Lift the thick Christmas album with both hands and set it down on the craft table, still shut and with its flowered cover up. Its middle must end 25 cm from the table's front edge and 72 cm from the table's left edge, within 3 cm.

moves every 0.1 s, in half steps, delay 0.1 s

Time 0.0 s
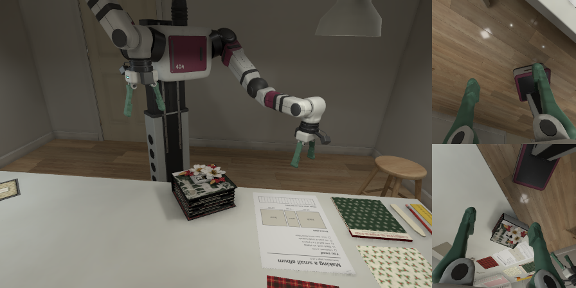C525 R446559436500600500578500563100e410457439 L588612455500600500422500437100e546550499

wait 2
R503496495499504497500
R506492483498512495500
R511488474496518491500
R514484464495524488500
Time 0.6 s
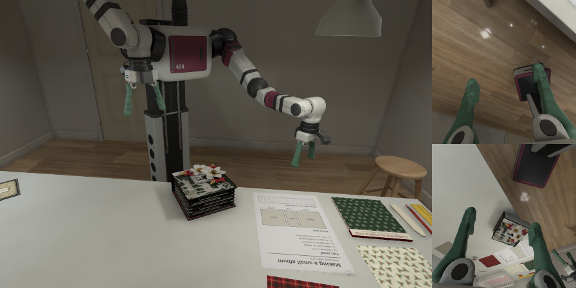C525 R447558434503600499581498558100e405458439 L588612455500600500422500437100e546550499

R515480456497530485500
R518474451497536480500
R516470446498542477500
R516468441502548474500
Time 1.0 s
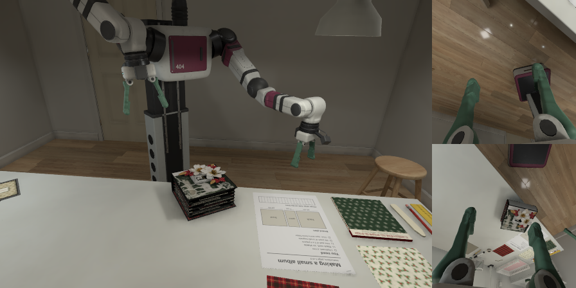C525 R451552423516599494592488536100e392466438 L588612455500600500422500437100e546550499

R516468441507552472500
R516468443512554472500
R515470445515554470500
R515474447523554467500
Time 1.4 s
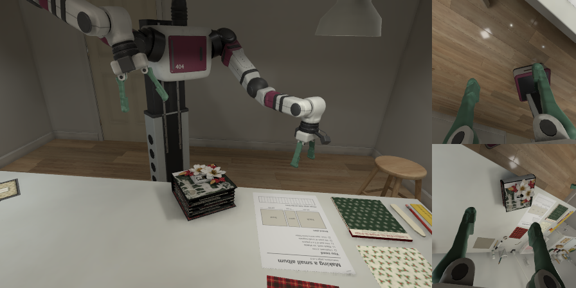C525 R454546412531595491595469501100e383477437 L588612455500600500422500437100e546550499

R517480453531552466500e473600482
R520486461534548468500
R527490469540544469500
R532496476546538472500
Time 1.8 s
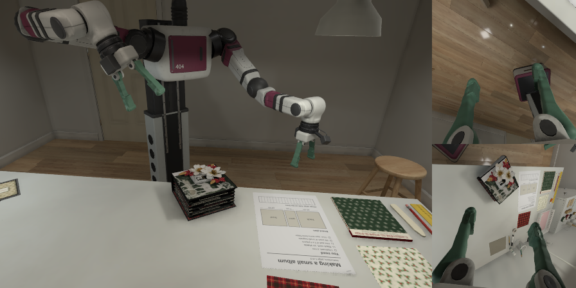C525 R457541401552585495576452456100e377500433 L587612455500600500422500437100e546550499

R539500486547532474500
R544502493547526479500
R545502500548520481500
R546502506547514486500
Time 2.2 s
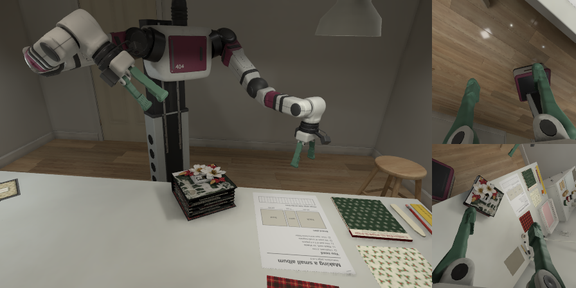C525 R466541398568573509551462423100e384522427 L588612455500600500422500437100e546550499

R545502509544510489500
R543500513538506492500
R537498515532502494500
R531498514525500495500
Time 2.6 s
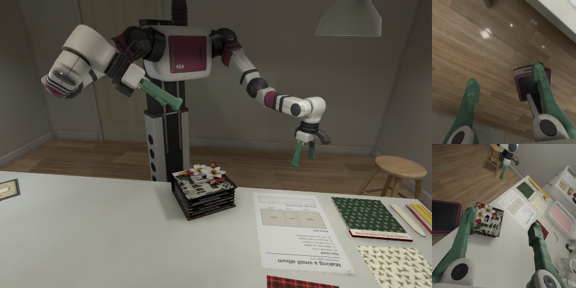C525 R477541400576559528542489410100e399537422 L588612455500600500422500437100e546550499

R524498510517500497500
R516498508512500499500
hold
hold
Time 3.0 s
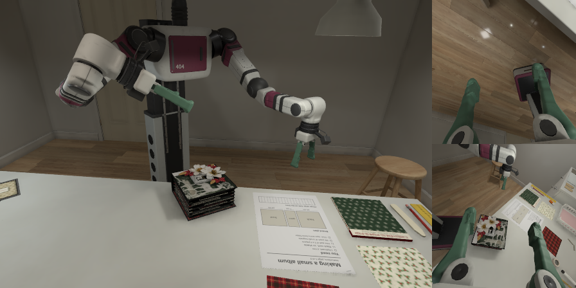C525 R482541402577553535542500409100e404539421 L588612455500600500422500437100e546550499

R500500500500500500500
hold
hold
R500500500500500500462 L494494499497500505500
R499500502500500500460 L486486497492502512500
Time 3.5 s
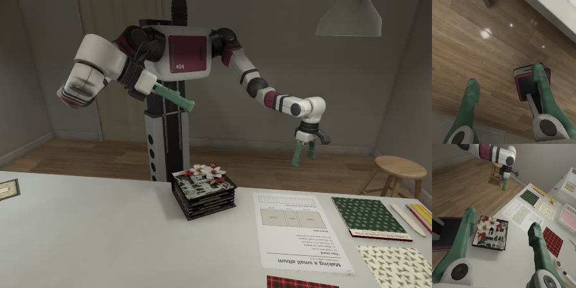C525 R482541402577553536542500409100e404539421 L588612455500600500422500437100e546550499

R499500502500500500460 L476478495488504519500
L469470491485504526500
L462468490483504529500
R500500500500500500460 L462466490483504529500
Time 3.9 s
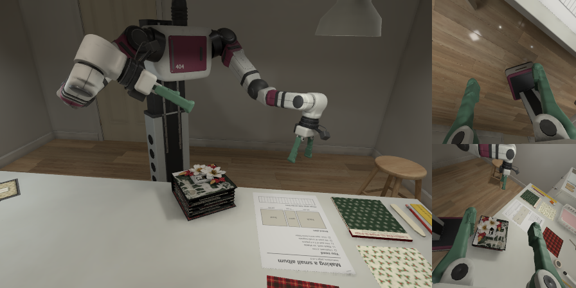C525 R481541402577553536542500409097e404540421 L583607453486599491422484439100e548552503

R500500500500500500462 L462464490482504531500
L462464490482504531500
L462464490482506531500
L462464490482506531500
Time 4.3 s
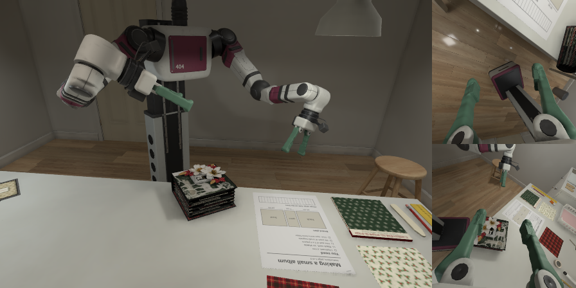C525 R481541402577553536542500409062e404540421 L574599451465591479427459446100e551554507

L462464490481504533500
L462462490479504532500
L462462490480504530500
L462462490482504531500
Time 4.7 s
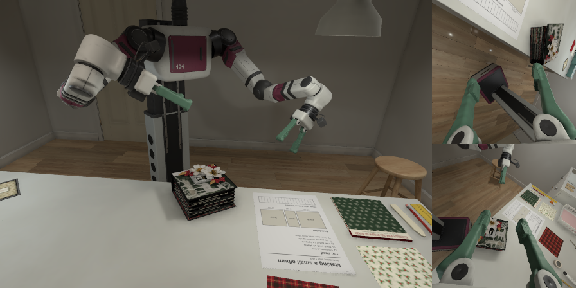C525 R482541402577553536542500409051e404540421 L566591449444577469437436456100e554554512

L462462490482506531500
L464462491482506531500
L464462491482504531500
L464462491480504530500
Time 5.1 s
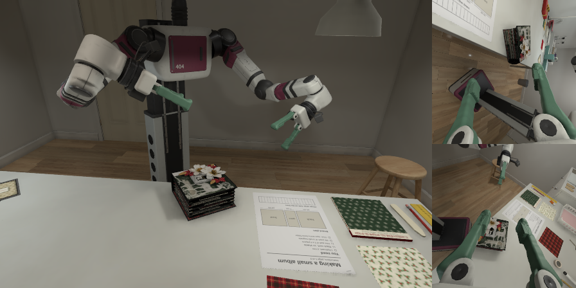C525 R481541402577553536542500409051e404540421 L558583447427557462452418468100e556554515

L466462492480504530500
L466462492482504531500
L466462492483504529500
L466462492481504529500
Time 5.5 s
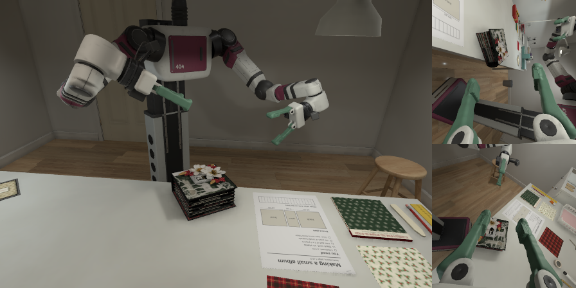C525 R481541402577553536542500409051e404540421 L550575445415533458472406482100e557555516

L466462492481504529500
L468464493484504528500
L476472495486504522500
L486482497490504515500
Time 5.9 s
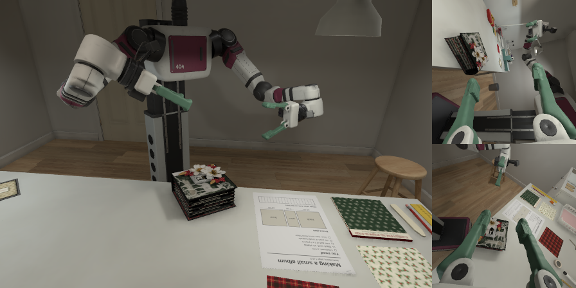C525 R481541402577553536542500409051e404540421 L541565443409506458495400497100e555557516

L494490499
L497498501499500502500
hold
L500500500
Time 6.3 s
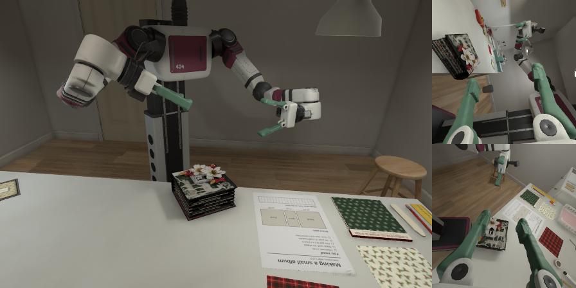C525 R481541402577553536542500409051e404540421 L540564442409500459500400500100e554557516

hold
R500506500 L500506500
R500516500e500516500 L500516500e500516500
R500526500e501528498 L500526500e500530500
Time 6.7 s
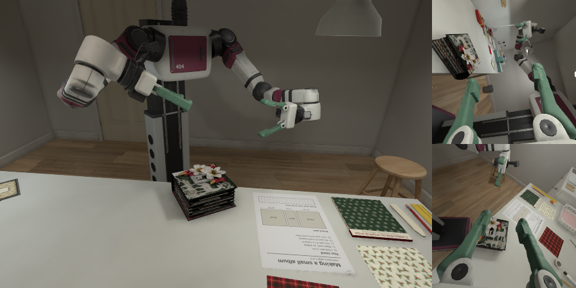C525 R481543402577553536542500409051e404541422 L540566442409500459500400500100e554558515

R500534500e501536498 L500534500e500538500
R500544500e500542500 L502544501e500538500
R500550500e501546503 L500550500e499540497
R500546500e499544502 L500546500e499540497
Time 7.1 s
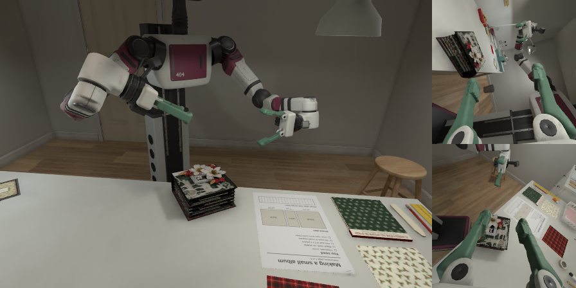C525 R482552402577553536542500409051e404550422 L540575442409500459500400500100e554567515

R500540500e500540500 L500540500e500540500
R500538500e500540500 L500540500e500540500
R500540500e500540500 L500540500e500540500
R500538500e500538500 L500538500e500540500
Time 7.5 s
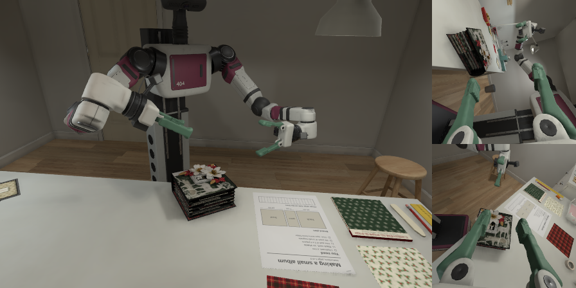C525 R481562402577553536542500409051e404560422 L540585442409500459500400500100e554576515

R500538500e500540500 L500538500e500540500
R500540500e500540500 L500540500e500540500
R500538500e500538500 L500538500e500540500
R499538502e500538500 L500538500e500540500
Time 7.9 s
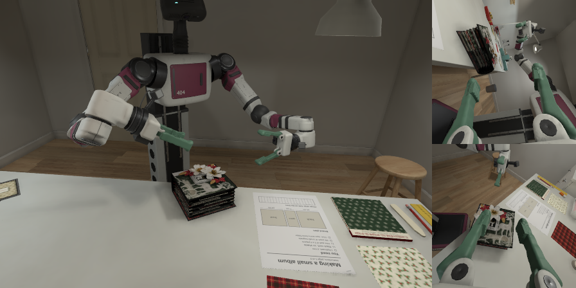C525 R482569402577553536542500409051e404566422 L540593442409500459500400500100e554583515

R499538502e500540500 L499538502e500540500
R500538500e500538500 L499538502e500540500
R500540500e500540500 L500540500e500538500
R500540500e500540500 L500540500e501538498
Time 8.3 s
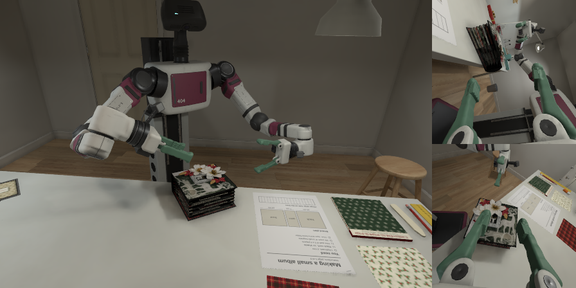C525 R481578402577553536542500409051e404575422 L540601442409500459500400500100e554592515

R500536500e501538498 L500536500e500538500
R500536500e501538498 L500536500e500538500
R500536500e501538498 L502536501e502540501
R500530500e502534496 L502530501e501542503
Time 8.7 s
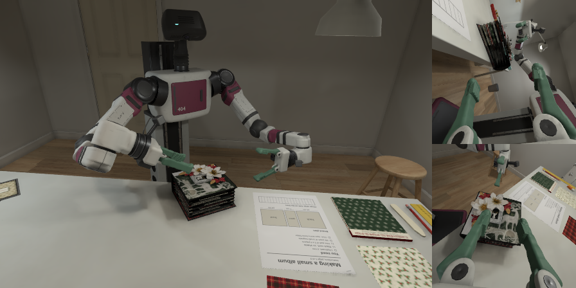C525 R481587402577553536542500409051e404584422 L540610442409500459500400500100e554600515

R500518500e500524496 L500518500e501530503
hold
hold
L499502502
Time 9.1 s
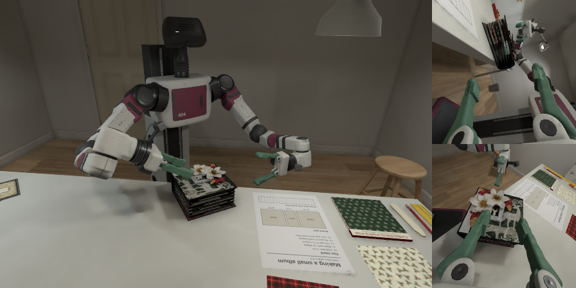C525 R481590402577553536542500409051e404589421 L540613442409500459500400500100e555606516

hold
hold
R499514502
R499528502 L500500500
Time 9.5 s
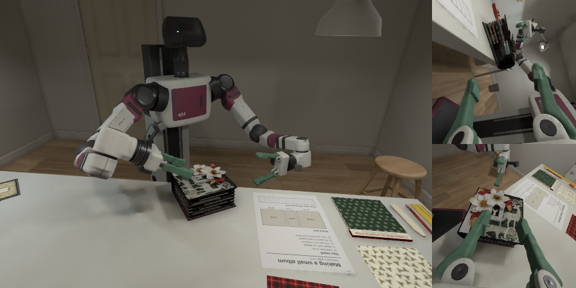C525 R481590402577553536542500409051e404589421 L540613442409500459500400500100e554606516

R500538500
R498544499
R498540499500498500500
R500530500
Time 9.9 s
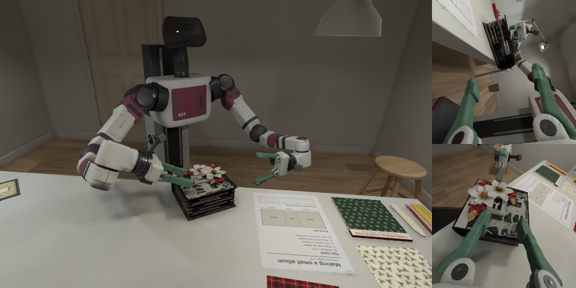C525 R481599402577553536542500409051e404593424 L540613442409500459500400500100e554606516

R500520500
R500510500
R500510500
hold
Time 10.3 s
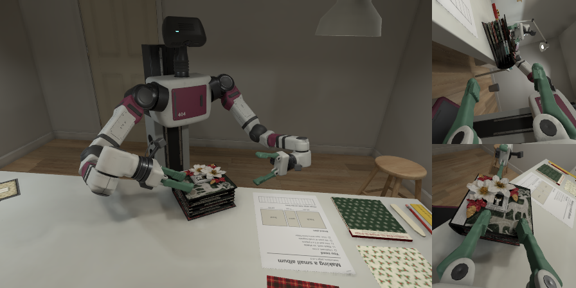C525 R481602402577552536543500410051e405595425 L540613443409500459500400500100e554606516

hold
R501512503499502502500
R505512507499506502500
R514514516501512503500
R523514525501518503500
R531514531499524502500
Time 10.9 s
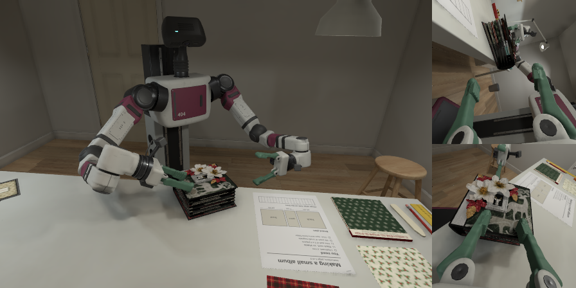C525 R483602404579552531537500407051e401596427 L540613443409500459500400500100e554606516

R536514536499528502500
R539514538499528502500
R539514538500528500500
R536514534500526500500
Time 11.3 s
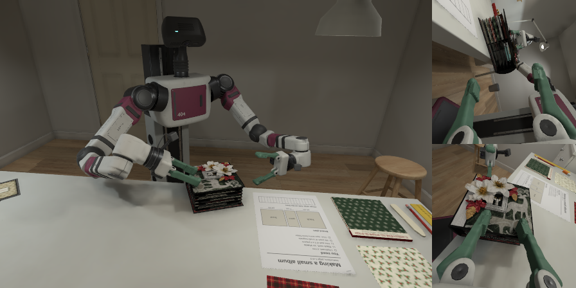C525 R490602412584553514517500401051e398600431 L540613443409500459500400500100e554606516

R529514531501522503500 L502502496
R523514521501516503500
R516514513500510500500
R511514505500506500500
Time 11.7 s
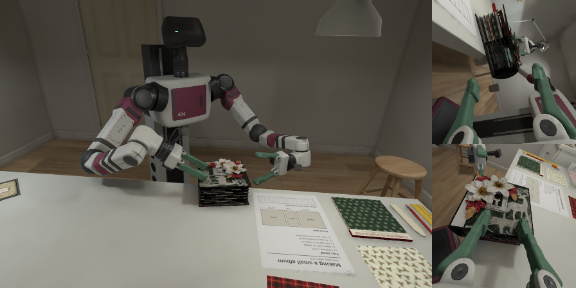C525 R495602418585553502503500400051e399602433 L540613443409500459500400500100e554606516

R504514500501502503500
hold
hold
R503502499
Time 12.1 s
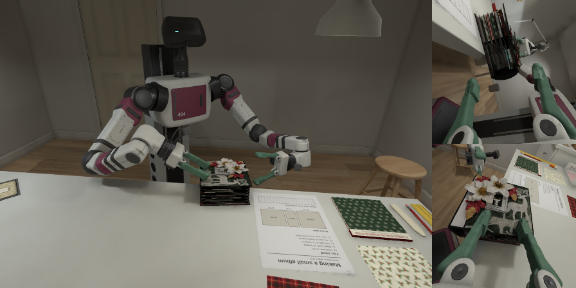C525 R496602419585552500500500400051e400603433 L540613443409500459500400500100e554606516

R502490501502500501500 L503502499
R498478508506498496500
R491470518512498490504
R487476525520498483500
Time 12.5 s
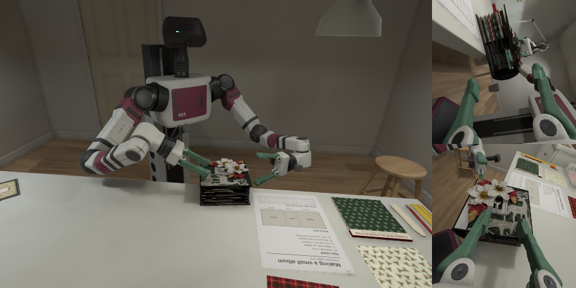C525 R495598420587550503501505400051e398600432 L540613442409500459500400500100e555606516

R481486529526498480500
R478492525529502479500
R479494523529506479506
R479498523528508480500
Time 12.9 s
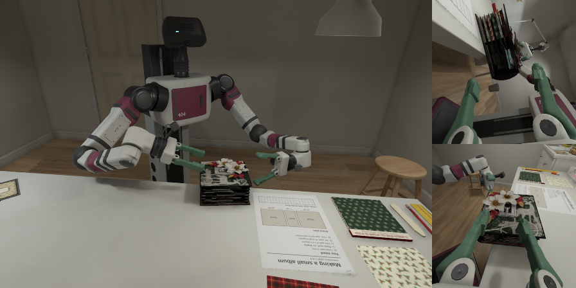C525 R491595426593534511502525403059e389601439 L540613442409500459500400500100e554606516

R478502520529510483500
R477506520529512483500
R475508519530516486505
R473510518529518488500
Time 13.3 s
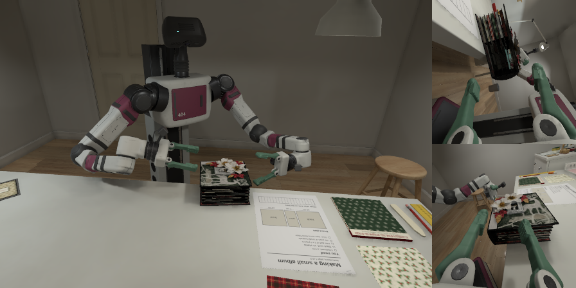C525 R486596430598520507497546412065e381603451 L540613442409500459500400500100e555606516

R473512518529518488500
R470514519528518489500
R470514519527518491504
R472514520527520491500
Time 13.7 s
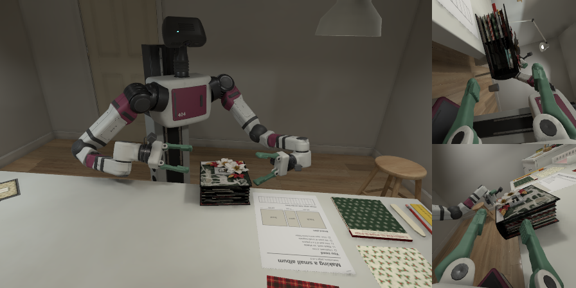C525 R480599434599513498490563423067e376605463 L540613442409500459500400500100e555606516

R471514521529520492500
R471512521530520495500
R474512520530518495506
R477514520530516495500
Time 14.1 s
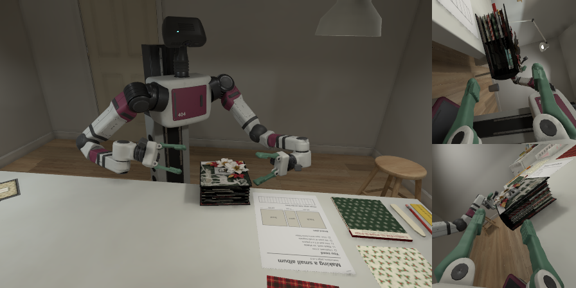C525 R473602438598509484483579441071e371605479 L540613443409500459500400500100e555606516

R479516519531514496500
R486518520533512497500
R493518519533508497508
R502522514533502497500
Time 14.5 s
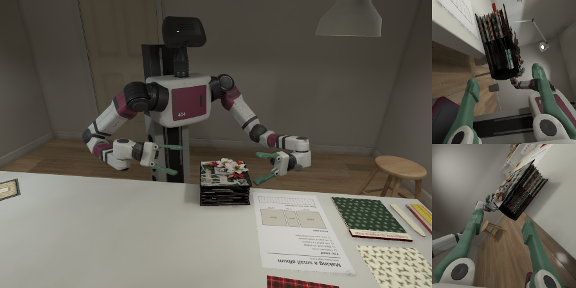C525 R469605443596511476481591464077e371604494 L540613442409500459500400500100e555606516

R511526510535500497510
R521530504534498499500
R530530497532498498512
R536524491527506496500
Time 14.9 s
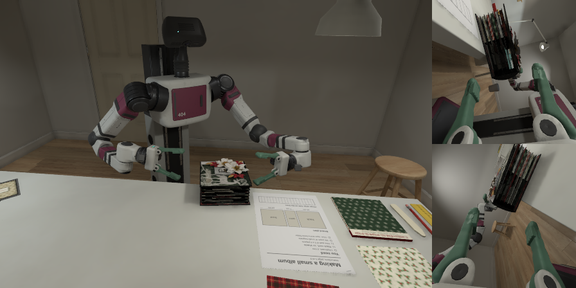C525 R474612444597514479484598492094e377611496 L540613442409500459500400500100e554606516

R534516486521516495500
R524506488512518495500
R512500490504514496500
R503498495
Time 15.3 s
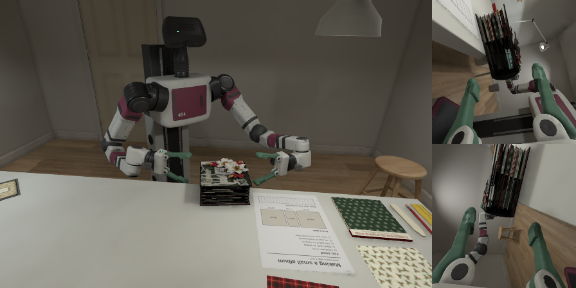C525 R479614442595513470488599504100e386617500 L540613443409500459500400500100e554606516

R501500498
hold
hold
R508500497 L489500499
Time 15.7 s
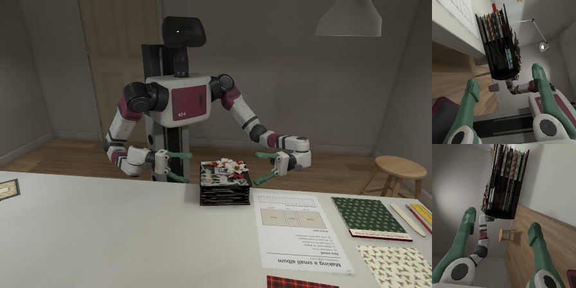C525 R480614441594513469488599504100e387617501 L540613442409500459500400500100e554606516

R519500494 L477500497500498500500
R532500489 L465500494500496500500
R540500487 L457498492500494500500
R538498488 L460498491
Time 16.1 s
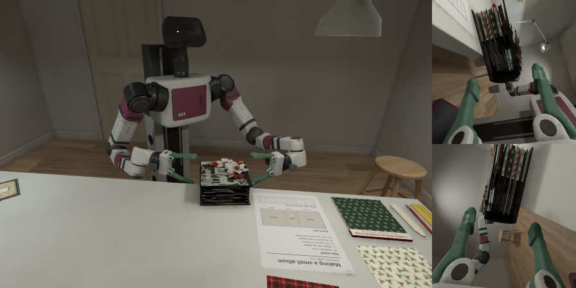C525 R485614439594512469488599504100e391620498 L534613441410501457499400500100e551610517

R532498489 L463500488
R528500489 L469500486499500502500
R524502492500500500500 L473500486
R518500496 L480500490
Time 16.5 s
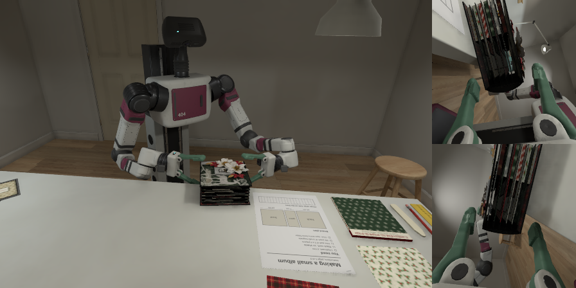C525 R493614437594512469488599504100e400625493 L526613438410500456500400500100e543615516

R510498498 L488500494
R503500499 L495500497
L498500499
R500500500
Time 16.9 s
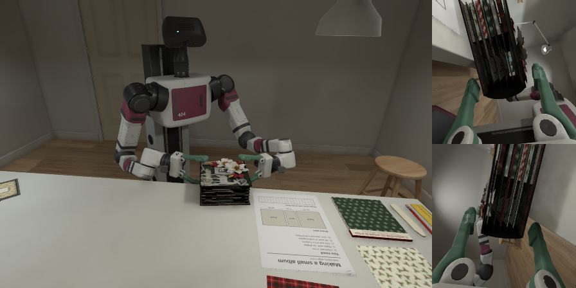C525 R494614436594512469488599504100e402626493 L524613437410500456500400500100e542615516

R500500500500500500460 L500500500500500500460
R500500500500500500460 L500500500500500500460
R500500500500500500460 L500500500500500500460
hold
R500500500500500500460
R500500500500500500464 L500498500500500500460
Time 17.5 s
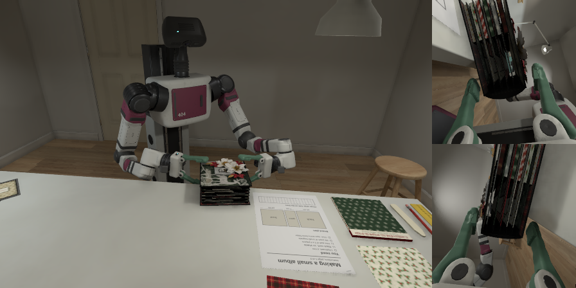C525 R494614436594512469488599504084e402626493 L524613437410500456500400500094e542615516

L500500500500500500462
hold
hold
hold
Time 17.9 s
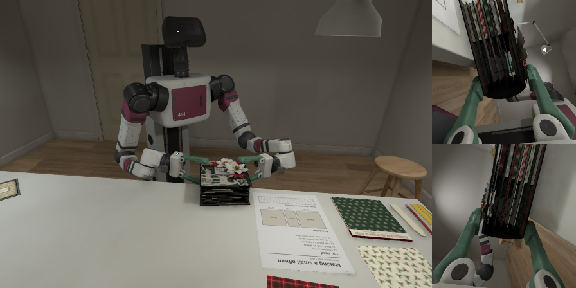C525 R494614436594511469490599504079e402626493 L524613437410499456501400500080e542615516

hold
hold
R500496500 L500492500
R500486500 L500482500
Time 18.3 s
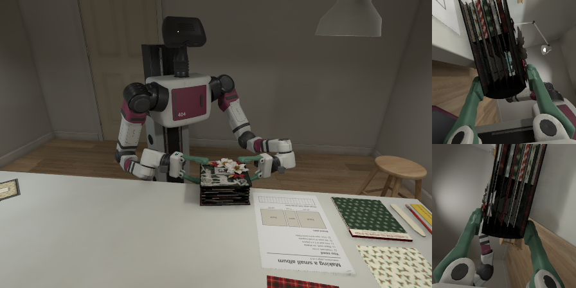C525 R494614436594511469490599504078e402626493 L524613437410499456501400500080e542615516

R500474500 L498470499
R498462499 L496460498
R496458496 L494456495497500496500
R496462491498496504500 L491458491
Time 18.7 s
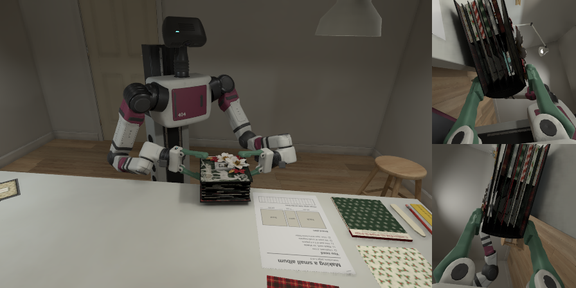C525 R494607436594511468490599505077e397625485 L524606437411498455502400499079e543615516

R496472491 L494468490498500495500
R498482495 L495480493
L496490498
R500498500
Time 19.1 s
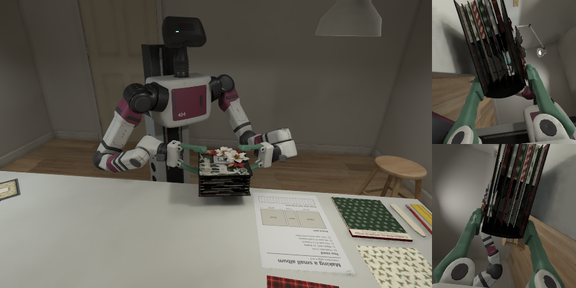C525 R493601434594511469490599505077e390619470 L523600435411498455502400500078e543614514

hold
R501502503 L498500499
hold
R500502500 L498498499500500496500
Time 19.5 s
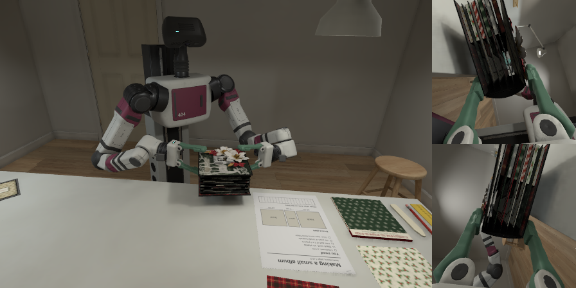C525 R493601434594511469490599505077e389618469 L523600435411498455502400500078e543614514

R496500489498496504500 L493498492500498496500
R489500477498494504500 L486498479500496496500
R481500459500492504500 L477496461502496496500
R473498444502490505500 L469494446502494496500
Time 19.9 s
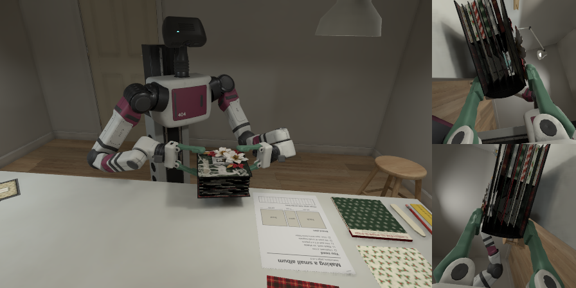C525 R490600428595511472490599505077e385614463 L520600430412499452502400498078e540613511

R469498433502490505500 L465492442503492495500
R468500430502490505500 L463494441503492495500
R468502430504490506500 L463496441504492496500
R471504429505492507500 L465496442506492496500
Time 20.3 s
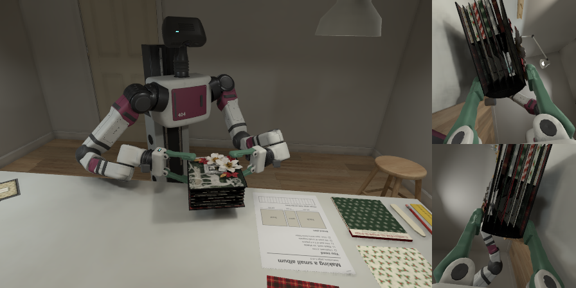C525 R484599415597512479489599507076e381608457 L514599419416500446502400496078e534611505

R471504429505492507500 L465498440505494498500
R471504429506490505500 L464498439505494498500
R473506430504490504500 L466500438504492497500
R474506431502492505500 L468502439504492497500
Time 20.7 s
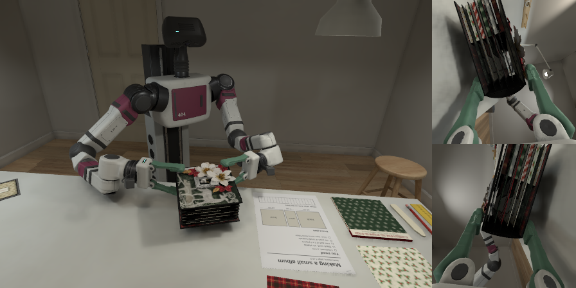C525 R477600399598514487488598513076e381602450 L507599405419503441503401490078e528606496

R477508435502492505500 L470504440504494497500
R480510438502492505500 L472506445504494497500
R484512452504494506500 L477510457504496497500
R490516466504498506500 L483514471505498498500
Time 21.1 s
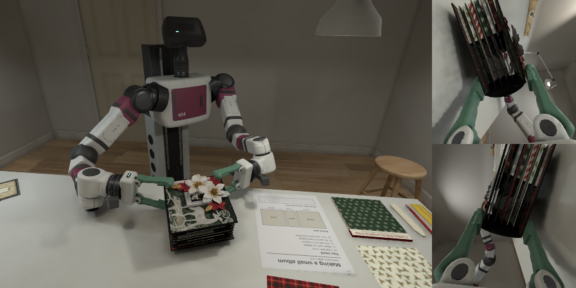C525 R471602385599514494487598514073e387601441 L501601392423504436506401487077e526597489

R495520479504500506500 L487516482506500496500
R497520487504500506500 L489518490504500496500
R500518496 L493514496504500497500
R502520496505502507500 L495516497
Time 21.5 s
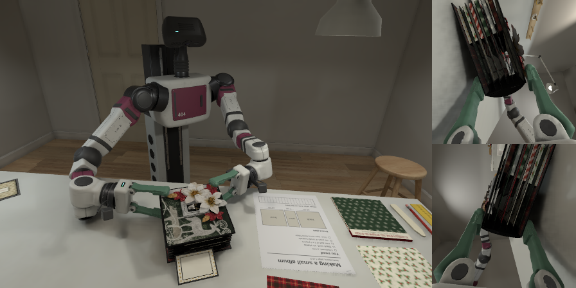C525 R470605381599515496486598516073e391601438 L499604389424505435506401486077e526590484

hold
L496514496510502498500
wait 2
R503516495507502508510 L496512494510502498515
R503516495507502508508
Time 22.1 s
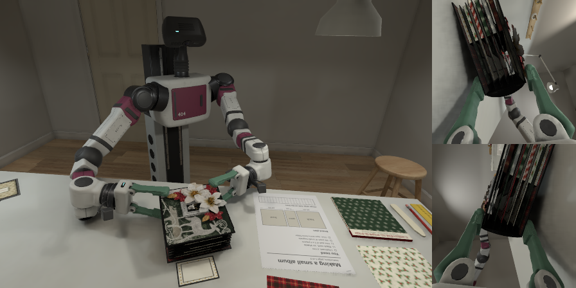C525 R470605381599515496486598515073e392602438 L499605389424504435506401487077e526589484

hold
hold
L498508495
R503502499
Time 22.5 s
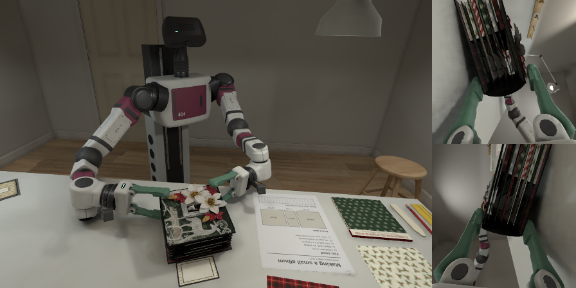C525 R470607381599517496484597516077e392602438 L499606389424506435506401484087e526589484

hold
hold
R500500500 L506500505
L518500514
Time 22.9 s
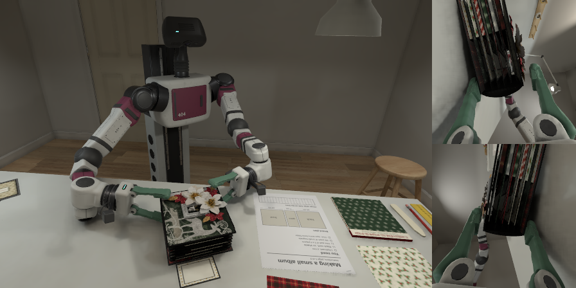C525 R470607380598519496482597518081e392602437 L499606389424508436505402482092e526589484

L533496528500500500508
L546490541
R503498504497498505505 L554480548
R504500504491498513500 L554468548
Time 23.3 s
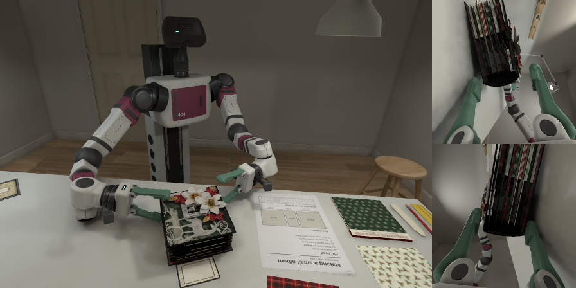C525 R470608380598519496482597518082e392602437 L505605394424508436505402482093e528597489

R505500507488496519518 L548464542
R507500508486496522500 L536466534
R505500507486496527500 L524474523
R504502506489496526500 L512486513
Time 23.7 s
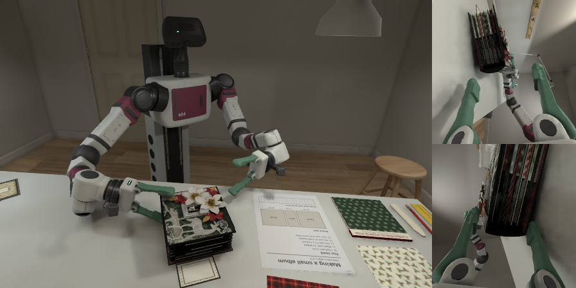C525 R472608382594534496467594508098e390597435 L517597404424508435505402482100e533603496

R500502504492496525500
R492504503496498525500
R487504503498498526500
R487504503499498524500
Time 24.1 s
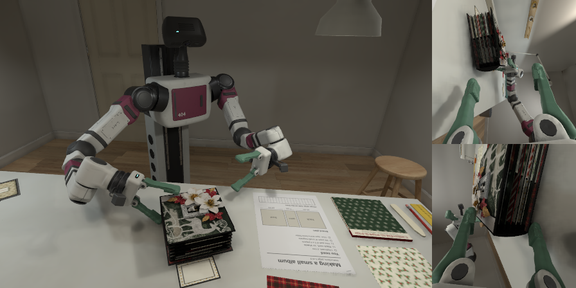C525 R471609382587549496451587503100e390593432 L518596405424508436505402482100e534603496

R486502502502500519500 L502498501
R481498502501500512500
R477492502 L500500500
R470480501500500496500
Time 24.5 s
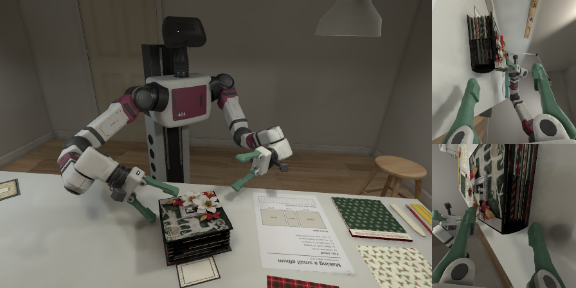C525 R467609383579561496439579503100e387587431 L518596405424508436505402482100e534603496

R461466502500500491500
R451454504499500488500
R454452502499500488500
R466462501500500491500
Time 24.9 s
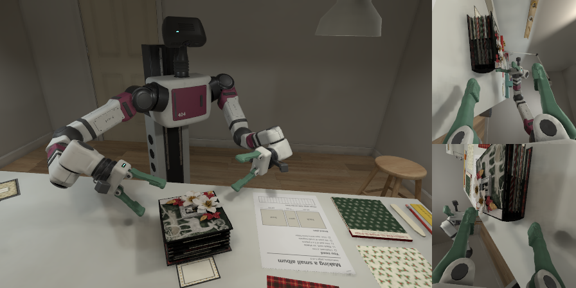C525 R458601383583556496444583503100e377576435 L518596405424508436505402482100e534603496

R481478502
R493492501
hold
hold
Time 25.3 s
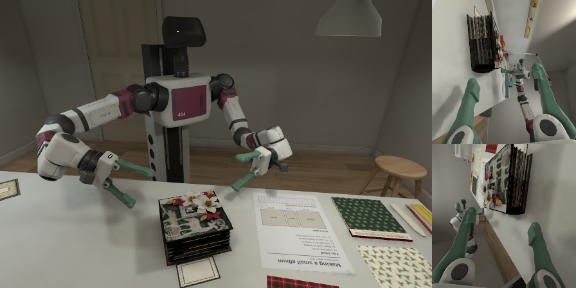C525 R454596383584554496446584503100e375572436 L518596405424508436505402482100e534603496

hold
R500496500 L500496500
R500486500e500488500 L500484500e500486500
R500470500e500474500 L500470500e499470502
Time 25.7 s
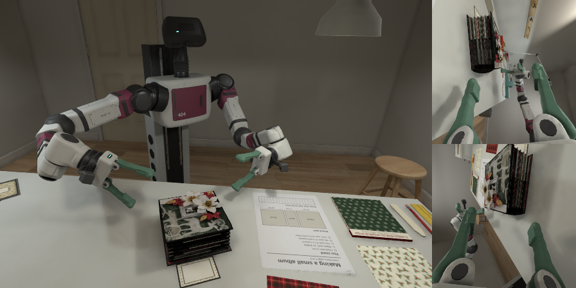C525 R454596383584553496447584503100e375572436 L518596405424508436505402482100e534603496

R501456503e500460500 L499456502e500460500
R501450503e498454499 L499450502e500458500
R500452500e500456500 L500454500e500460500
R500460500e500462500 L500460500e500462500
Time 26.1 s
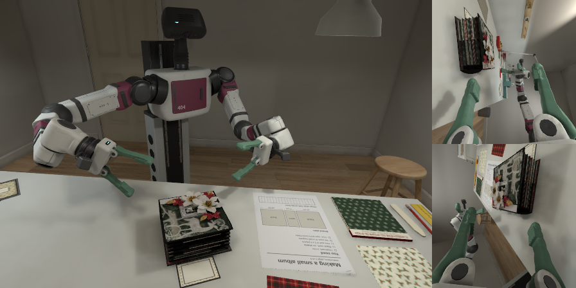C525 R454585383584554496446584503100e375561435 L518584405424508436505402482100e534593496

R500464500e500466500 L500464500e499462502
R500464500e500466500 L500464500e499462502
R500462500e500466500 L500464500e499462502
R499462502e500464500 L500462500e499462502
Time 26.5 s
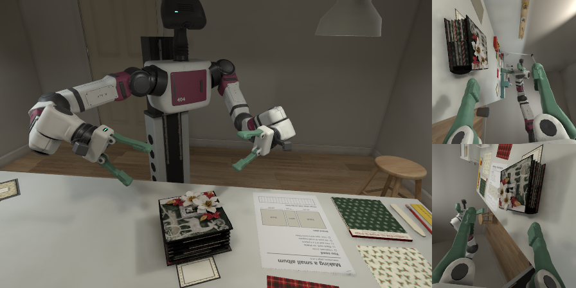C525 R454576383584554496447584503100e375552435 L518576405424508436505402482100e534584496

R499466502e499468502 L500466500e499464502
R500478500e502480501 L500478500e498468504
Le498484504
L500498500
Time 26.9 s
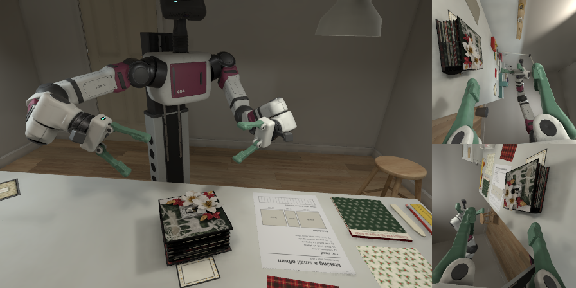C525 R454571383584554496447584503100e375547436 L518571405424508436505402482100e534578496

hold
hold
hold
R505500498495496502500
R513506491489492504492
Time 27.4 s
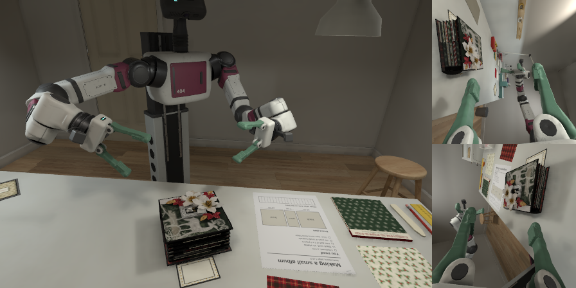C525 R454571383584554496446584502100e376548435 L518571405424508436505402482100e534578496

R522512484480490508500
R527516478474488511486
R531516475471486512500
R531516475471486512484
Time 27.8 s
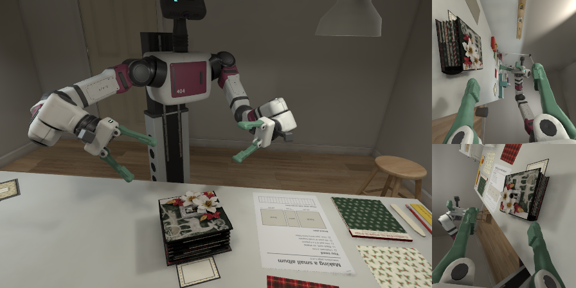C525 R459574379581558494442580484092e383555430 L518571405424508436505402482100e534578496

R530518477471484512500
R530518477470484514493
R531516475470486514500
R531516475471486512491
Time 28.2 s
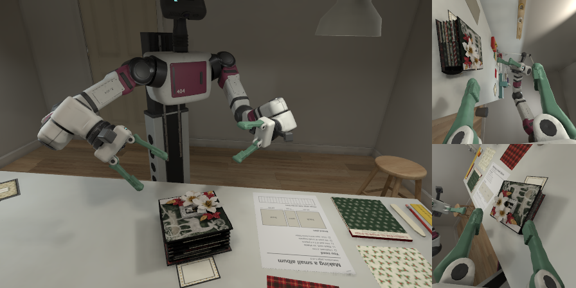C525 R465578374577564491438569462075e391559427 L518571405424508436505402482100e534578496

R531516475471486512500
R531516475471486512492
R529516474471486512500
R531516475469484513492
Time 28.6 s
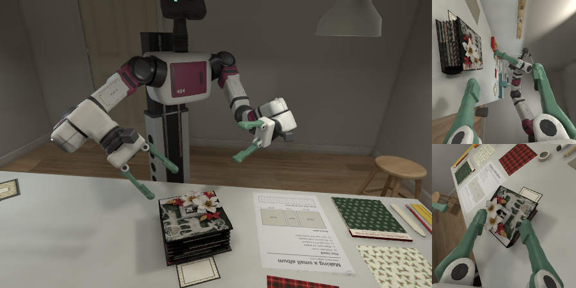C525 R473583368571569484438550439061e402563422 L518571405424508436505402482100e534578496

R531516475469484513500
R530516477471486512491
R531516475471486512500
R531516475471486512489
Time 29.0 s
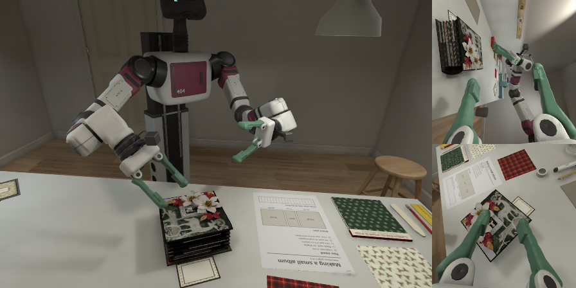C525 R479586363567571477442531424050e408565420 L518571405424508436505402482100e534578496

R531516475471486512500
R530514477471486512500
R522512482478490509500
R513506488486494506500
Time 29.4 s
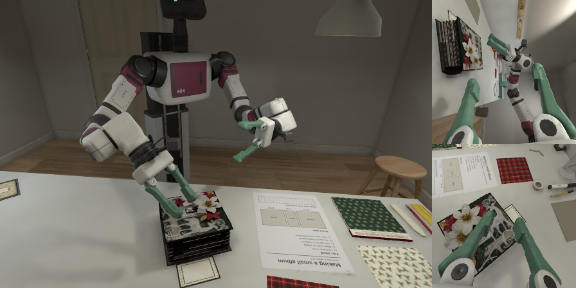C525 R487590357563571468450505413039e417567419 L518571405424508436505402482100e534578496

R504502496
hold
R500500500500500500500
hold
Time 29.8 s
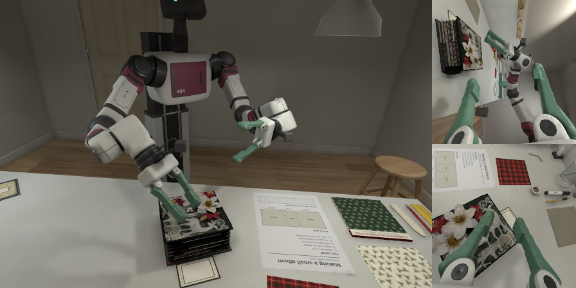C525 R488591356562571466452500412039e418567419 L518571405424508436505402482100e534578496

hold
R499512502
R499526502
R499540502
R499544502
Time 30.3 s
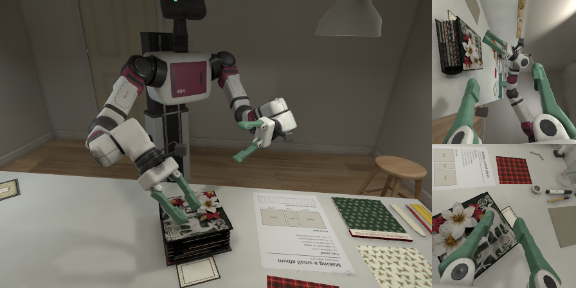C525 R488595356562571466452500412039e418570420 L518571405424508436505402482100e534578496

R499538502
R500528500
R500518500
R500512500
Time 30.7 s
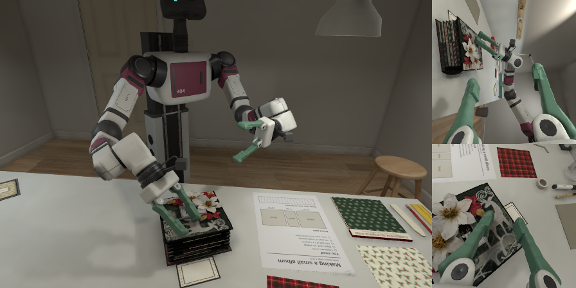C525 R488602356562571467452500412039e419572422 L518571405424508436505402482100e534578496

R500512500500500500500
hold
hold
R495512506501502503500
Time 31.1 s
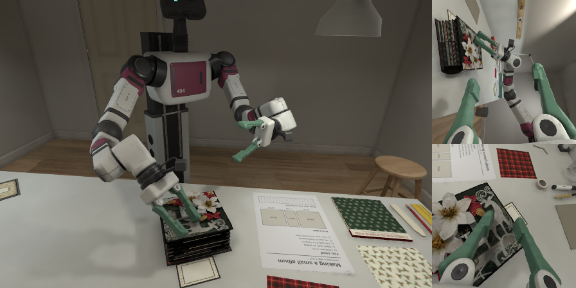C525 R488602356563570466452500412039e419573422 L517571405424508436505402483100e534578496

R488512514501506503500
R478512525502510501500
R469512536502512501500
R461512545504514502500
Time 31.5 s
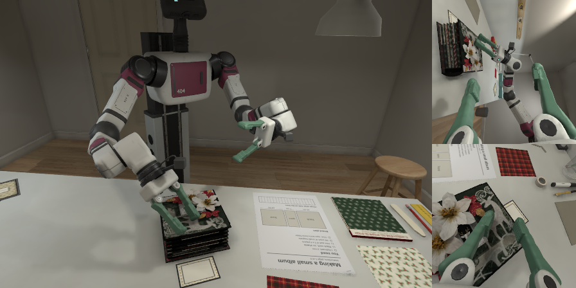C525 R485602360561570462447500415038e412575426 L518571405424508436505402482100e534578496

R459512551503516504500
R458512553503518504500 L501500498
R456512552504518502500
R456512552504518502500 L501502498
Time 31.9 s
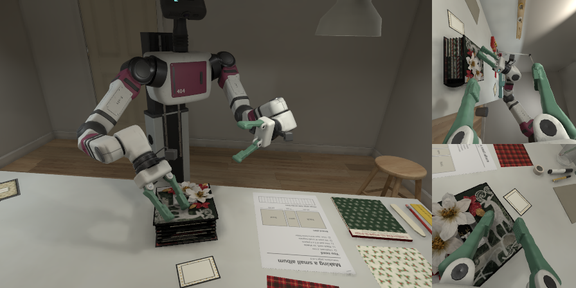C525 R477602371556570454437500422038e398575432 L518571405424508436505402483100e534578496

R458512553503518504500
R460512547503516504500
R466512541504514502500
R474512529504510502500
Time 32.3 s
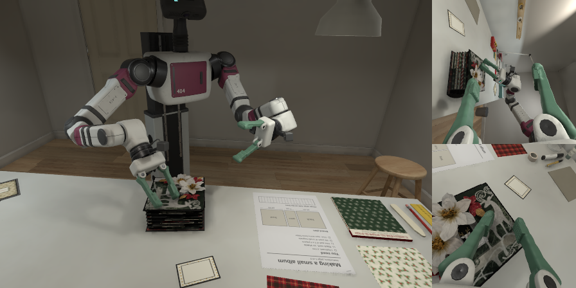C525 R469602382550569448428500431038e388572437 L518571405424507436505402483100e534578496

R482512518503506504500
R489512508
hold
R495512502
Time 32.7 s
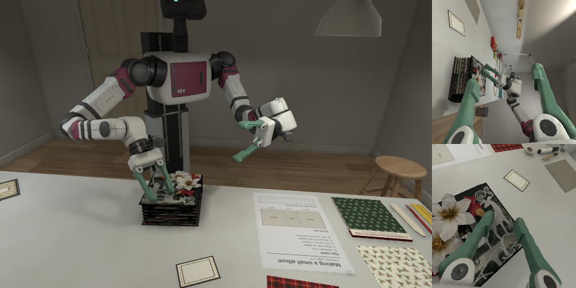C525 R467602385548569446425500434038e385571438 L518571405424508436505402482100e534578496

hold
R495510502504502502500
R495502502
R496490500
R505476487501502498500
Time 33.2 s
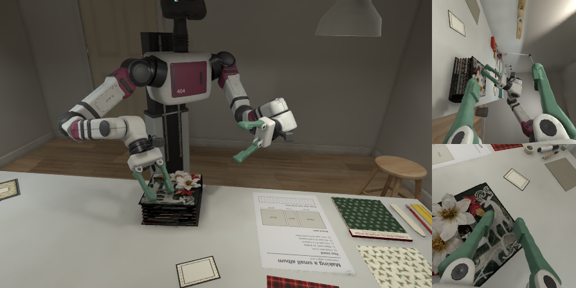C525 R466601385547570446424500434039e385569437 L518571405424508436505402482100e534578496

R515470470500502496510
R531484448499504493500
R544504430498506490500
R552518423497504492500 L500502500
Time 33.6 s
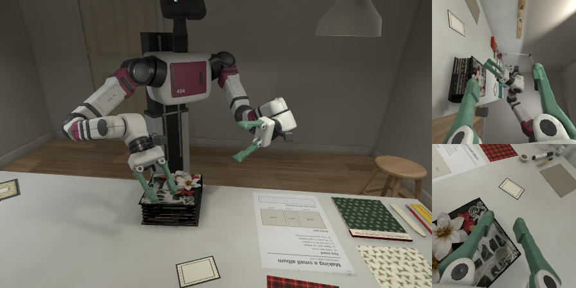C525 R472598374549568445423504437045e394573433 L518571405424508436505402482100e534578496

R555526422498504495500
R553534426499504502500
R551540430503502508500
R550542429507502513500
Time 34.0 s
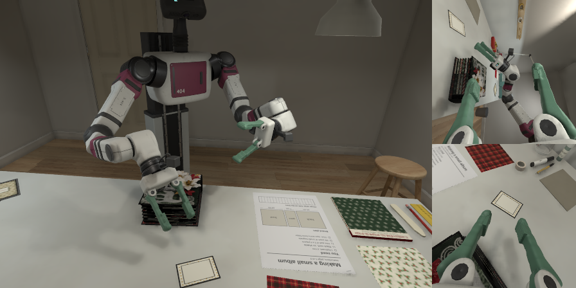C525 R484606357547569445422504438049e414578427 L518571405424508436505402482100e534578496

R544540430510504516500
R533528447508506515500
R522516466504504511500
R509506482500502504500 L499498502
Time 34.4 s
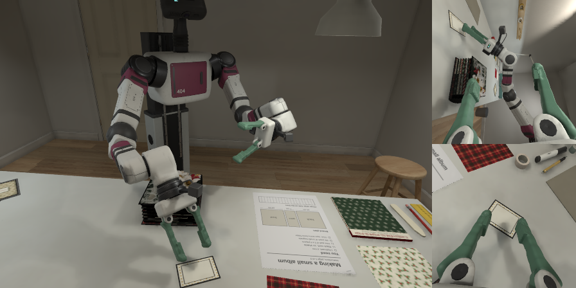C525 R492612345539577449420500440049e433572420 L518571405424508436505402482100e534578496

hold
hold
hold
R500508500
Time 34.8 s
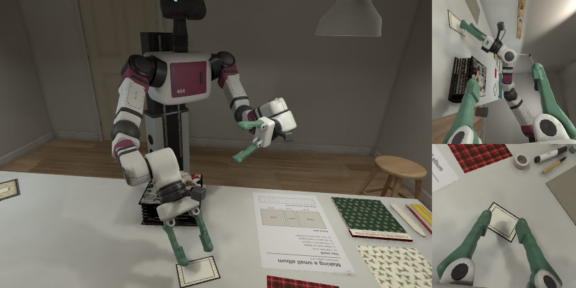C525 R492613344538576448420500441049e434571420 L518571405424508436505402482100e534578496

R501518498500502500500
R501526498
R501530498
R500526500
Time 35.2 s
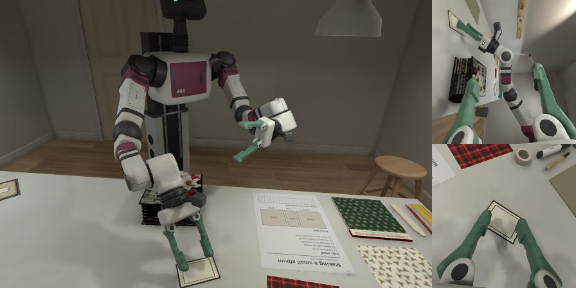C525 R492618344538577448419500441049e435572421 L518571405424508436505402482100e534578496

R500520500
R500514500
R499512502
hold
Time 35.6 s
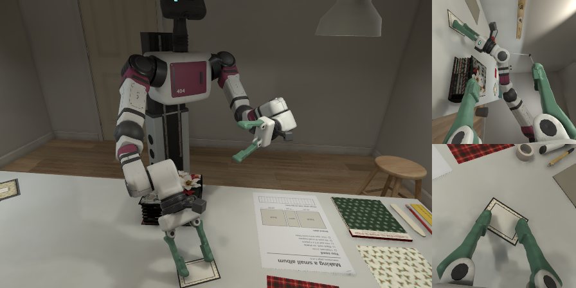C525 R492620344538576447419500441049e436572421 L518571405424508436505402483100e534578496

hold
R496510500504500502500
R490510502504498502500
R479508503504492504500
R467508503508488506500
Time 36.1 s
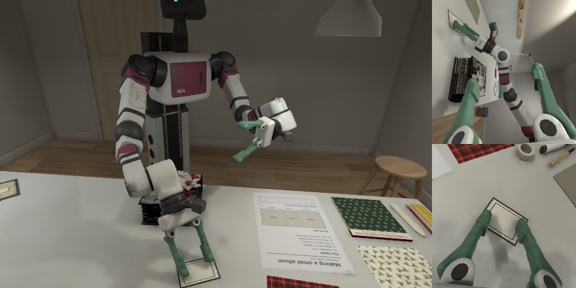C525 R492620344539576449420500440049e435572421 L518571405424508436505402482100e534578496

R455510504509484509500
R446510504511478510500 L499500497
R443510507512476511500
R439510510512476513500
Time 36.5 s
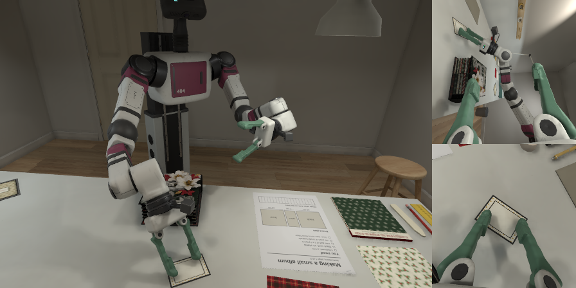C525 R484620345541581458428500431049e431570419 L518571405424508436505402482100e534578496

R438510511510474512500
R439510514510474512500
R443510516509474513500
R444510517510474516500
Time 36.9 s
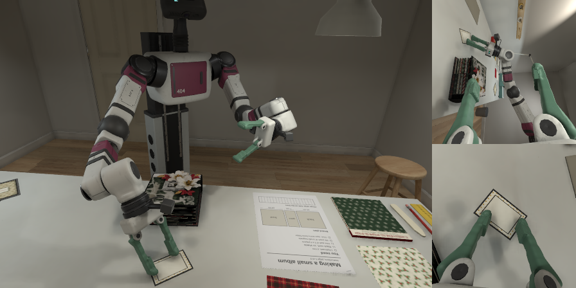C525 R470620348541587473444500417049e425566417 L518571405424508436505402482100e534578496

R444510521508474515500
R450510524508474515500
R453510526506474514500
R461510525505476512500
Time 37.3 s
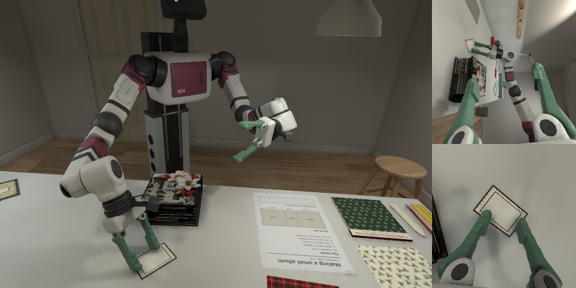C525 R460621352535592485461500408049e420564417 L518571405424508436505402482100e534578496

R469510520504480509500
R479508514504486506500
R487508509
hold
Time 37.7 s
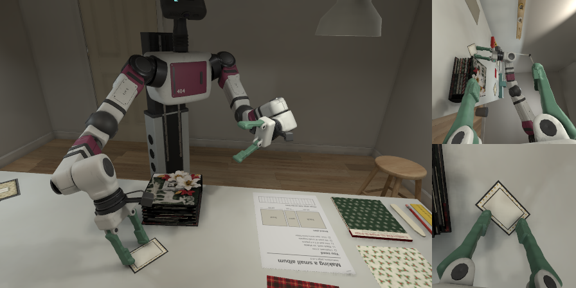C525 R455621356532594490474499404049e418564417 L518571405424508436505402482100e534578496

L498500499
hold
R496506503504500502497
R497500501504502502497
R500492500502504501497
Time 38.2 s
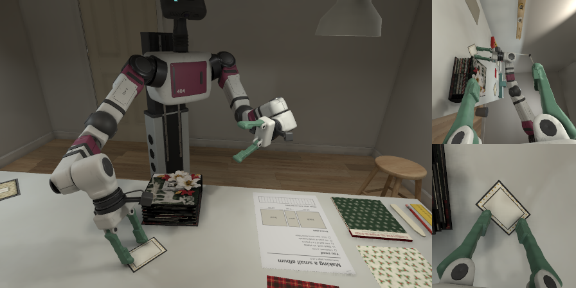C525 R454621356531594491474499403049e418564417 L518571405424508436505402482100e534578496

R504488500502514501500
R510486498503524504500
R514490498503530504500
R518496496503534504500
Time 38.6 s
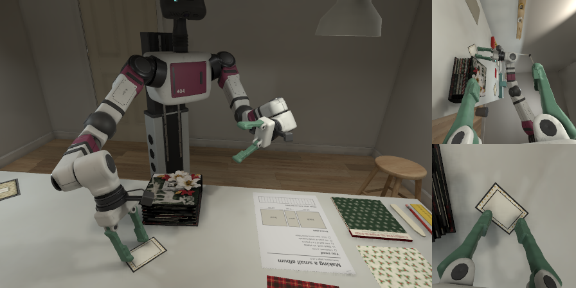C525 R455619356529595489464500407046e418564417 L518571405424508436505402482100e534578496

R516502495504536506500
R516502495504536506500
R515502497503534504500
R513502497503530504500
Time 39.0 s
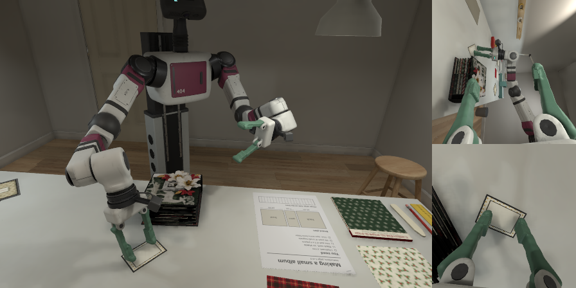C525 R459619354521597484437501422046e422564417 L518571405424508436505402482100e534578496

R509506500501520503500
R504512500499510502500
R501512498
R500508500
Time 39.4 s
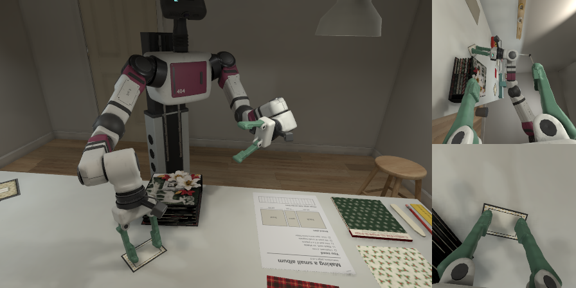C525 R461621354517597482428500431046e424565417 L518571405424508436505402482100e534578496

R493506505502494501500
R482506509504488502500
R469506513503480504500
R458506517504474504500
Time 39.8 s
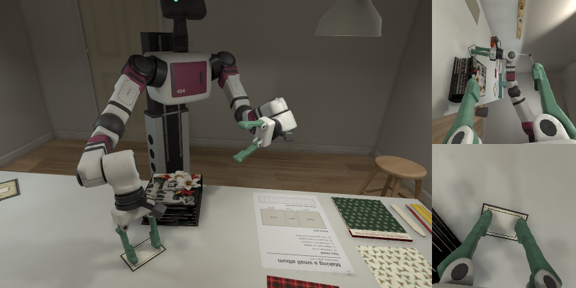C525 R459621355517597484432500427046e421565417 L518571405424508436505402482100e534578496

R453506521504470504500
R452506525504468506500
R452506527504468506500
R455506527504468506500
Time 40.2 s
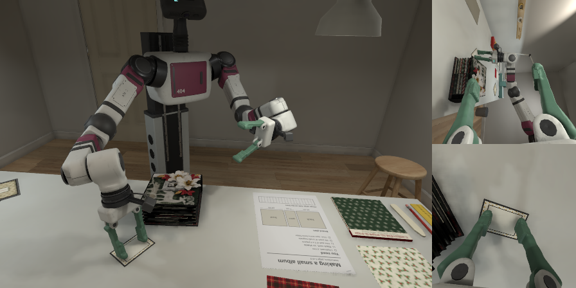C525 R449621360516598490450499413046e413566419 L518571405424508436505402482100e534578496

R460506531504466506500
R460506534504466506500
R462506535504468506500
R465506538501468507500
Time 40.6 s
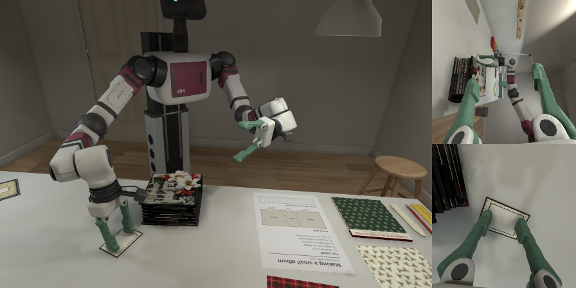C525 R442621366514599495470500405046e407567422 L518571405424508436505402482100e534578496

R468506542502466505500
R468506545503466504500
R470506545501468503500
R472506546499468502500
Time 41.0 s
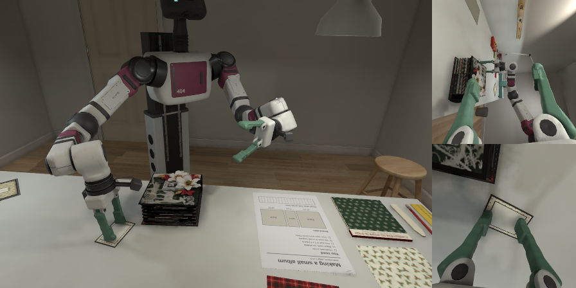C525 R435621375511599499495500400045e398567426 L518571405424508436505402482100e534578496

R472506546500466500500
R474506547503466499500
R477506549503468499500
R480506548502468501500
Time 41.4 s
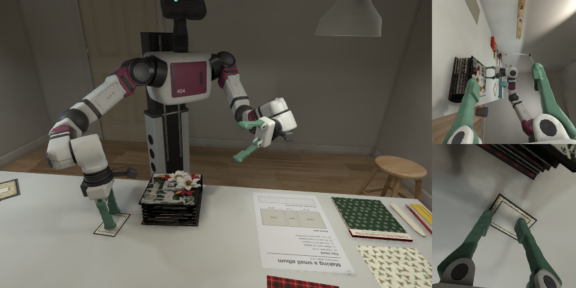C525 R429621385510599502520500402045e388566432 L518571405424508436505402482100e534578496

R485506548500466500503
R486506549501466498500
R490506551503468499500
R496506552501468498500
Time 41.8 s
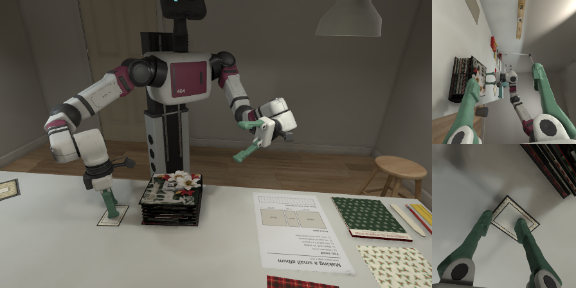C525 R426621396509600504544500410045e381563437 L518571405424508436505402482100e534578496

R501506552501468498500
R503506551502470501500
R504506540503476499500
R503506529503484499500
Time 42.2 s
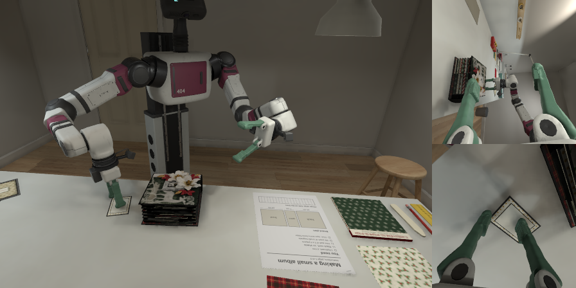C525 R426621408507600506566500425048e375560441 L518571405424508436505402482100e534578496

R502504514501492498497
hold
hold
R500504500502500501496
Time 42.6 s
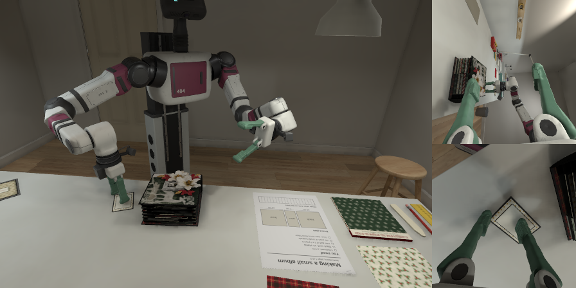C525 R426621410508599507570499428048e375560442 L518571405424508436505402482100e534578496

R500504500502500501509
hold
hold
R500496500
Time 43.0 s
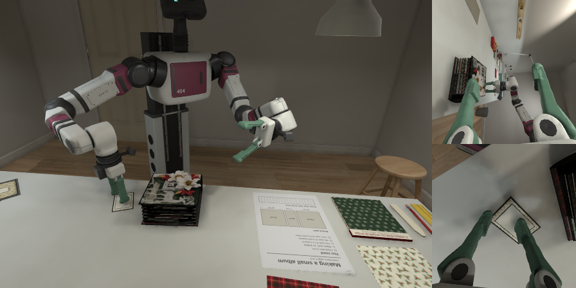C525 R426621410507599507570500428045e375560442 L518571405424508436505402482100e534578496

R500488500500502500506
R504484497499508502500
R504484496499514502509
R505490494499518502500
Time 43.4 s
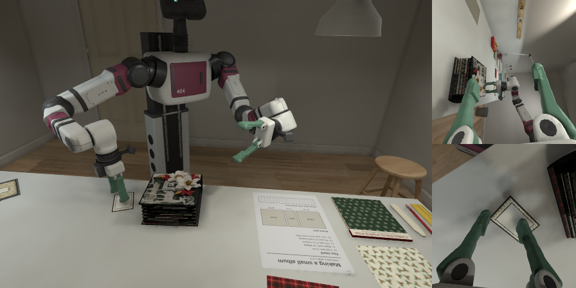C525 R426619410507600507567501425053e375558441 L518571405424508436505402482100e534578496

R506496492498520504512
R506500492497522505500
R506500492496522504511
R508500493496522503500
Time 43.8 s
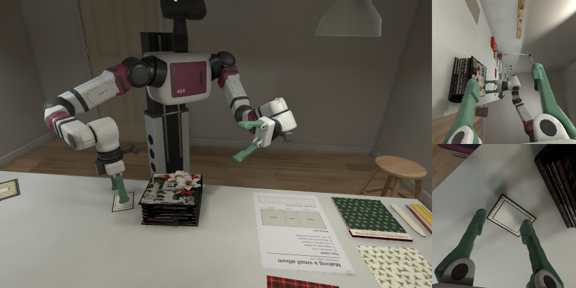C525 R428618408505600504554501416069e376559440 L518571405424508436505402482100e534578496

R508500493498522504511
R506500492497524505500
R505500494497522505511
R505502494498520504500
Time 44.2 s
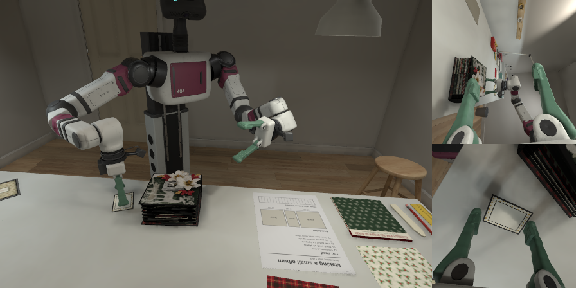C525 R429618407502600501538501407085e379562438 L518571405424508436505402482100e534578496

R505504494498518504500
R504506496499514502500
R501510498499508502500
R500510500
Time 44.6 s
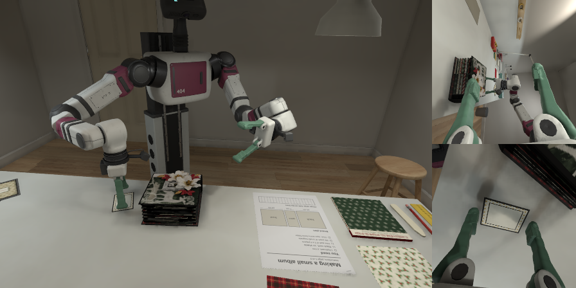C525 R430619406500600501527501404091e381564438 L518571405424508436505402482100e534578496

R502506501
R500504500
hold
hold
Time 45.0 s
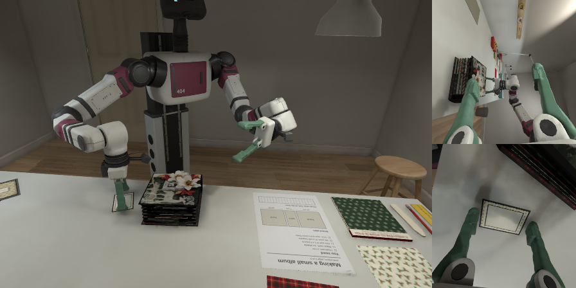C525 R430621406500600500526500403091e381566438 L518571405424508436505402482100e534578496

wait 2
R500504500
R500508500
R500510500500500500495
R500508500
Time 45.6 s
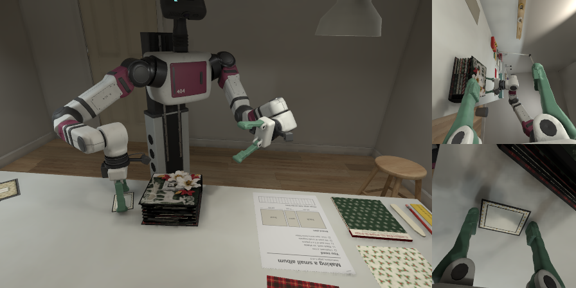C525 R430622405499600500526500403091e381567439 L518571405424508436505402482100e534578496

R500504500
hold
hold
hold
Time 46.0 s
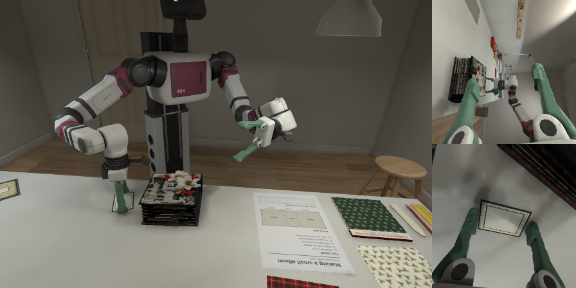C525 R430622405500600500526500403087e381567439 L518571405424508436505402482100e534578496

hold
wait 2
R499504502500494500500
R498504504500488500500
R497504505500480500500
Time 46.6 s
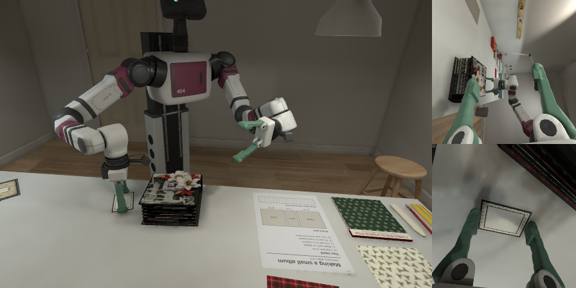C525 R430622405500600500529500404086e381567439 L518571405424508436505402482100e534578496

R498504508501474498500
R496504512500470500500
R496504516500468500500
R495504518502468501500
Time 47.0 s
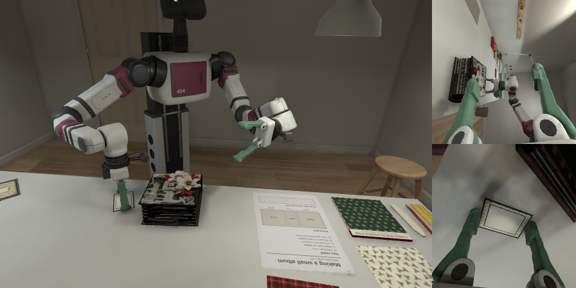C525 R430622407500600499544499410086e380566440 L518571405424508436505402482100e534578496

R495504518502468501500
R495504518502468501500
R495504518502468501500
R496504516502468501500
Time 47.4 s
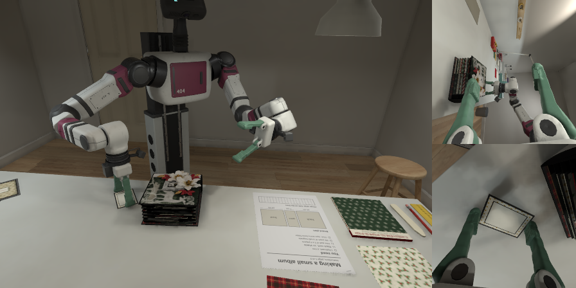C525 R429622411501600499565499424086e378565441 L518571405424508436505402482100e534578496

R496504516502468501500
R495504518504468502500
R495504518503468504500
R497504519501468503500
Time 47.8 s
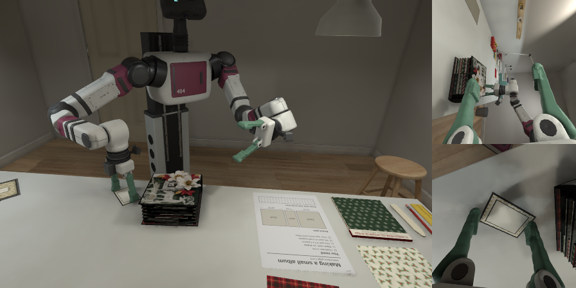C525 R429622414501600499581499441086e376564443 L518571405424508436505402482100e534578496

R497506519502470501500
R496506516502470501500
R495504518502468501500
R495504518501468503500
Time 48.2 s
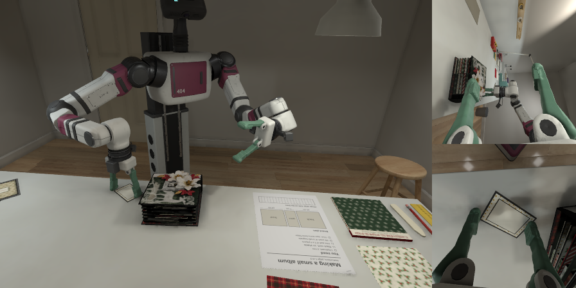C525 R428622418501600499594499465086e374562444 L518571405424508436505402482100e534578496

R496504516501468503500
R496504516503468504500
R495504515503470504500
R495506513502478501500
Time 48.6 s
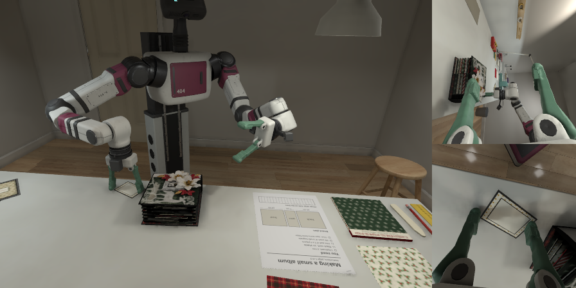C525 R428622421501600499599499486086e373562445 L518571405424508436505402482100e534578496

R495506509502484501500
hold
R497504501
hold
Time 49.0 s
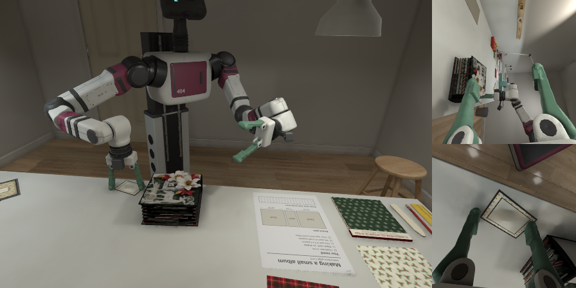C525 R427622423501600500600499498086e372561446 L518571405424508436505402482100e534578496

R497504501499500502500
hold
R497504501501500503500
hold
hold
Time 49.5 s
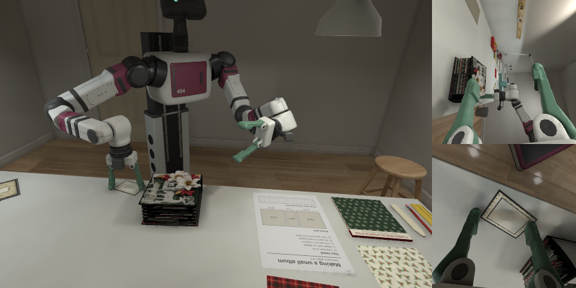C525 R427622423501600500600499499086e372561446 L518571405424508436505402482100e534578496

R498496499
R498490499501502503493
R503486499499508502500
R503484499499514502484
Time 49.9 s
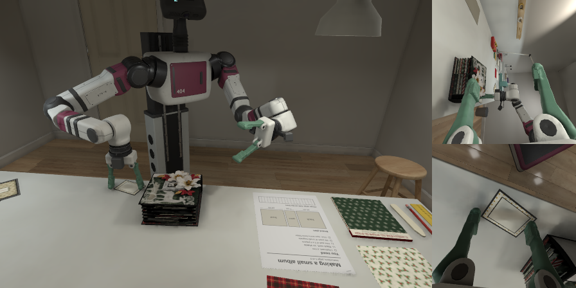C525 R427621423500600500600500497086e372560445 L518571405424508436505402482100e534578496

R503490499500518500500
R503498499500522500475
R503500499500522500500
R503500499500522500468
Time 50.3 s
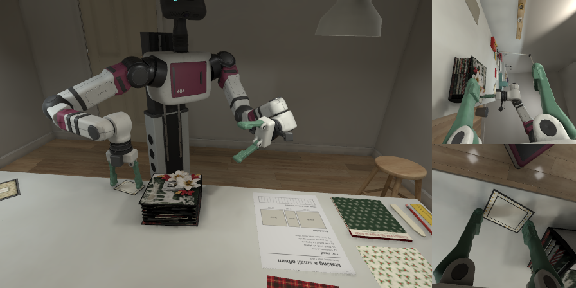C525 R428619423500600500598500482072e372559444 L518571405424508436505402482100e534578496

R503498499500522500500
R503498499500522500500
R503502499500518500500
R502506501500516500500
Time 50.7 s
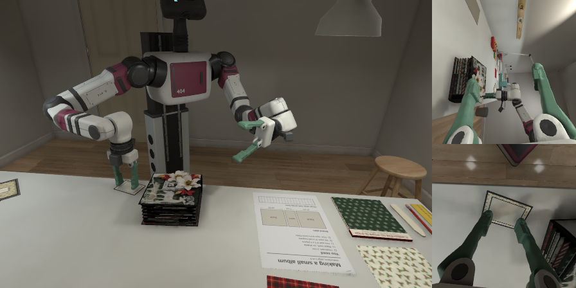C525 R428619423500600500594500466044e373559444 L518571405424508436505402482100e534578496

R502508501500510500500
R500512500500504500500
R500512500
R500508500
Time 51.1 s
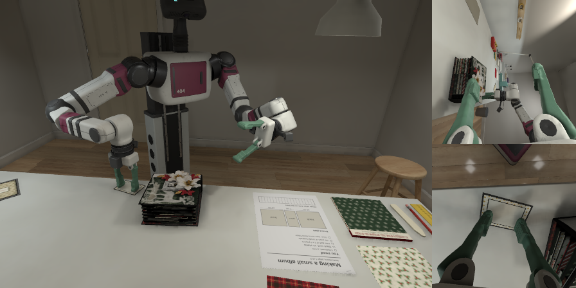C525 R428621423500600500592500460044e374562445 L518571405424508436505402482100e534578496

hold
hold
hold
R500504504500496500500
R502504510500488500500
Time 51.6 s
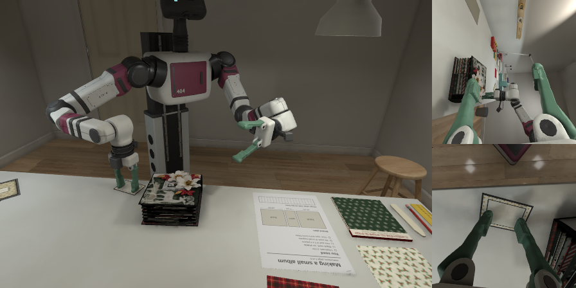C525 R429621423500600500592500461044e373563445 L518571405424508436505402482100e534578496

R503504517500480500500
R502504523500476500500
R503504526500472500500
R503504526500470500500
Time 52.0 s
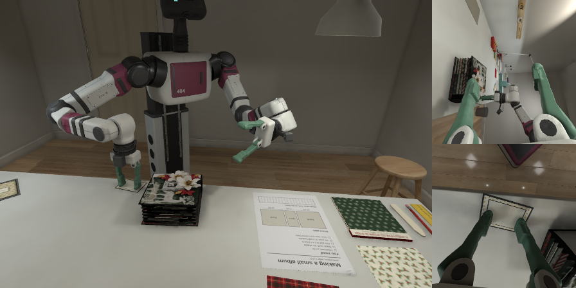C525 R429621427500600499598500478044e373563447 L518571405424508436505402482100e534578496

R503504526502472501500
R502504523502474501500
R502504519502478501500
R502504514500486500500
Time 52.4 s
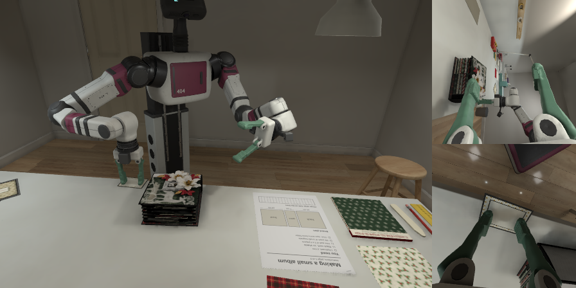C525 R430621432500600500600500496044e373564448 L518571405424508436505402482100e534578496

R501504507500492500500
hold
hold
R498504504
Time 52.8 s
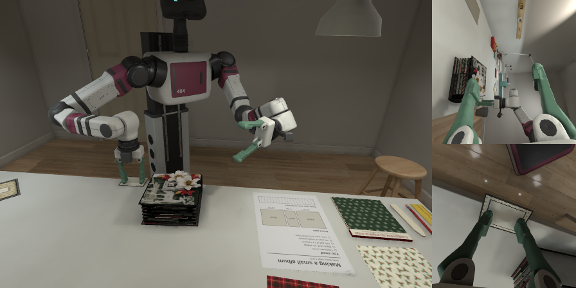C525 R430621433500600499600500501044e373565449 L518571405424508436505402482100e534578496

R499504506
R501504507
R501502507
R500496504
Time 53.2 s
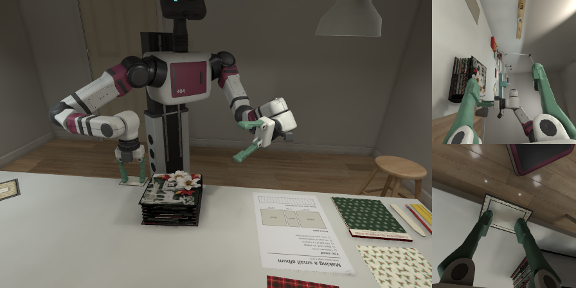C525 R430621435500600499600500501044e372566449 L518571405424508436505402482100e534578496

R498490504502502501507
R500486504 L500500500
R501486507500502500518
R502492510500504500500
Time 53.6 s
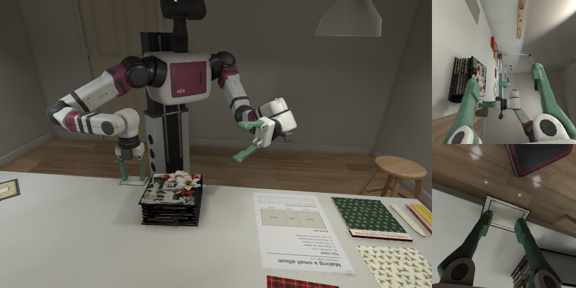C525 R430619436500600500600500500044e372564448 L518571405424508436505402482100e534578496

R501500512500506500529
R500502513500506500500
R500502513500506500525
R502502514
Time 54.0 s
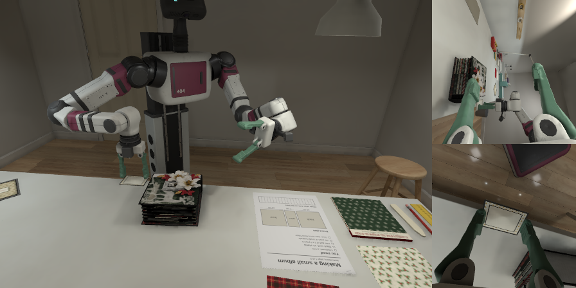C525 R430619438500600500600500496073e372564449 L518571405424508436505402482100e534578496

R503502513500504500523
R503502513500506500500
R501502512500506500500
R500502509
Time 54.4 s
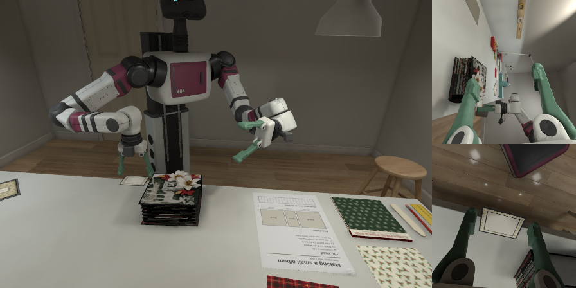C525 R431619441500600500600500491100e372566451 L518571405424508436505402482100e534578496

R501502507501502498500
hold
R499500502
hold
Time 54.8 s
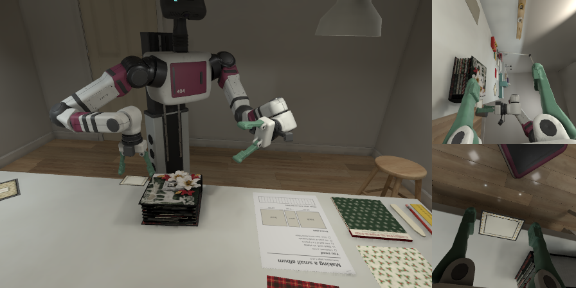C525 R431620442500600500600500490100e372566451 L518571405424508436505402482100e534578496

hold
R502502501
R502508501
R501514498
R501518498
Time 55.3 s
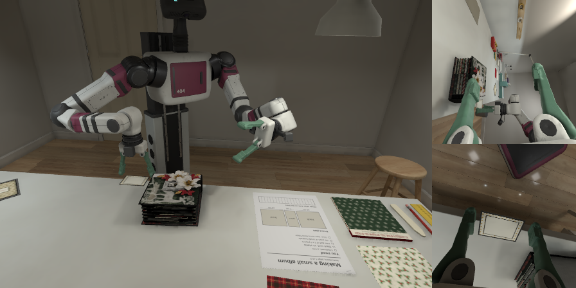C525 R431621442501600500600500490100e372568452 L518571405424508436505402482100e534578496

R500518500
R500518500
R502514501
R500510500
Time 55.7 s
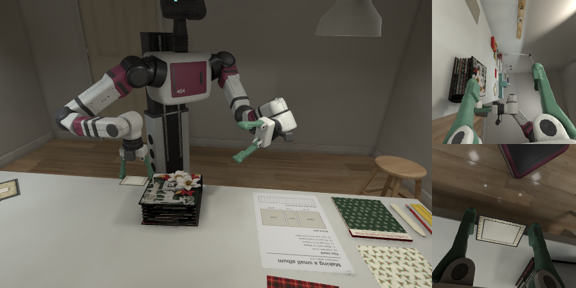C525 R431625442500600500600500490100e373572456 L518571405424508436505402482100e534578496

hold
R500502500
hold
hold
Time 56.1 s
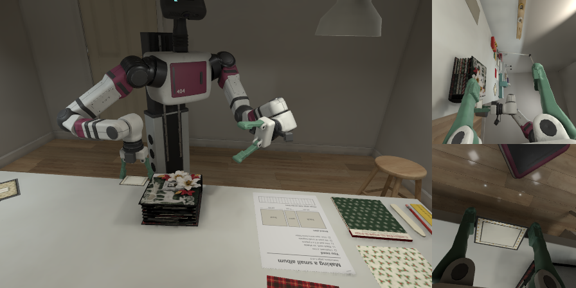C525 R431626442500600500600500490100e373573457 L518571405424508436505402482100e534578496

R500500500499500502485
hold
R500498500500500500500
hold
hold
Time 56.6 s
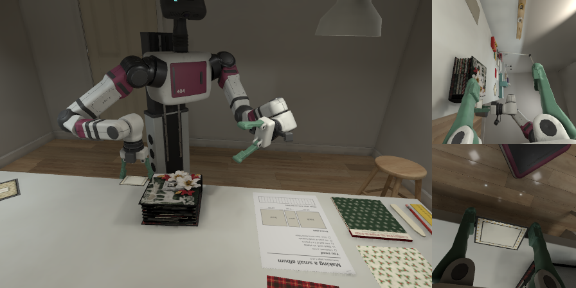C525 R431626442500600500600500490100e373573457 L518571405424508436505402482100e534578496

hold
hold
hold
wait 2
R500494500
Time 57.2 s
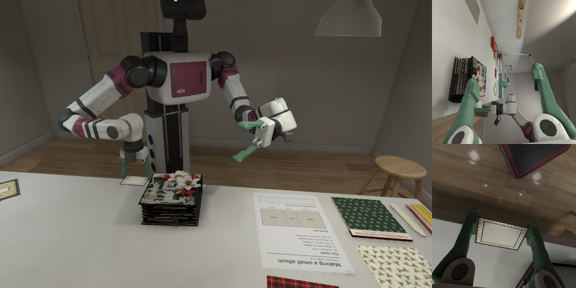C525 R431626442500600500600500490090e373573457 L518571405424508436505402482100e534578496

R500488500
R500484496500506500500
R499480488500514500500
R497480476500524500500
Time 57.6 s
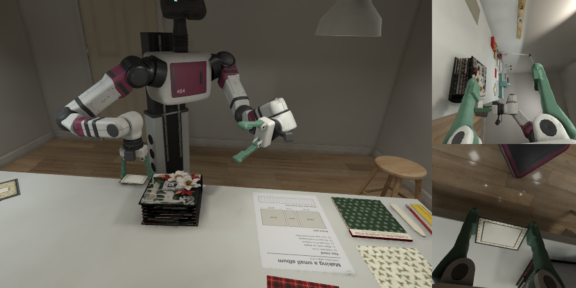C525 R431623442500600500599500487090e372569453 L518571405424508436505402482100e534578496

R495484466500534500500
R496488464500536500500
R496488464500536500500
R495488466500536500500
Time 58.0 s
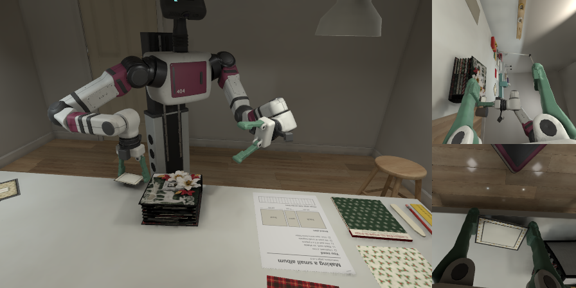C525 R430620434500600501593500463090e372562447 L518571405424508436505402482100e534578496

R495488466498536499500
R495490466498536499500
R496492464500536500500
R496492464500534500500
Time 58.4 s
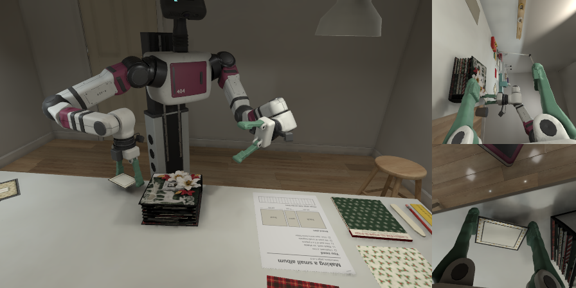C525 R429617426500600500578500438090e372557444 L518571405424508436505402482100e534578496

R496492464500534500500
R495494466498536499500
R493496465497536501500
R494496463499536502500
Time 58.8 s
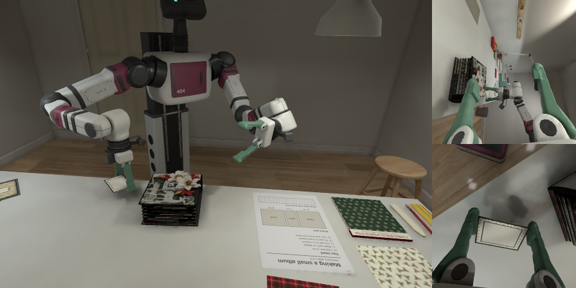C525 R428616419500600501561500421090e373555442 L518571405424508436505402482100e534578496

R495496462500536500500
R493496461500536500500
R492496462500536500500
R492496462497536501500
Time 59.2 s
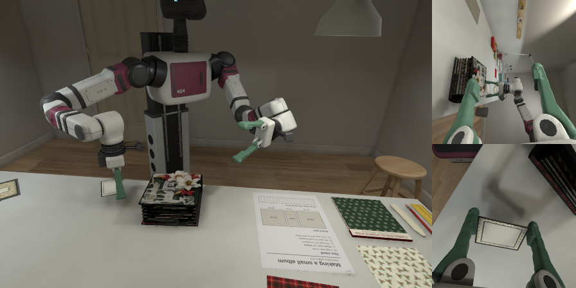C525 R426615410500600501533501406090e375555439 L518571405424508436505402482100e534578496

R492496462497536501500
R495496462500536500500
R497498462500536500500
R497498462497536501500
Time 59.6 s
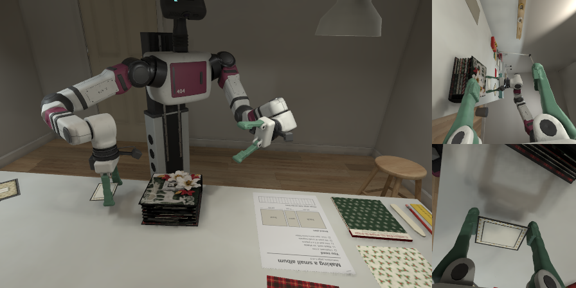C525 R424614402500600501509501400090e377556437 L518571405424508436505402482100e534578496

R498498463497536501500
R500498464500536500500
R502498465500536500500
R506498467497534501500
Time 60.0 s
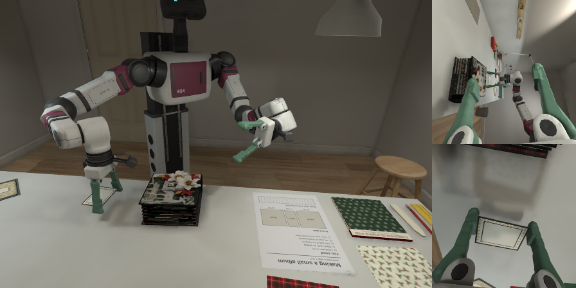C525 R424614394500600501480501402090e381558434 L518571405424508436505402482100e534578496

R507498468497534501500
R509500469500536500500
R513500466500536500500
R514500464499536502500
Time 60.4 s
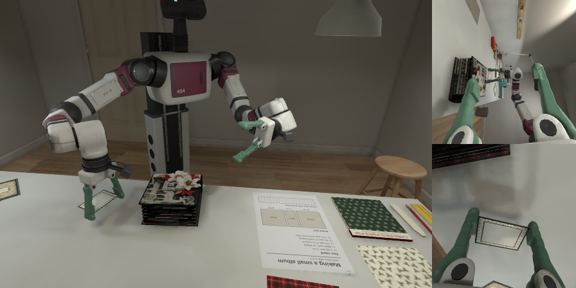C525 R425613386500600501454501411090e386561431 L518571405424508436505402482100e534578496

R514500464497536501500
R515498465497536501500
R515498465497536501500
R517500466500536500500
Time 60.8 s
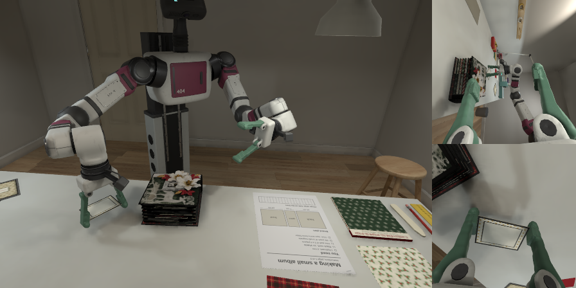C525 R429613378500600500431500428090e394563426 L518571405424508436505402482100e534578496

R520500465500536500500
R520500465497536501500
R519500467497536501500
R520498470498536499500
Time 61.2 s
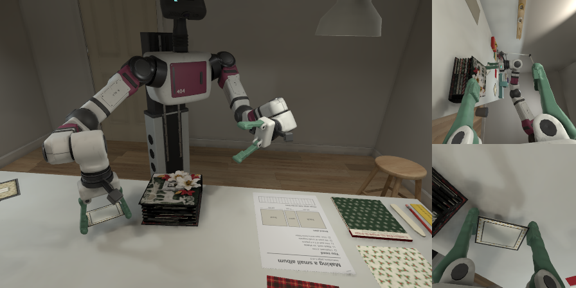C525 R433614370500600500412500453090e405563421 L518571405424508436505402482100e534578496

R519498471498536499500
R520498474499534502500
R524500479499536502500
R527500482497536501500
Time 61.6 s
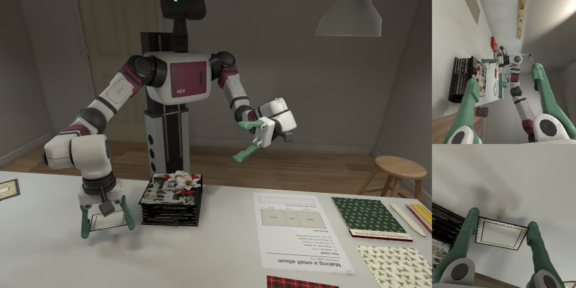C525 R438613364500600501402500479090e413561417 L518571405424508436505402482100e534578496

R532500485498532499500
R543500490500524500500
R554500496500516500500
R563498500
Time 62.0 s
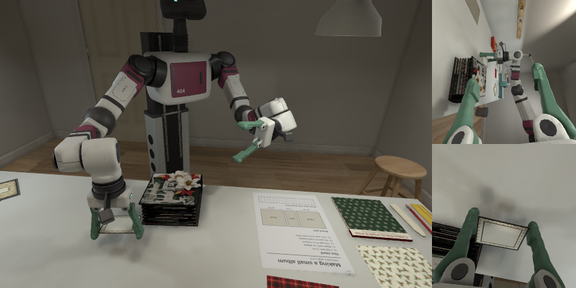C525 R445614361500600501400500500090e420559415 L518571405424508436505402482100e534578496

R569498501
R570500504
R564500506
R551500506
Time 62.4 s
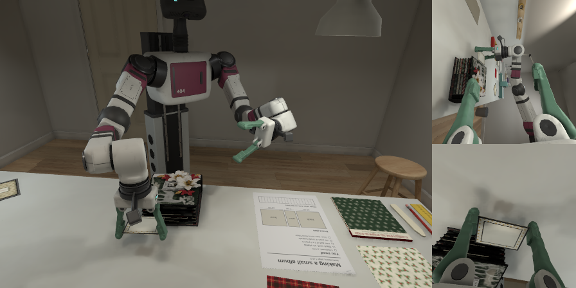C525 R461614361500600500400500503090e433558414 L518571405424508436505402482100e534578496

R534498504
R517498502
hold
hold
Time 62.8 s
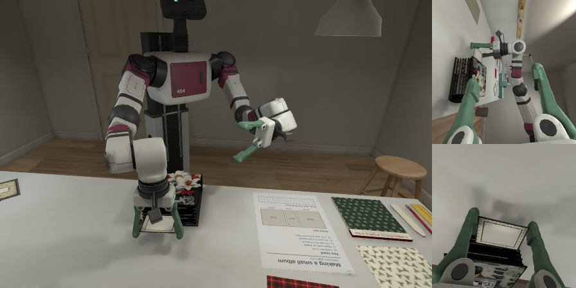C525 R468614362500600500400500503090e437557413 L518571405424508436505402482100e534578496

hold
hold
R498500504500502500500
R498502508
R501502512500500500500
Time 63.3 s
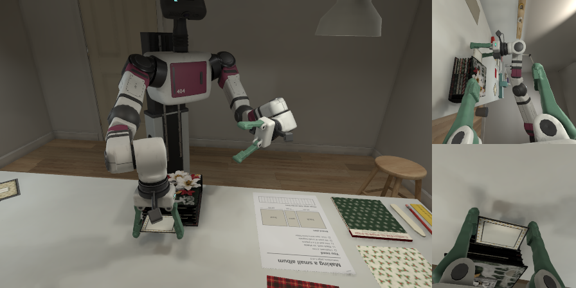C525 R467614362500600500400500504090e437557414 L518571405424508436505402482100e534578496

R501502516
R501502516
R499500515
R499500515
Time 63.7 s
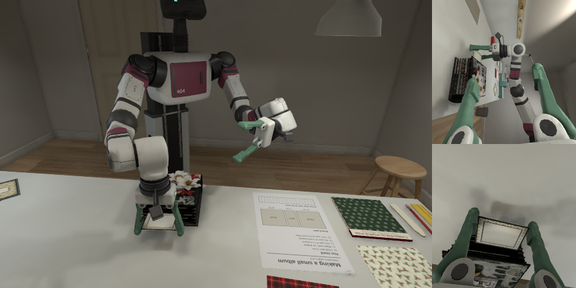C525 R468614365500600500400500504090e434561415 L518571405424508436505402482100e534578496

R500500513
R500500513
R501500512
R500500509
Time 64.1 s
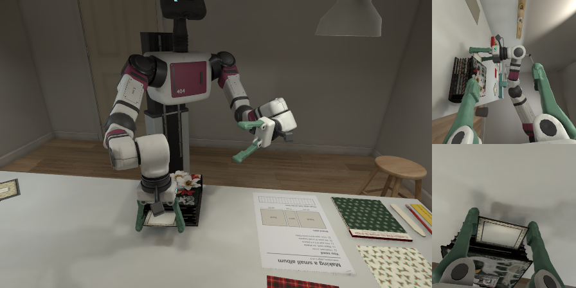C525 R468614368500600500400500504090e432565416 L518571405424508436505402482100e534578496

R501500507
hold
hold
hold
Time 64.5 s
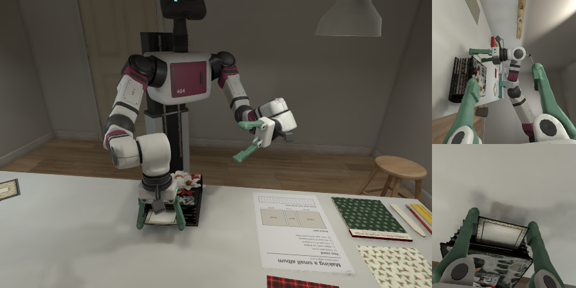C525 R468614370500600500400500504090e431565417 L518571405424508436505402482100e534578496

R501498503
R499498506
R499500511
R500500513
R502500514
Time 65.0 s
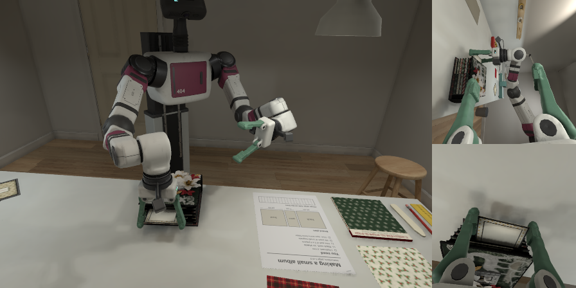C525 R468614371500600500400500504090e430566417 L518571405424508436505402482100e534578496

R502500514
R500500513
R500500513
R499500511
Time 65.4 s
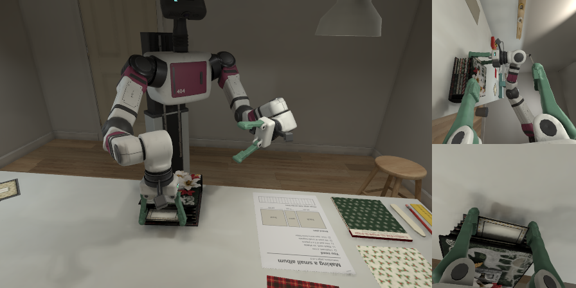C525 R468614374500600500400500504090e429568418 L518571405424508436505402482100e534578496

R501500507
hold
hold
hold
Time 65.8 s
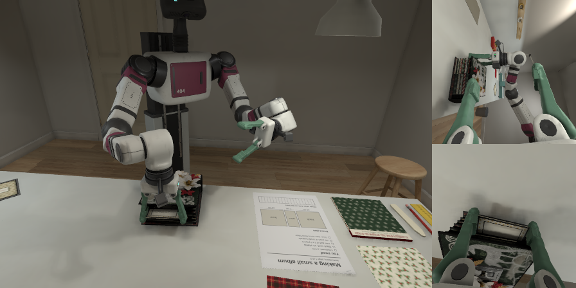C525 R468614375500600500400500504090e428569419 L518571405424508436505402482100e534578496

R500500500500500500510
hold
hold
hold
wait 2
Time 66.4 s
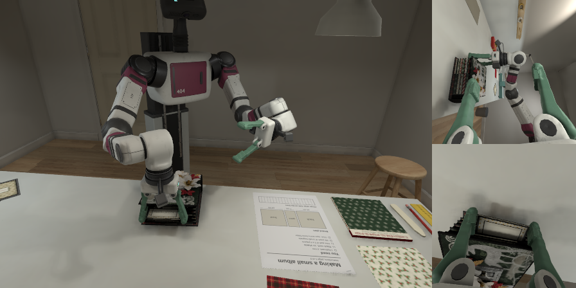C525 R468614375500600500400500504100e428569419 L518571405424508436505402482100e534578496

R499498497
R498498490
R499500479
R499500470
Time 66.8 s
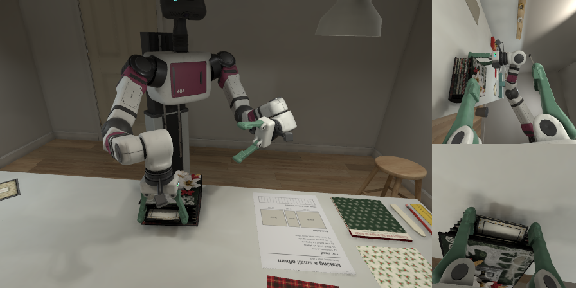C525 R468614374500600500400500504100e429568418 L518571405424508436505402482100e534578496

R499500470
R498500477
R498498486
hold
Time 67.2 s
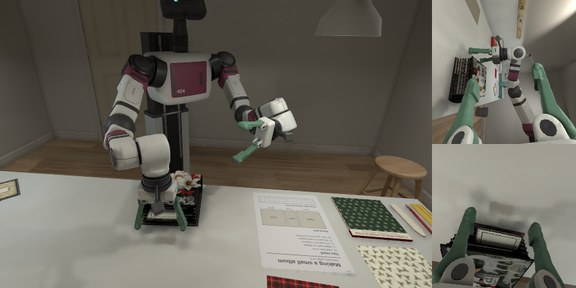C525 R468614368500600501400500504100e432564416 L518571405424508436505402482100e534578496

R500500500
R500500500500500500460
R500500500500500500460
R500500500500500500460
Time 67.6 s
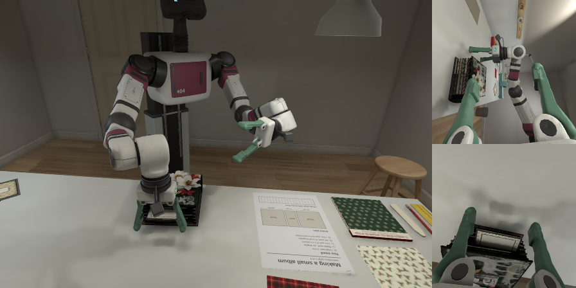C525 R467614368500600500400500504098e432563416 L518571405424508436505402482100e534578496

R500500500500500500460
R502500501500500500460
R502500501500500500465
hold
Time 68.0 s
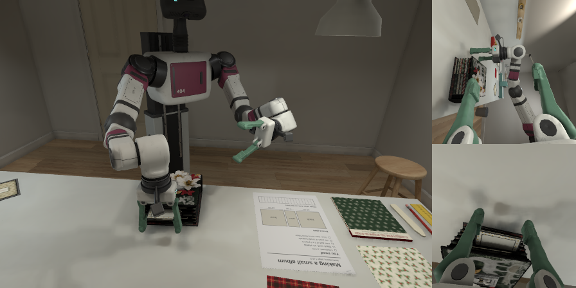C525 R468614368500600501400500504065e433563416 L518571405424508436505402482100e534578496

hold
hold
hold
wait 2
R498498504
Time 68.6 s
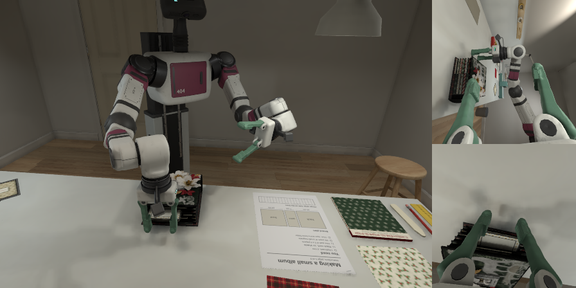C525 R468614368500600501400500504048e433563416 L518571405424508436505402482100e534578496

R499496506
R500494509
R500494513
R499496515
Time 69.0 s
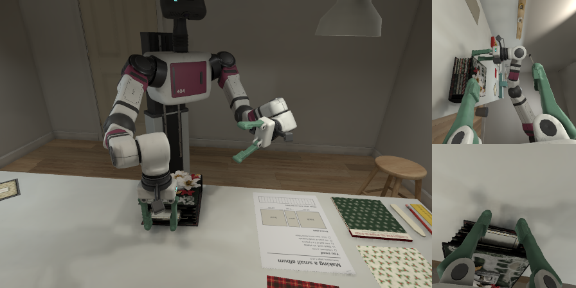C525 R468613370500600500400500504048e431565417 L518571405424508436505402482100e534578496

R501496516500500500500
R502498514
R502498514
R500498513
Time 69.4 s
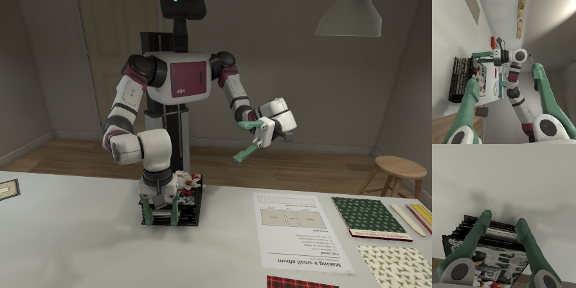C525 R468613372500600500400500504048e430567417 L518571405424508436505402482100e534578496

R500498513
R500498513
R500498513
R502498510
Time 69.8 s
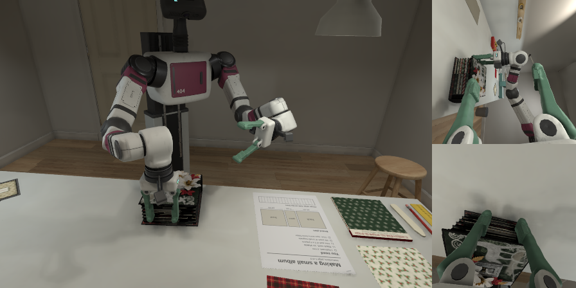C525 R468612376500600500400500504048e428569419 L518571405424508436505402482100e534578496

hold
R500498496
R498498486
R497496474
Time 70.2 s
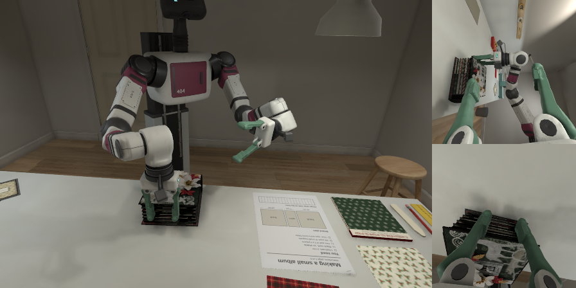C525 R468612375500600500400500504048e428568418 L518571405424508436505402482100e534578496

R498494468
R501494471
R501496480
R500498491
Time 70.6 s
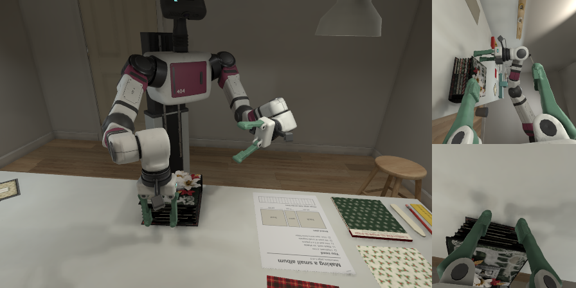C525 R468611369500600501400500504048e431564416 L518571405424508436505402482100e534578496

hold
hold
R500486500
R500470500
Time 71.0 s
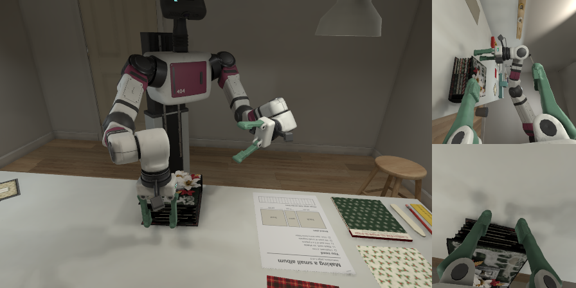C525 R468611368500600501400500504048e432563416 L518571405424508436505402482100e534578496

R499452502498498499500
R500442504498494499491
R499454511496486500500
R498472517494478499500
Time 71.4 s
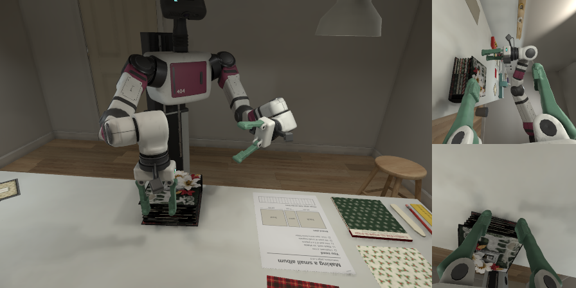C525 R468599369501600498400501498047e429560414 L518571405424508436505402482100e534578496

R497486519493474496500
R500494522491470495500
R499498524490468497500
R497498523491468495500
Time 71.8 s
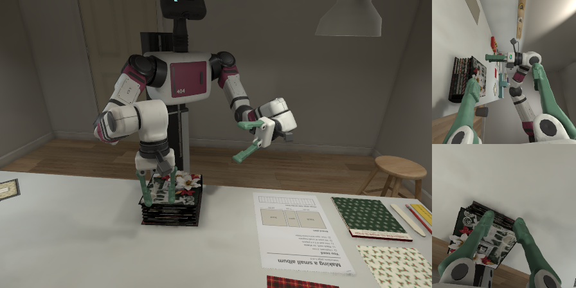C525 R467597374504600492402502478039e425563416 L518571405424508436505402482100e534578496

R499496524491468495500
R499496524491468495500
R499498524493468496500
R499498524492468498500
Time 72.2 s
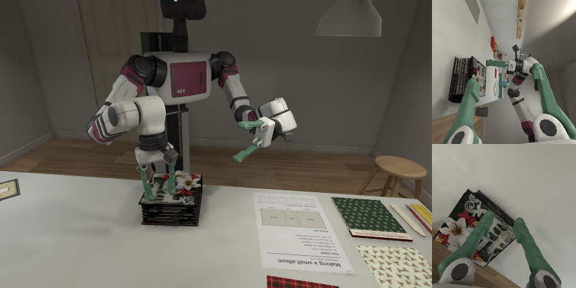C525 R467596379510598486411502455039e418566418 L518571405424508436505402482100e534578496

R500496522490470497500
R500496522491472495500
R498498517495478497500
R499498511496484498500
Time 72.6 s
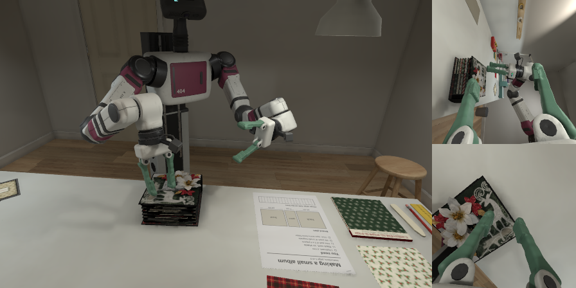C525 R467596384516597481424500435039e411568421 L518571405424508436505402482100e534578496

hold
hold
hold
R499510502
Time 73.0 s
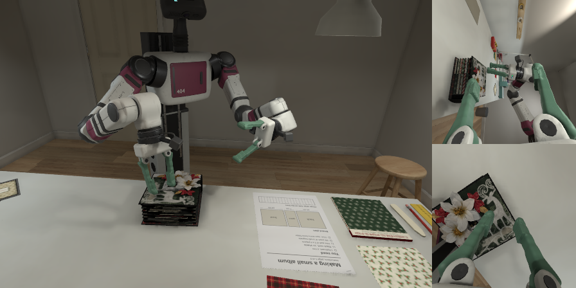C525 R467595385517597481427500432039e410568421 L518571405424508436505402482100e534578496

R497520501
R497528501500498500500
R498532499
R498528499
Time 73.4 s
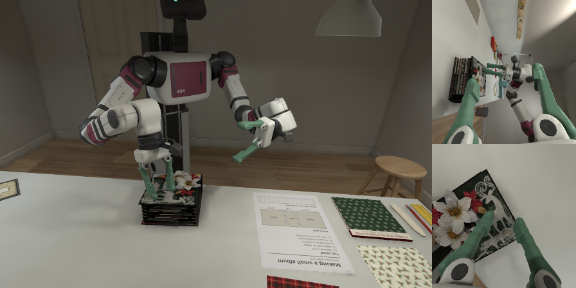C525 R466600385517597481427500431039e410570423 L518571405424508436505402482100e534578496

R500522500
R500514500
R499514502
hold
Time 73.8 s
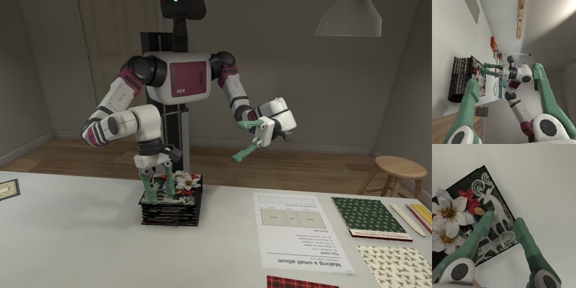C525 R466603385518596481427500431039e409572424 L518571405424508436505402483100e534578496

hold
R503514495
R506512488
R515512470
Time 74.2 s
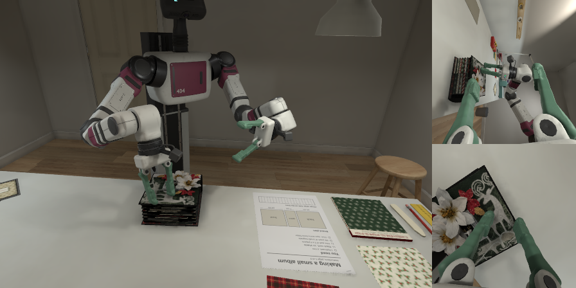C525 R467603384518597481427500431039e410572424 L517571406424507436505402483100e534578496

R524512452
R530512437
R533512430
R535512426
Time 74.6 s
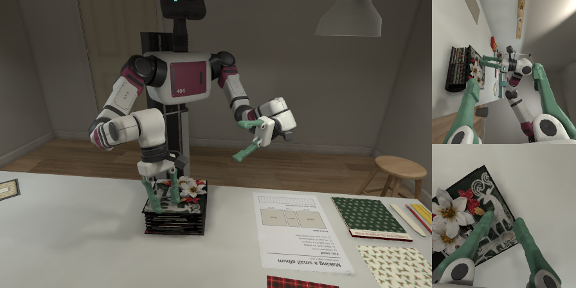C525 R472603374518597482428500431039e417570421 L518571405424508436505402483100e534578496

R535512426
R533512431
R528512440
R521512454
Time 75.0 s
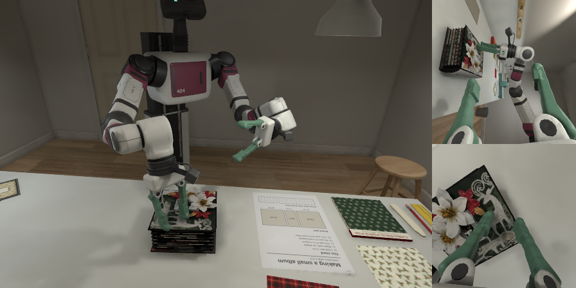C525 R480603358517597482428500431039e434560415 L518571405424508436505402483100e534578496

R513512471
R506512483
hold
hold
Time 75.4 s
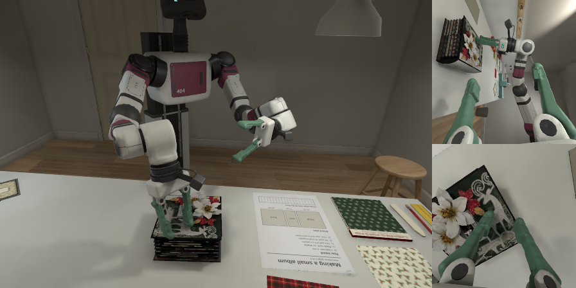C525 R481603355518597482428500431039e438557414 L518571405424508436505402483100e534578496

R500502496
R500490496
R496472498498500499500
R493456505496500498515
R488452514496500496500
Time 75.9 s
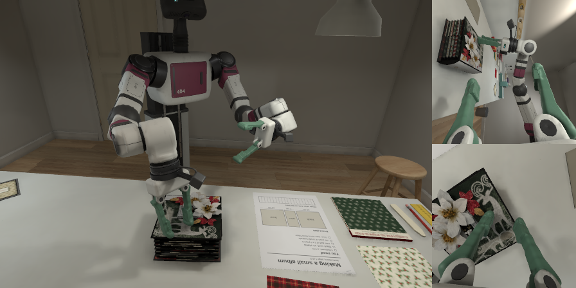C525 R481599355518597481427500431039e435556413 L518571404424508436505402482100e534578496

R483458520495500493529
R480464521495500493500
R478464522495500493533
R476464526495500493500
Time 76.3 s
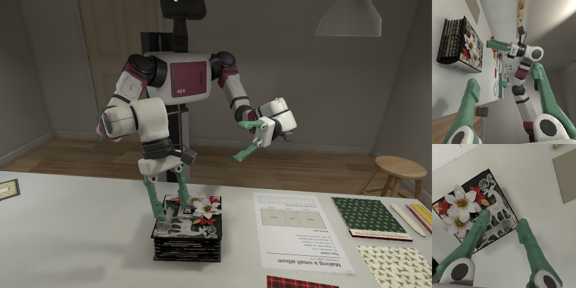C525 R478591358522595477427500431057e428558414 L518571405424508436505402482100e534578496

R476464526494500495534
R477466524494500495500
R479468523495500493500
R484476519496500494500
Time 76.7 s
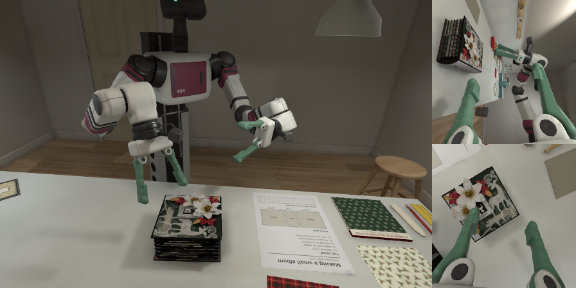C525 R472582365527592471427499431097e415558415 L518571405424508436505402482100e534578496

R489484512
R496492507
R499498502500500500500
hold
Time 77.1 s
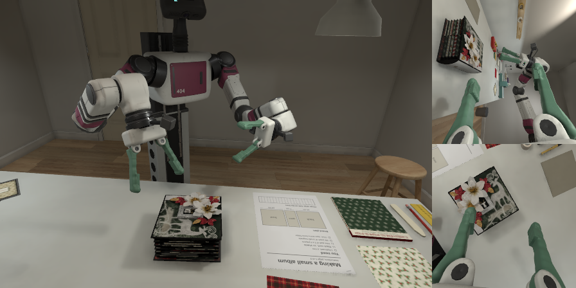C525 R470579367529591470427500431100e412557416 L518571405424508436505402482100e534578496

R500500500
hold
hold
hold
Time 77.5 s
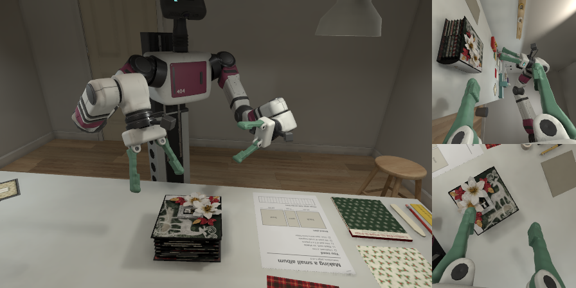C525 R470579367529591469427500432100e412557416 L518571405424508436505402482100e534578496

hold
hold
hold
hold
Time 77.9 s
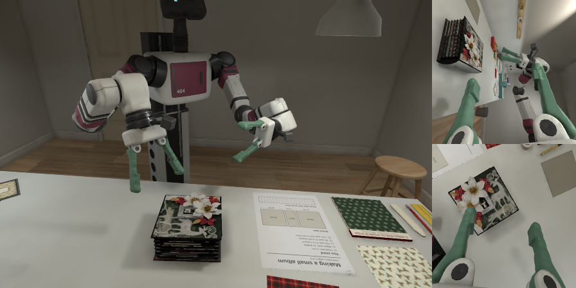C525 R470579367529591469427500431100e412557416 L518571405424508436505402482100e534578496

done
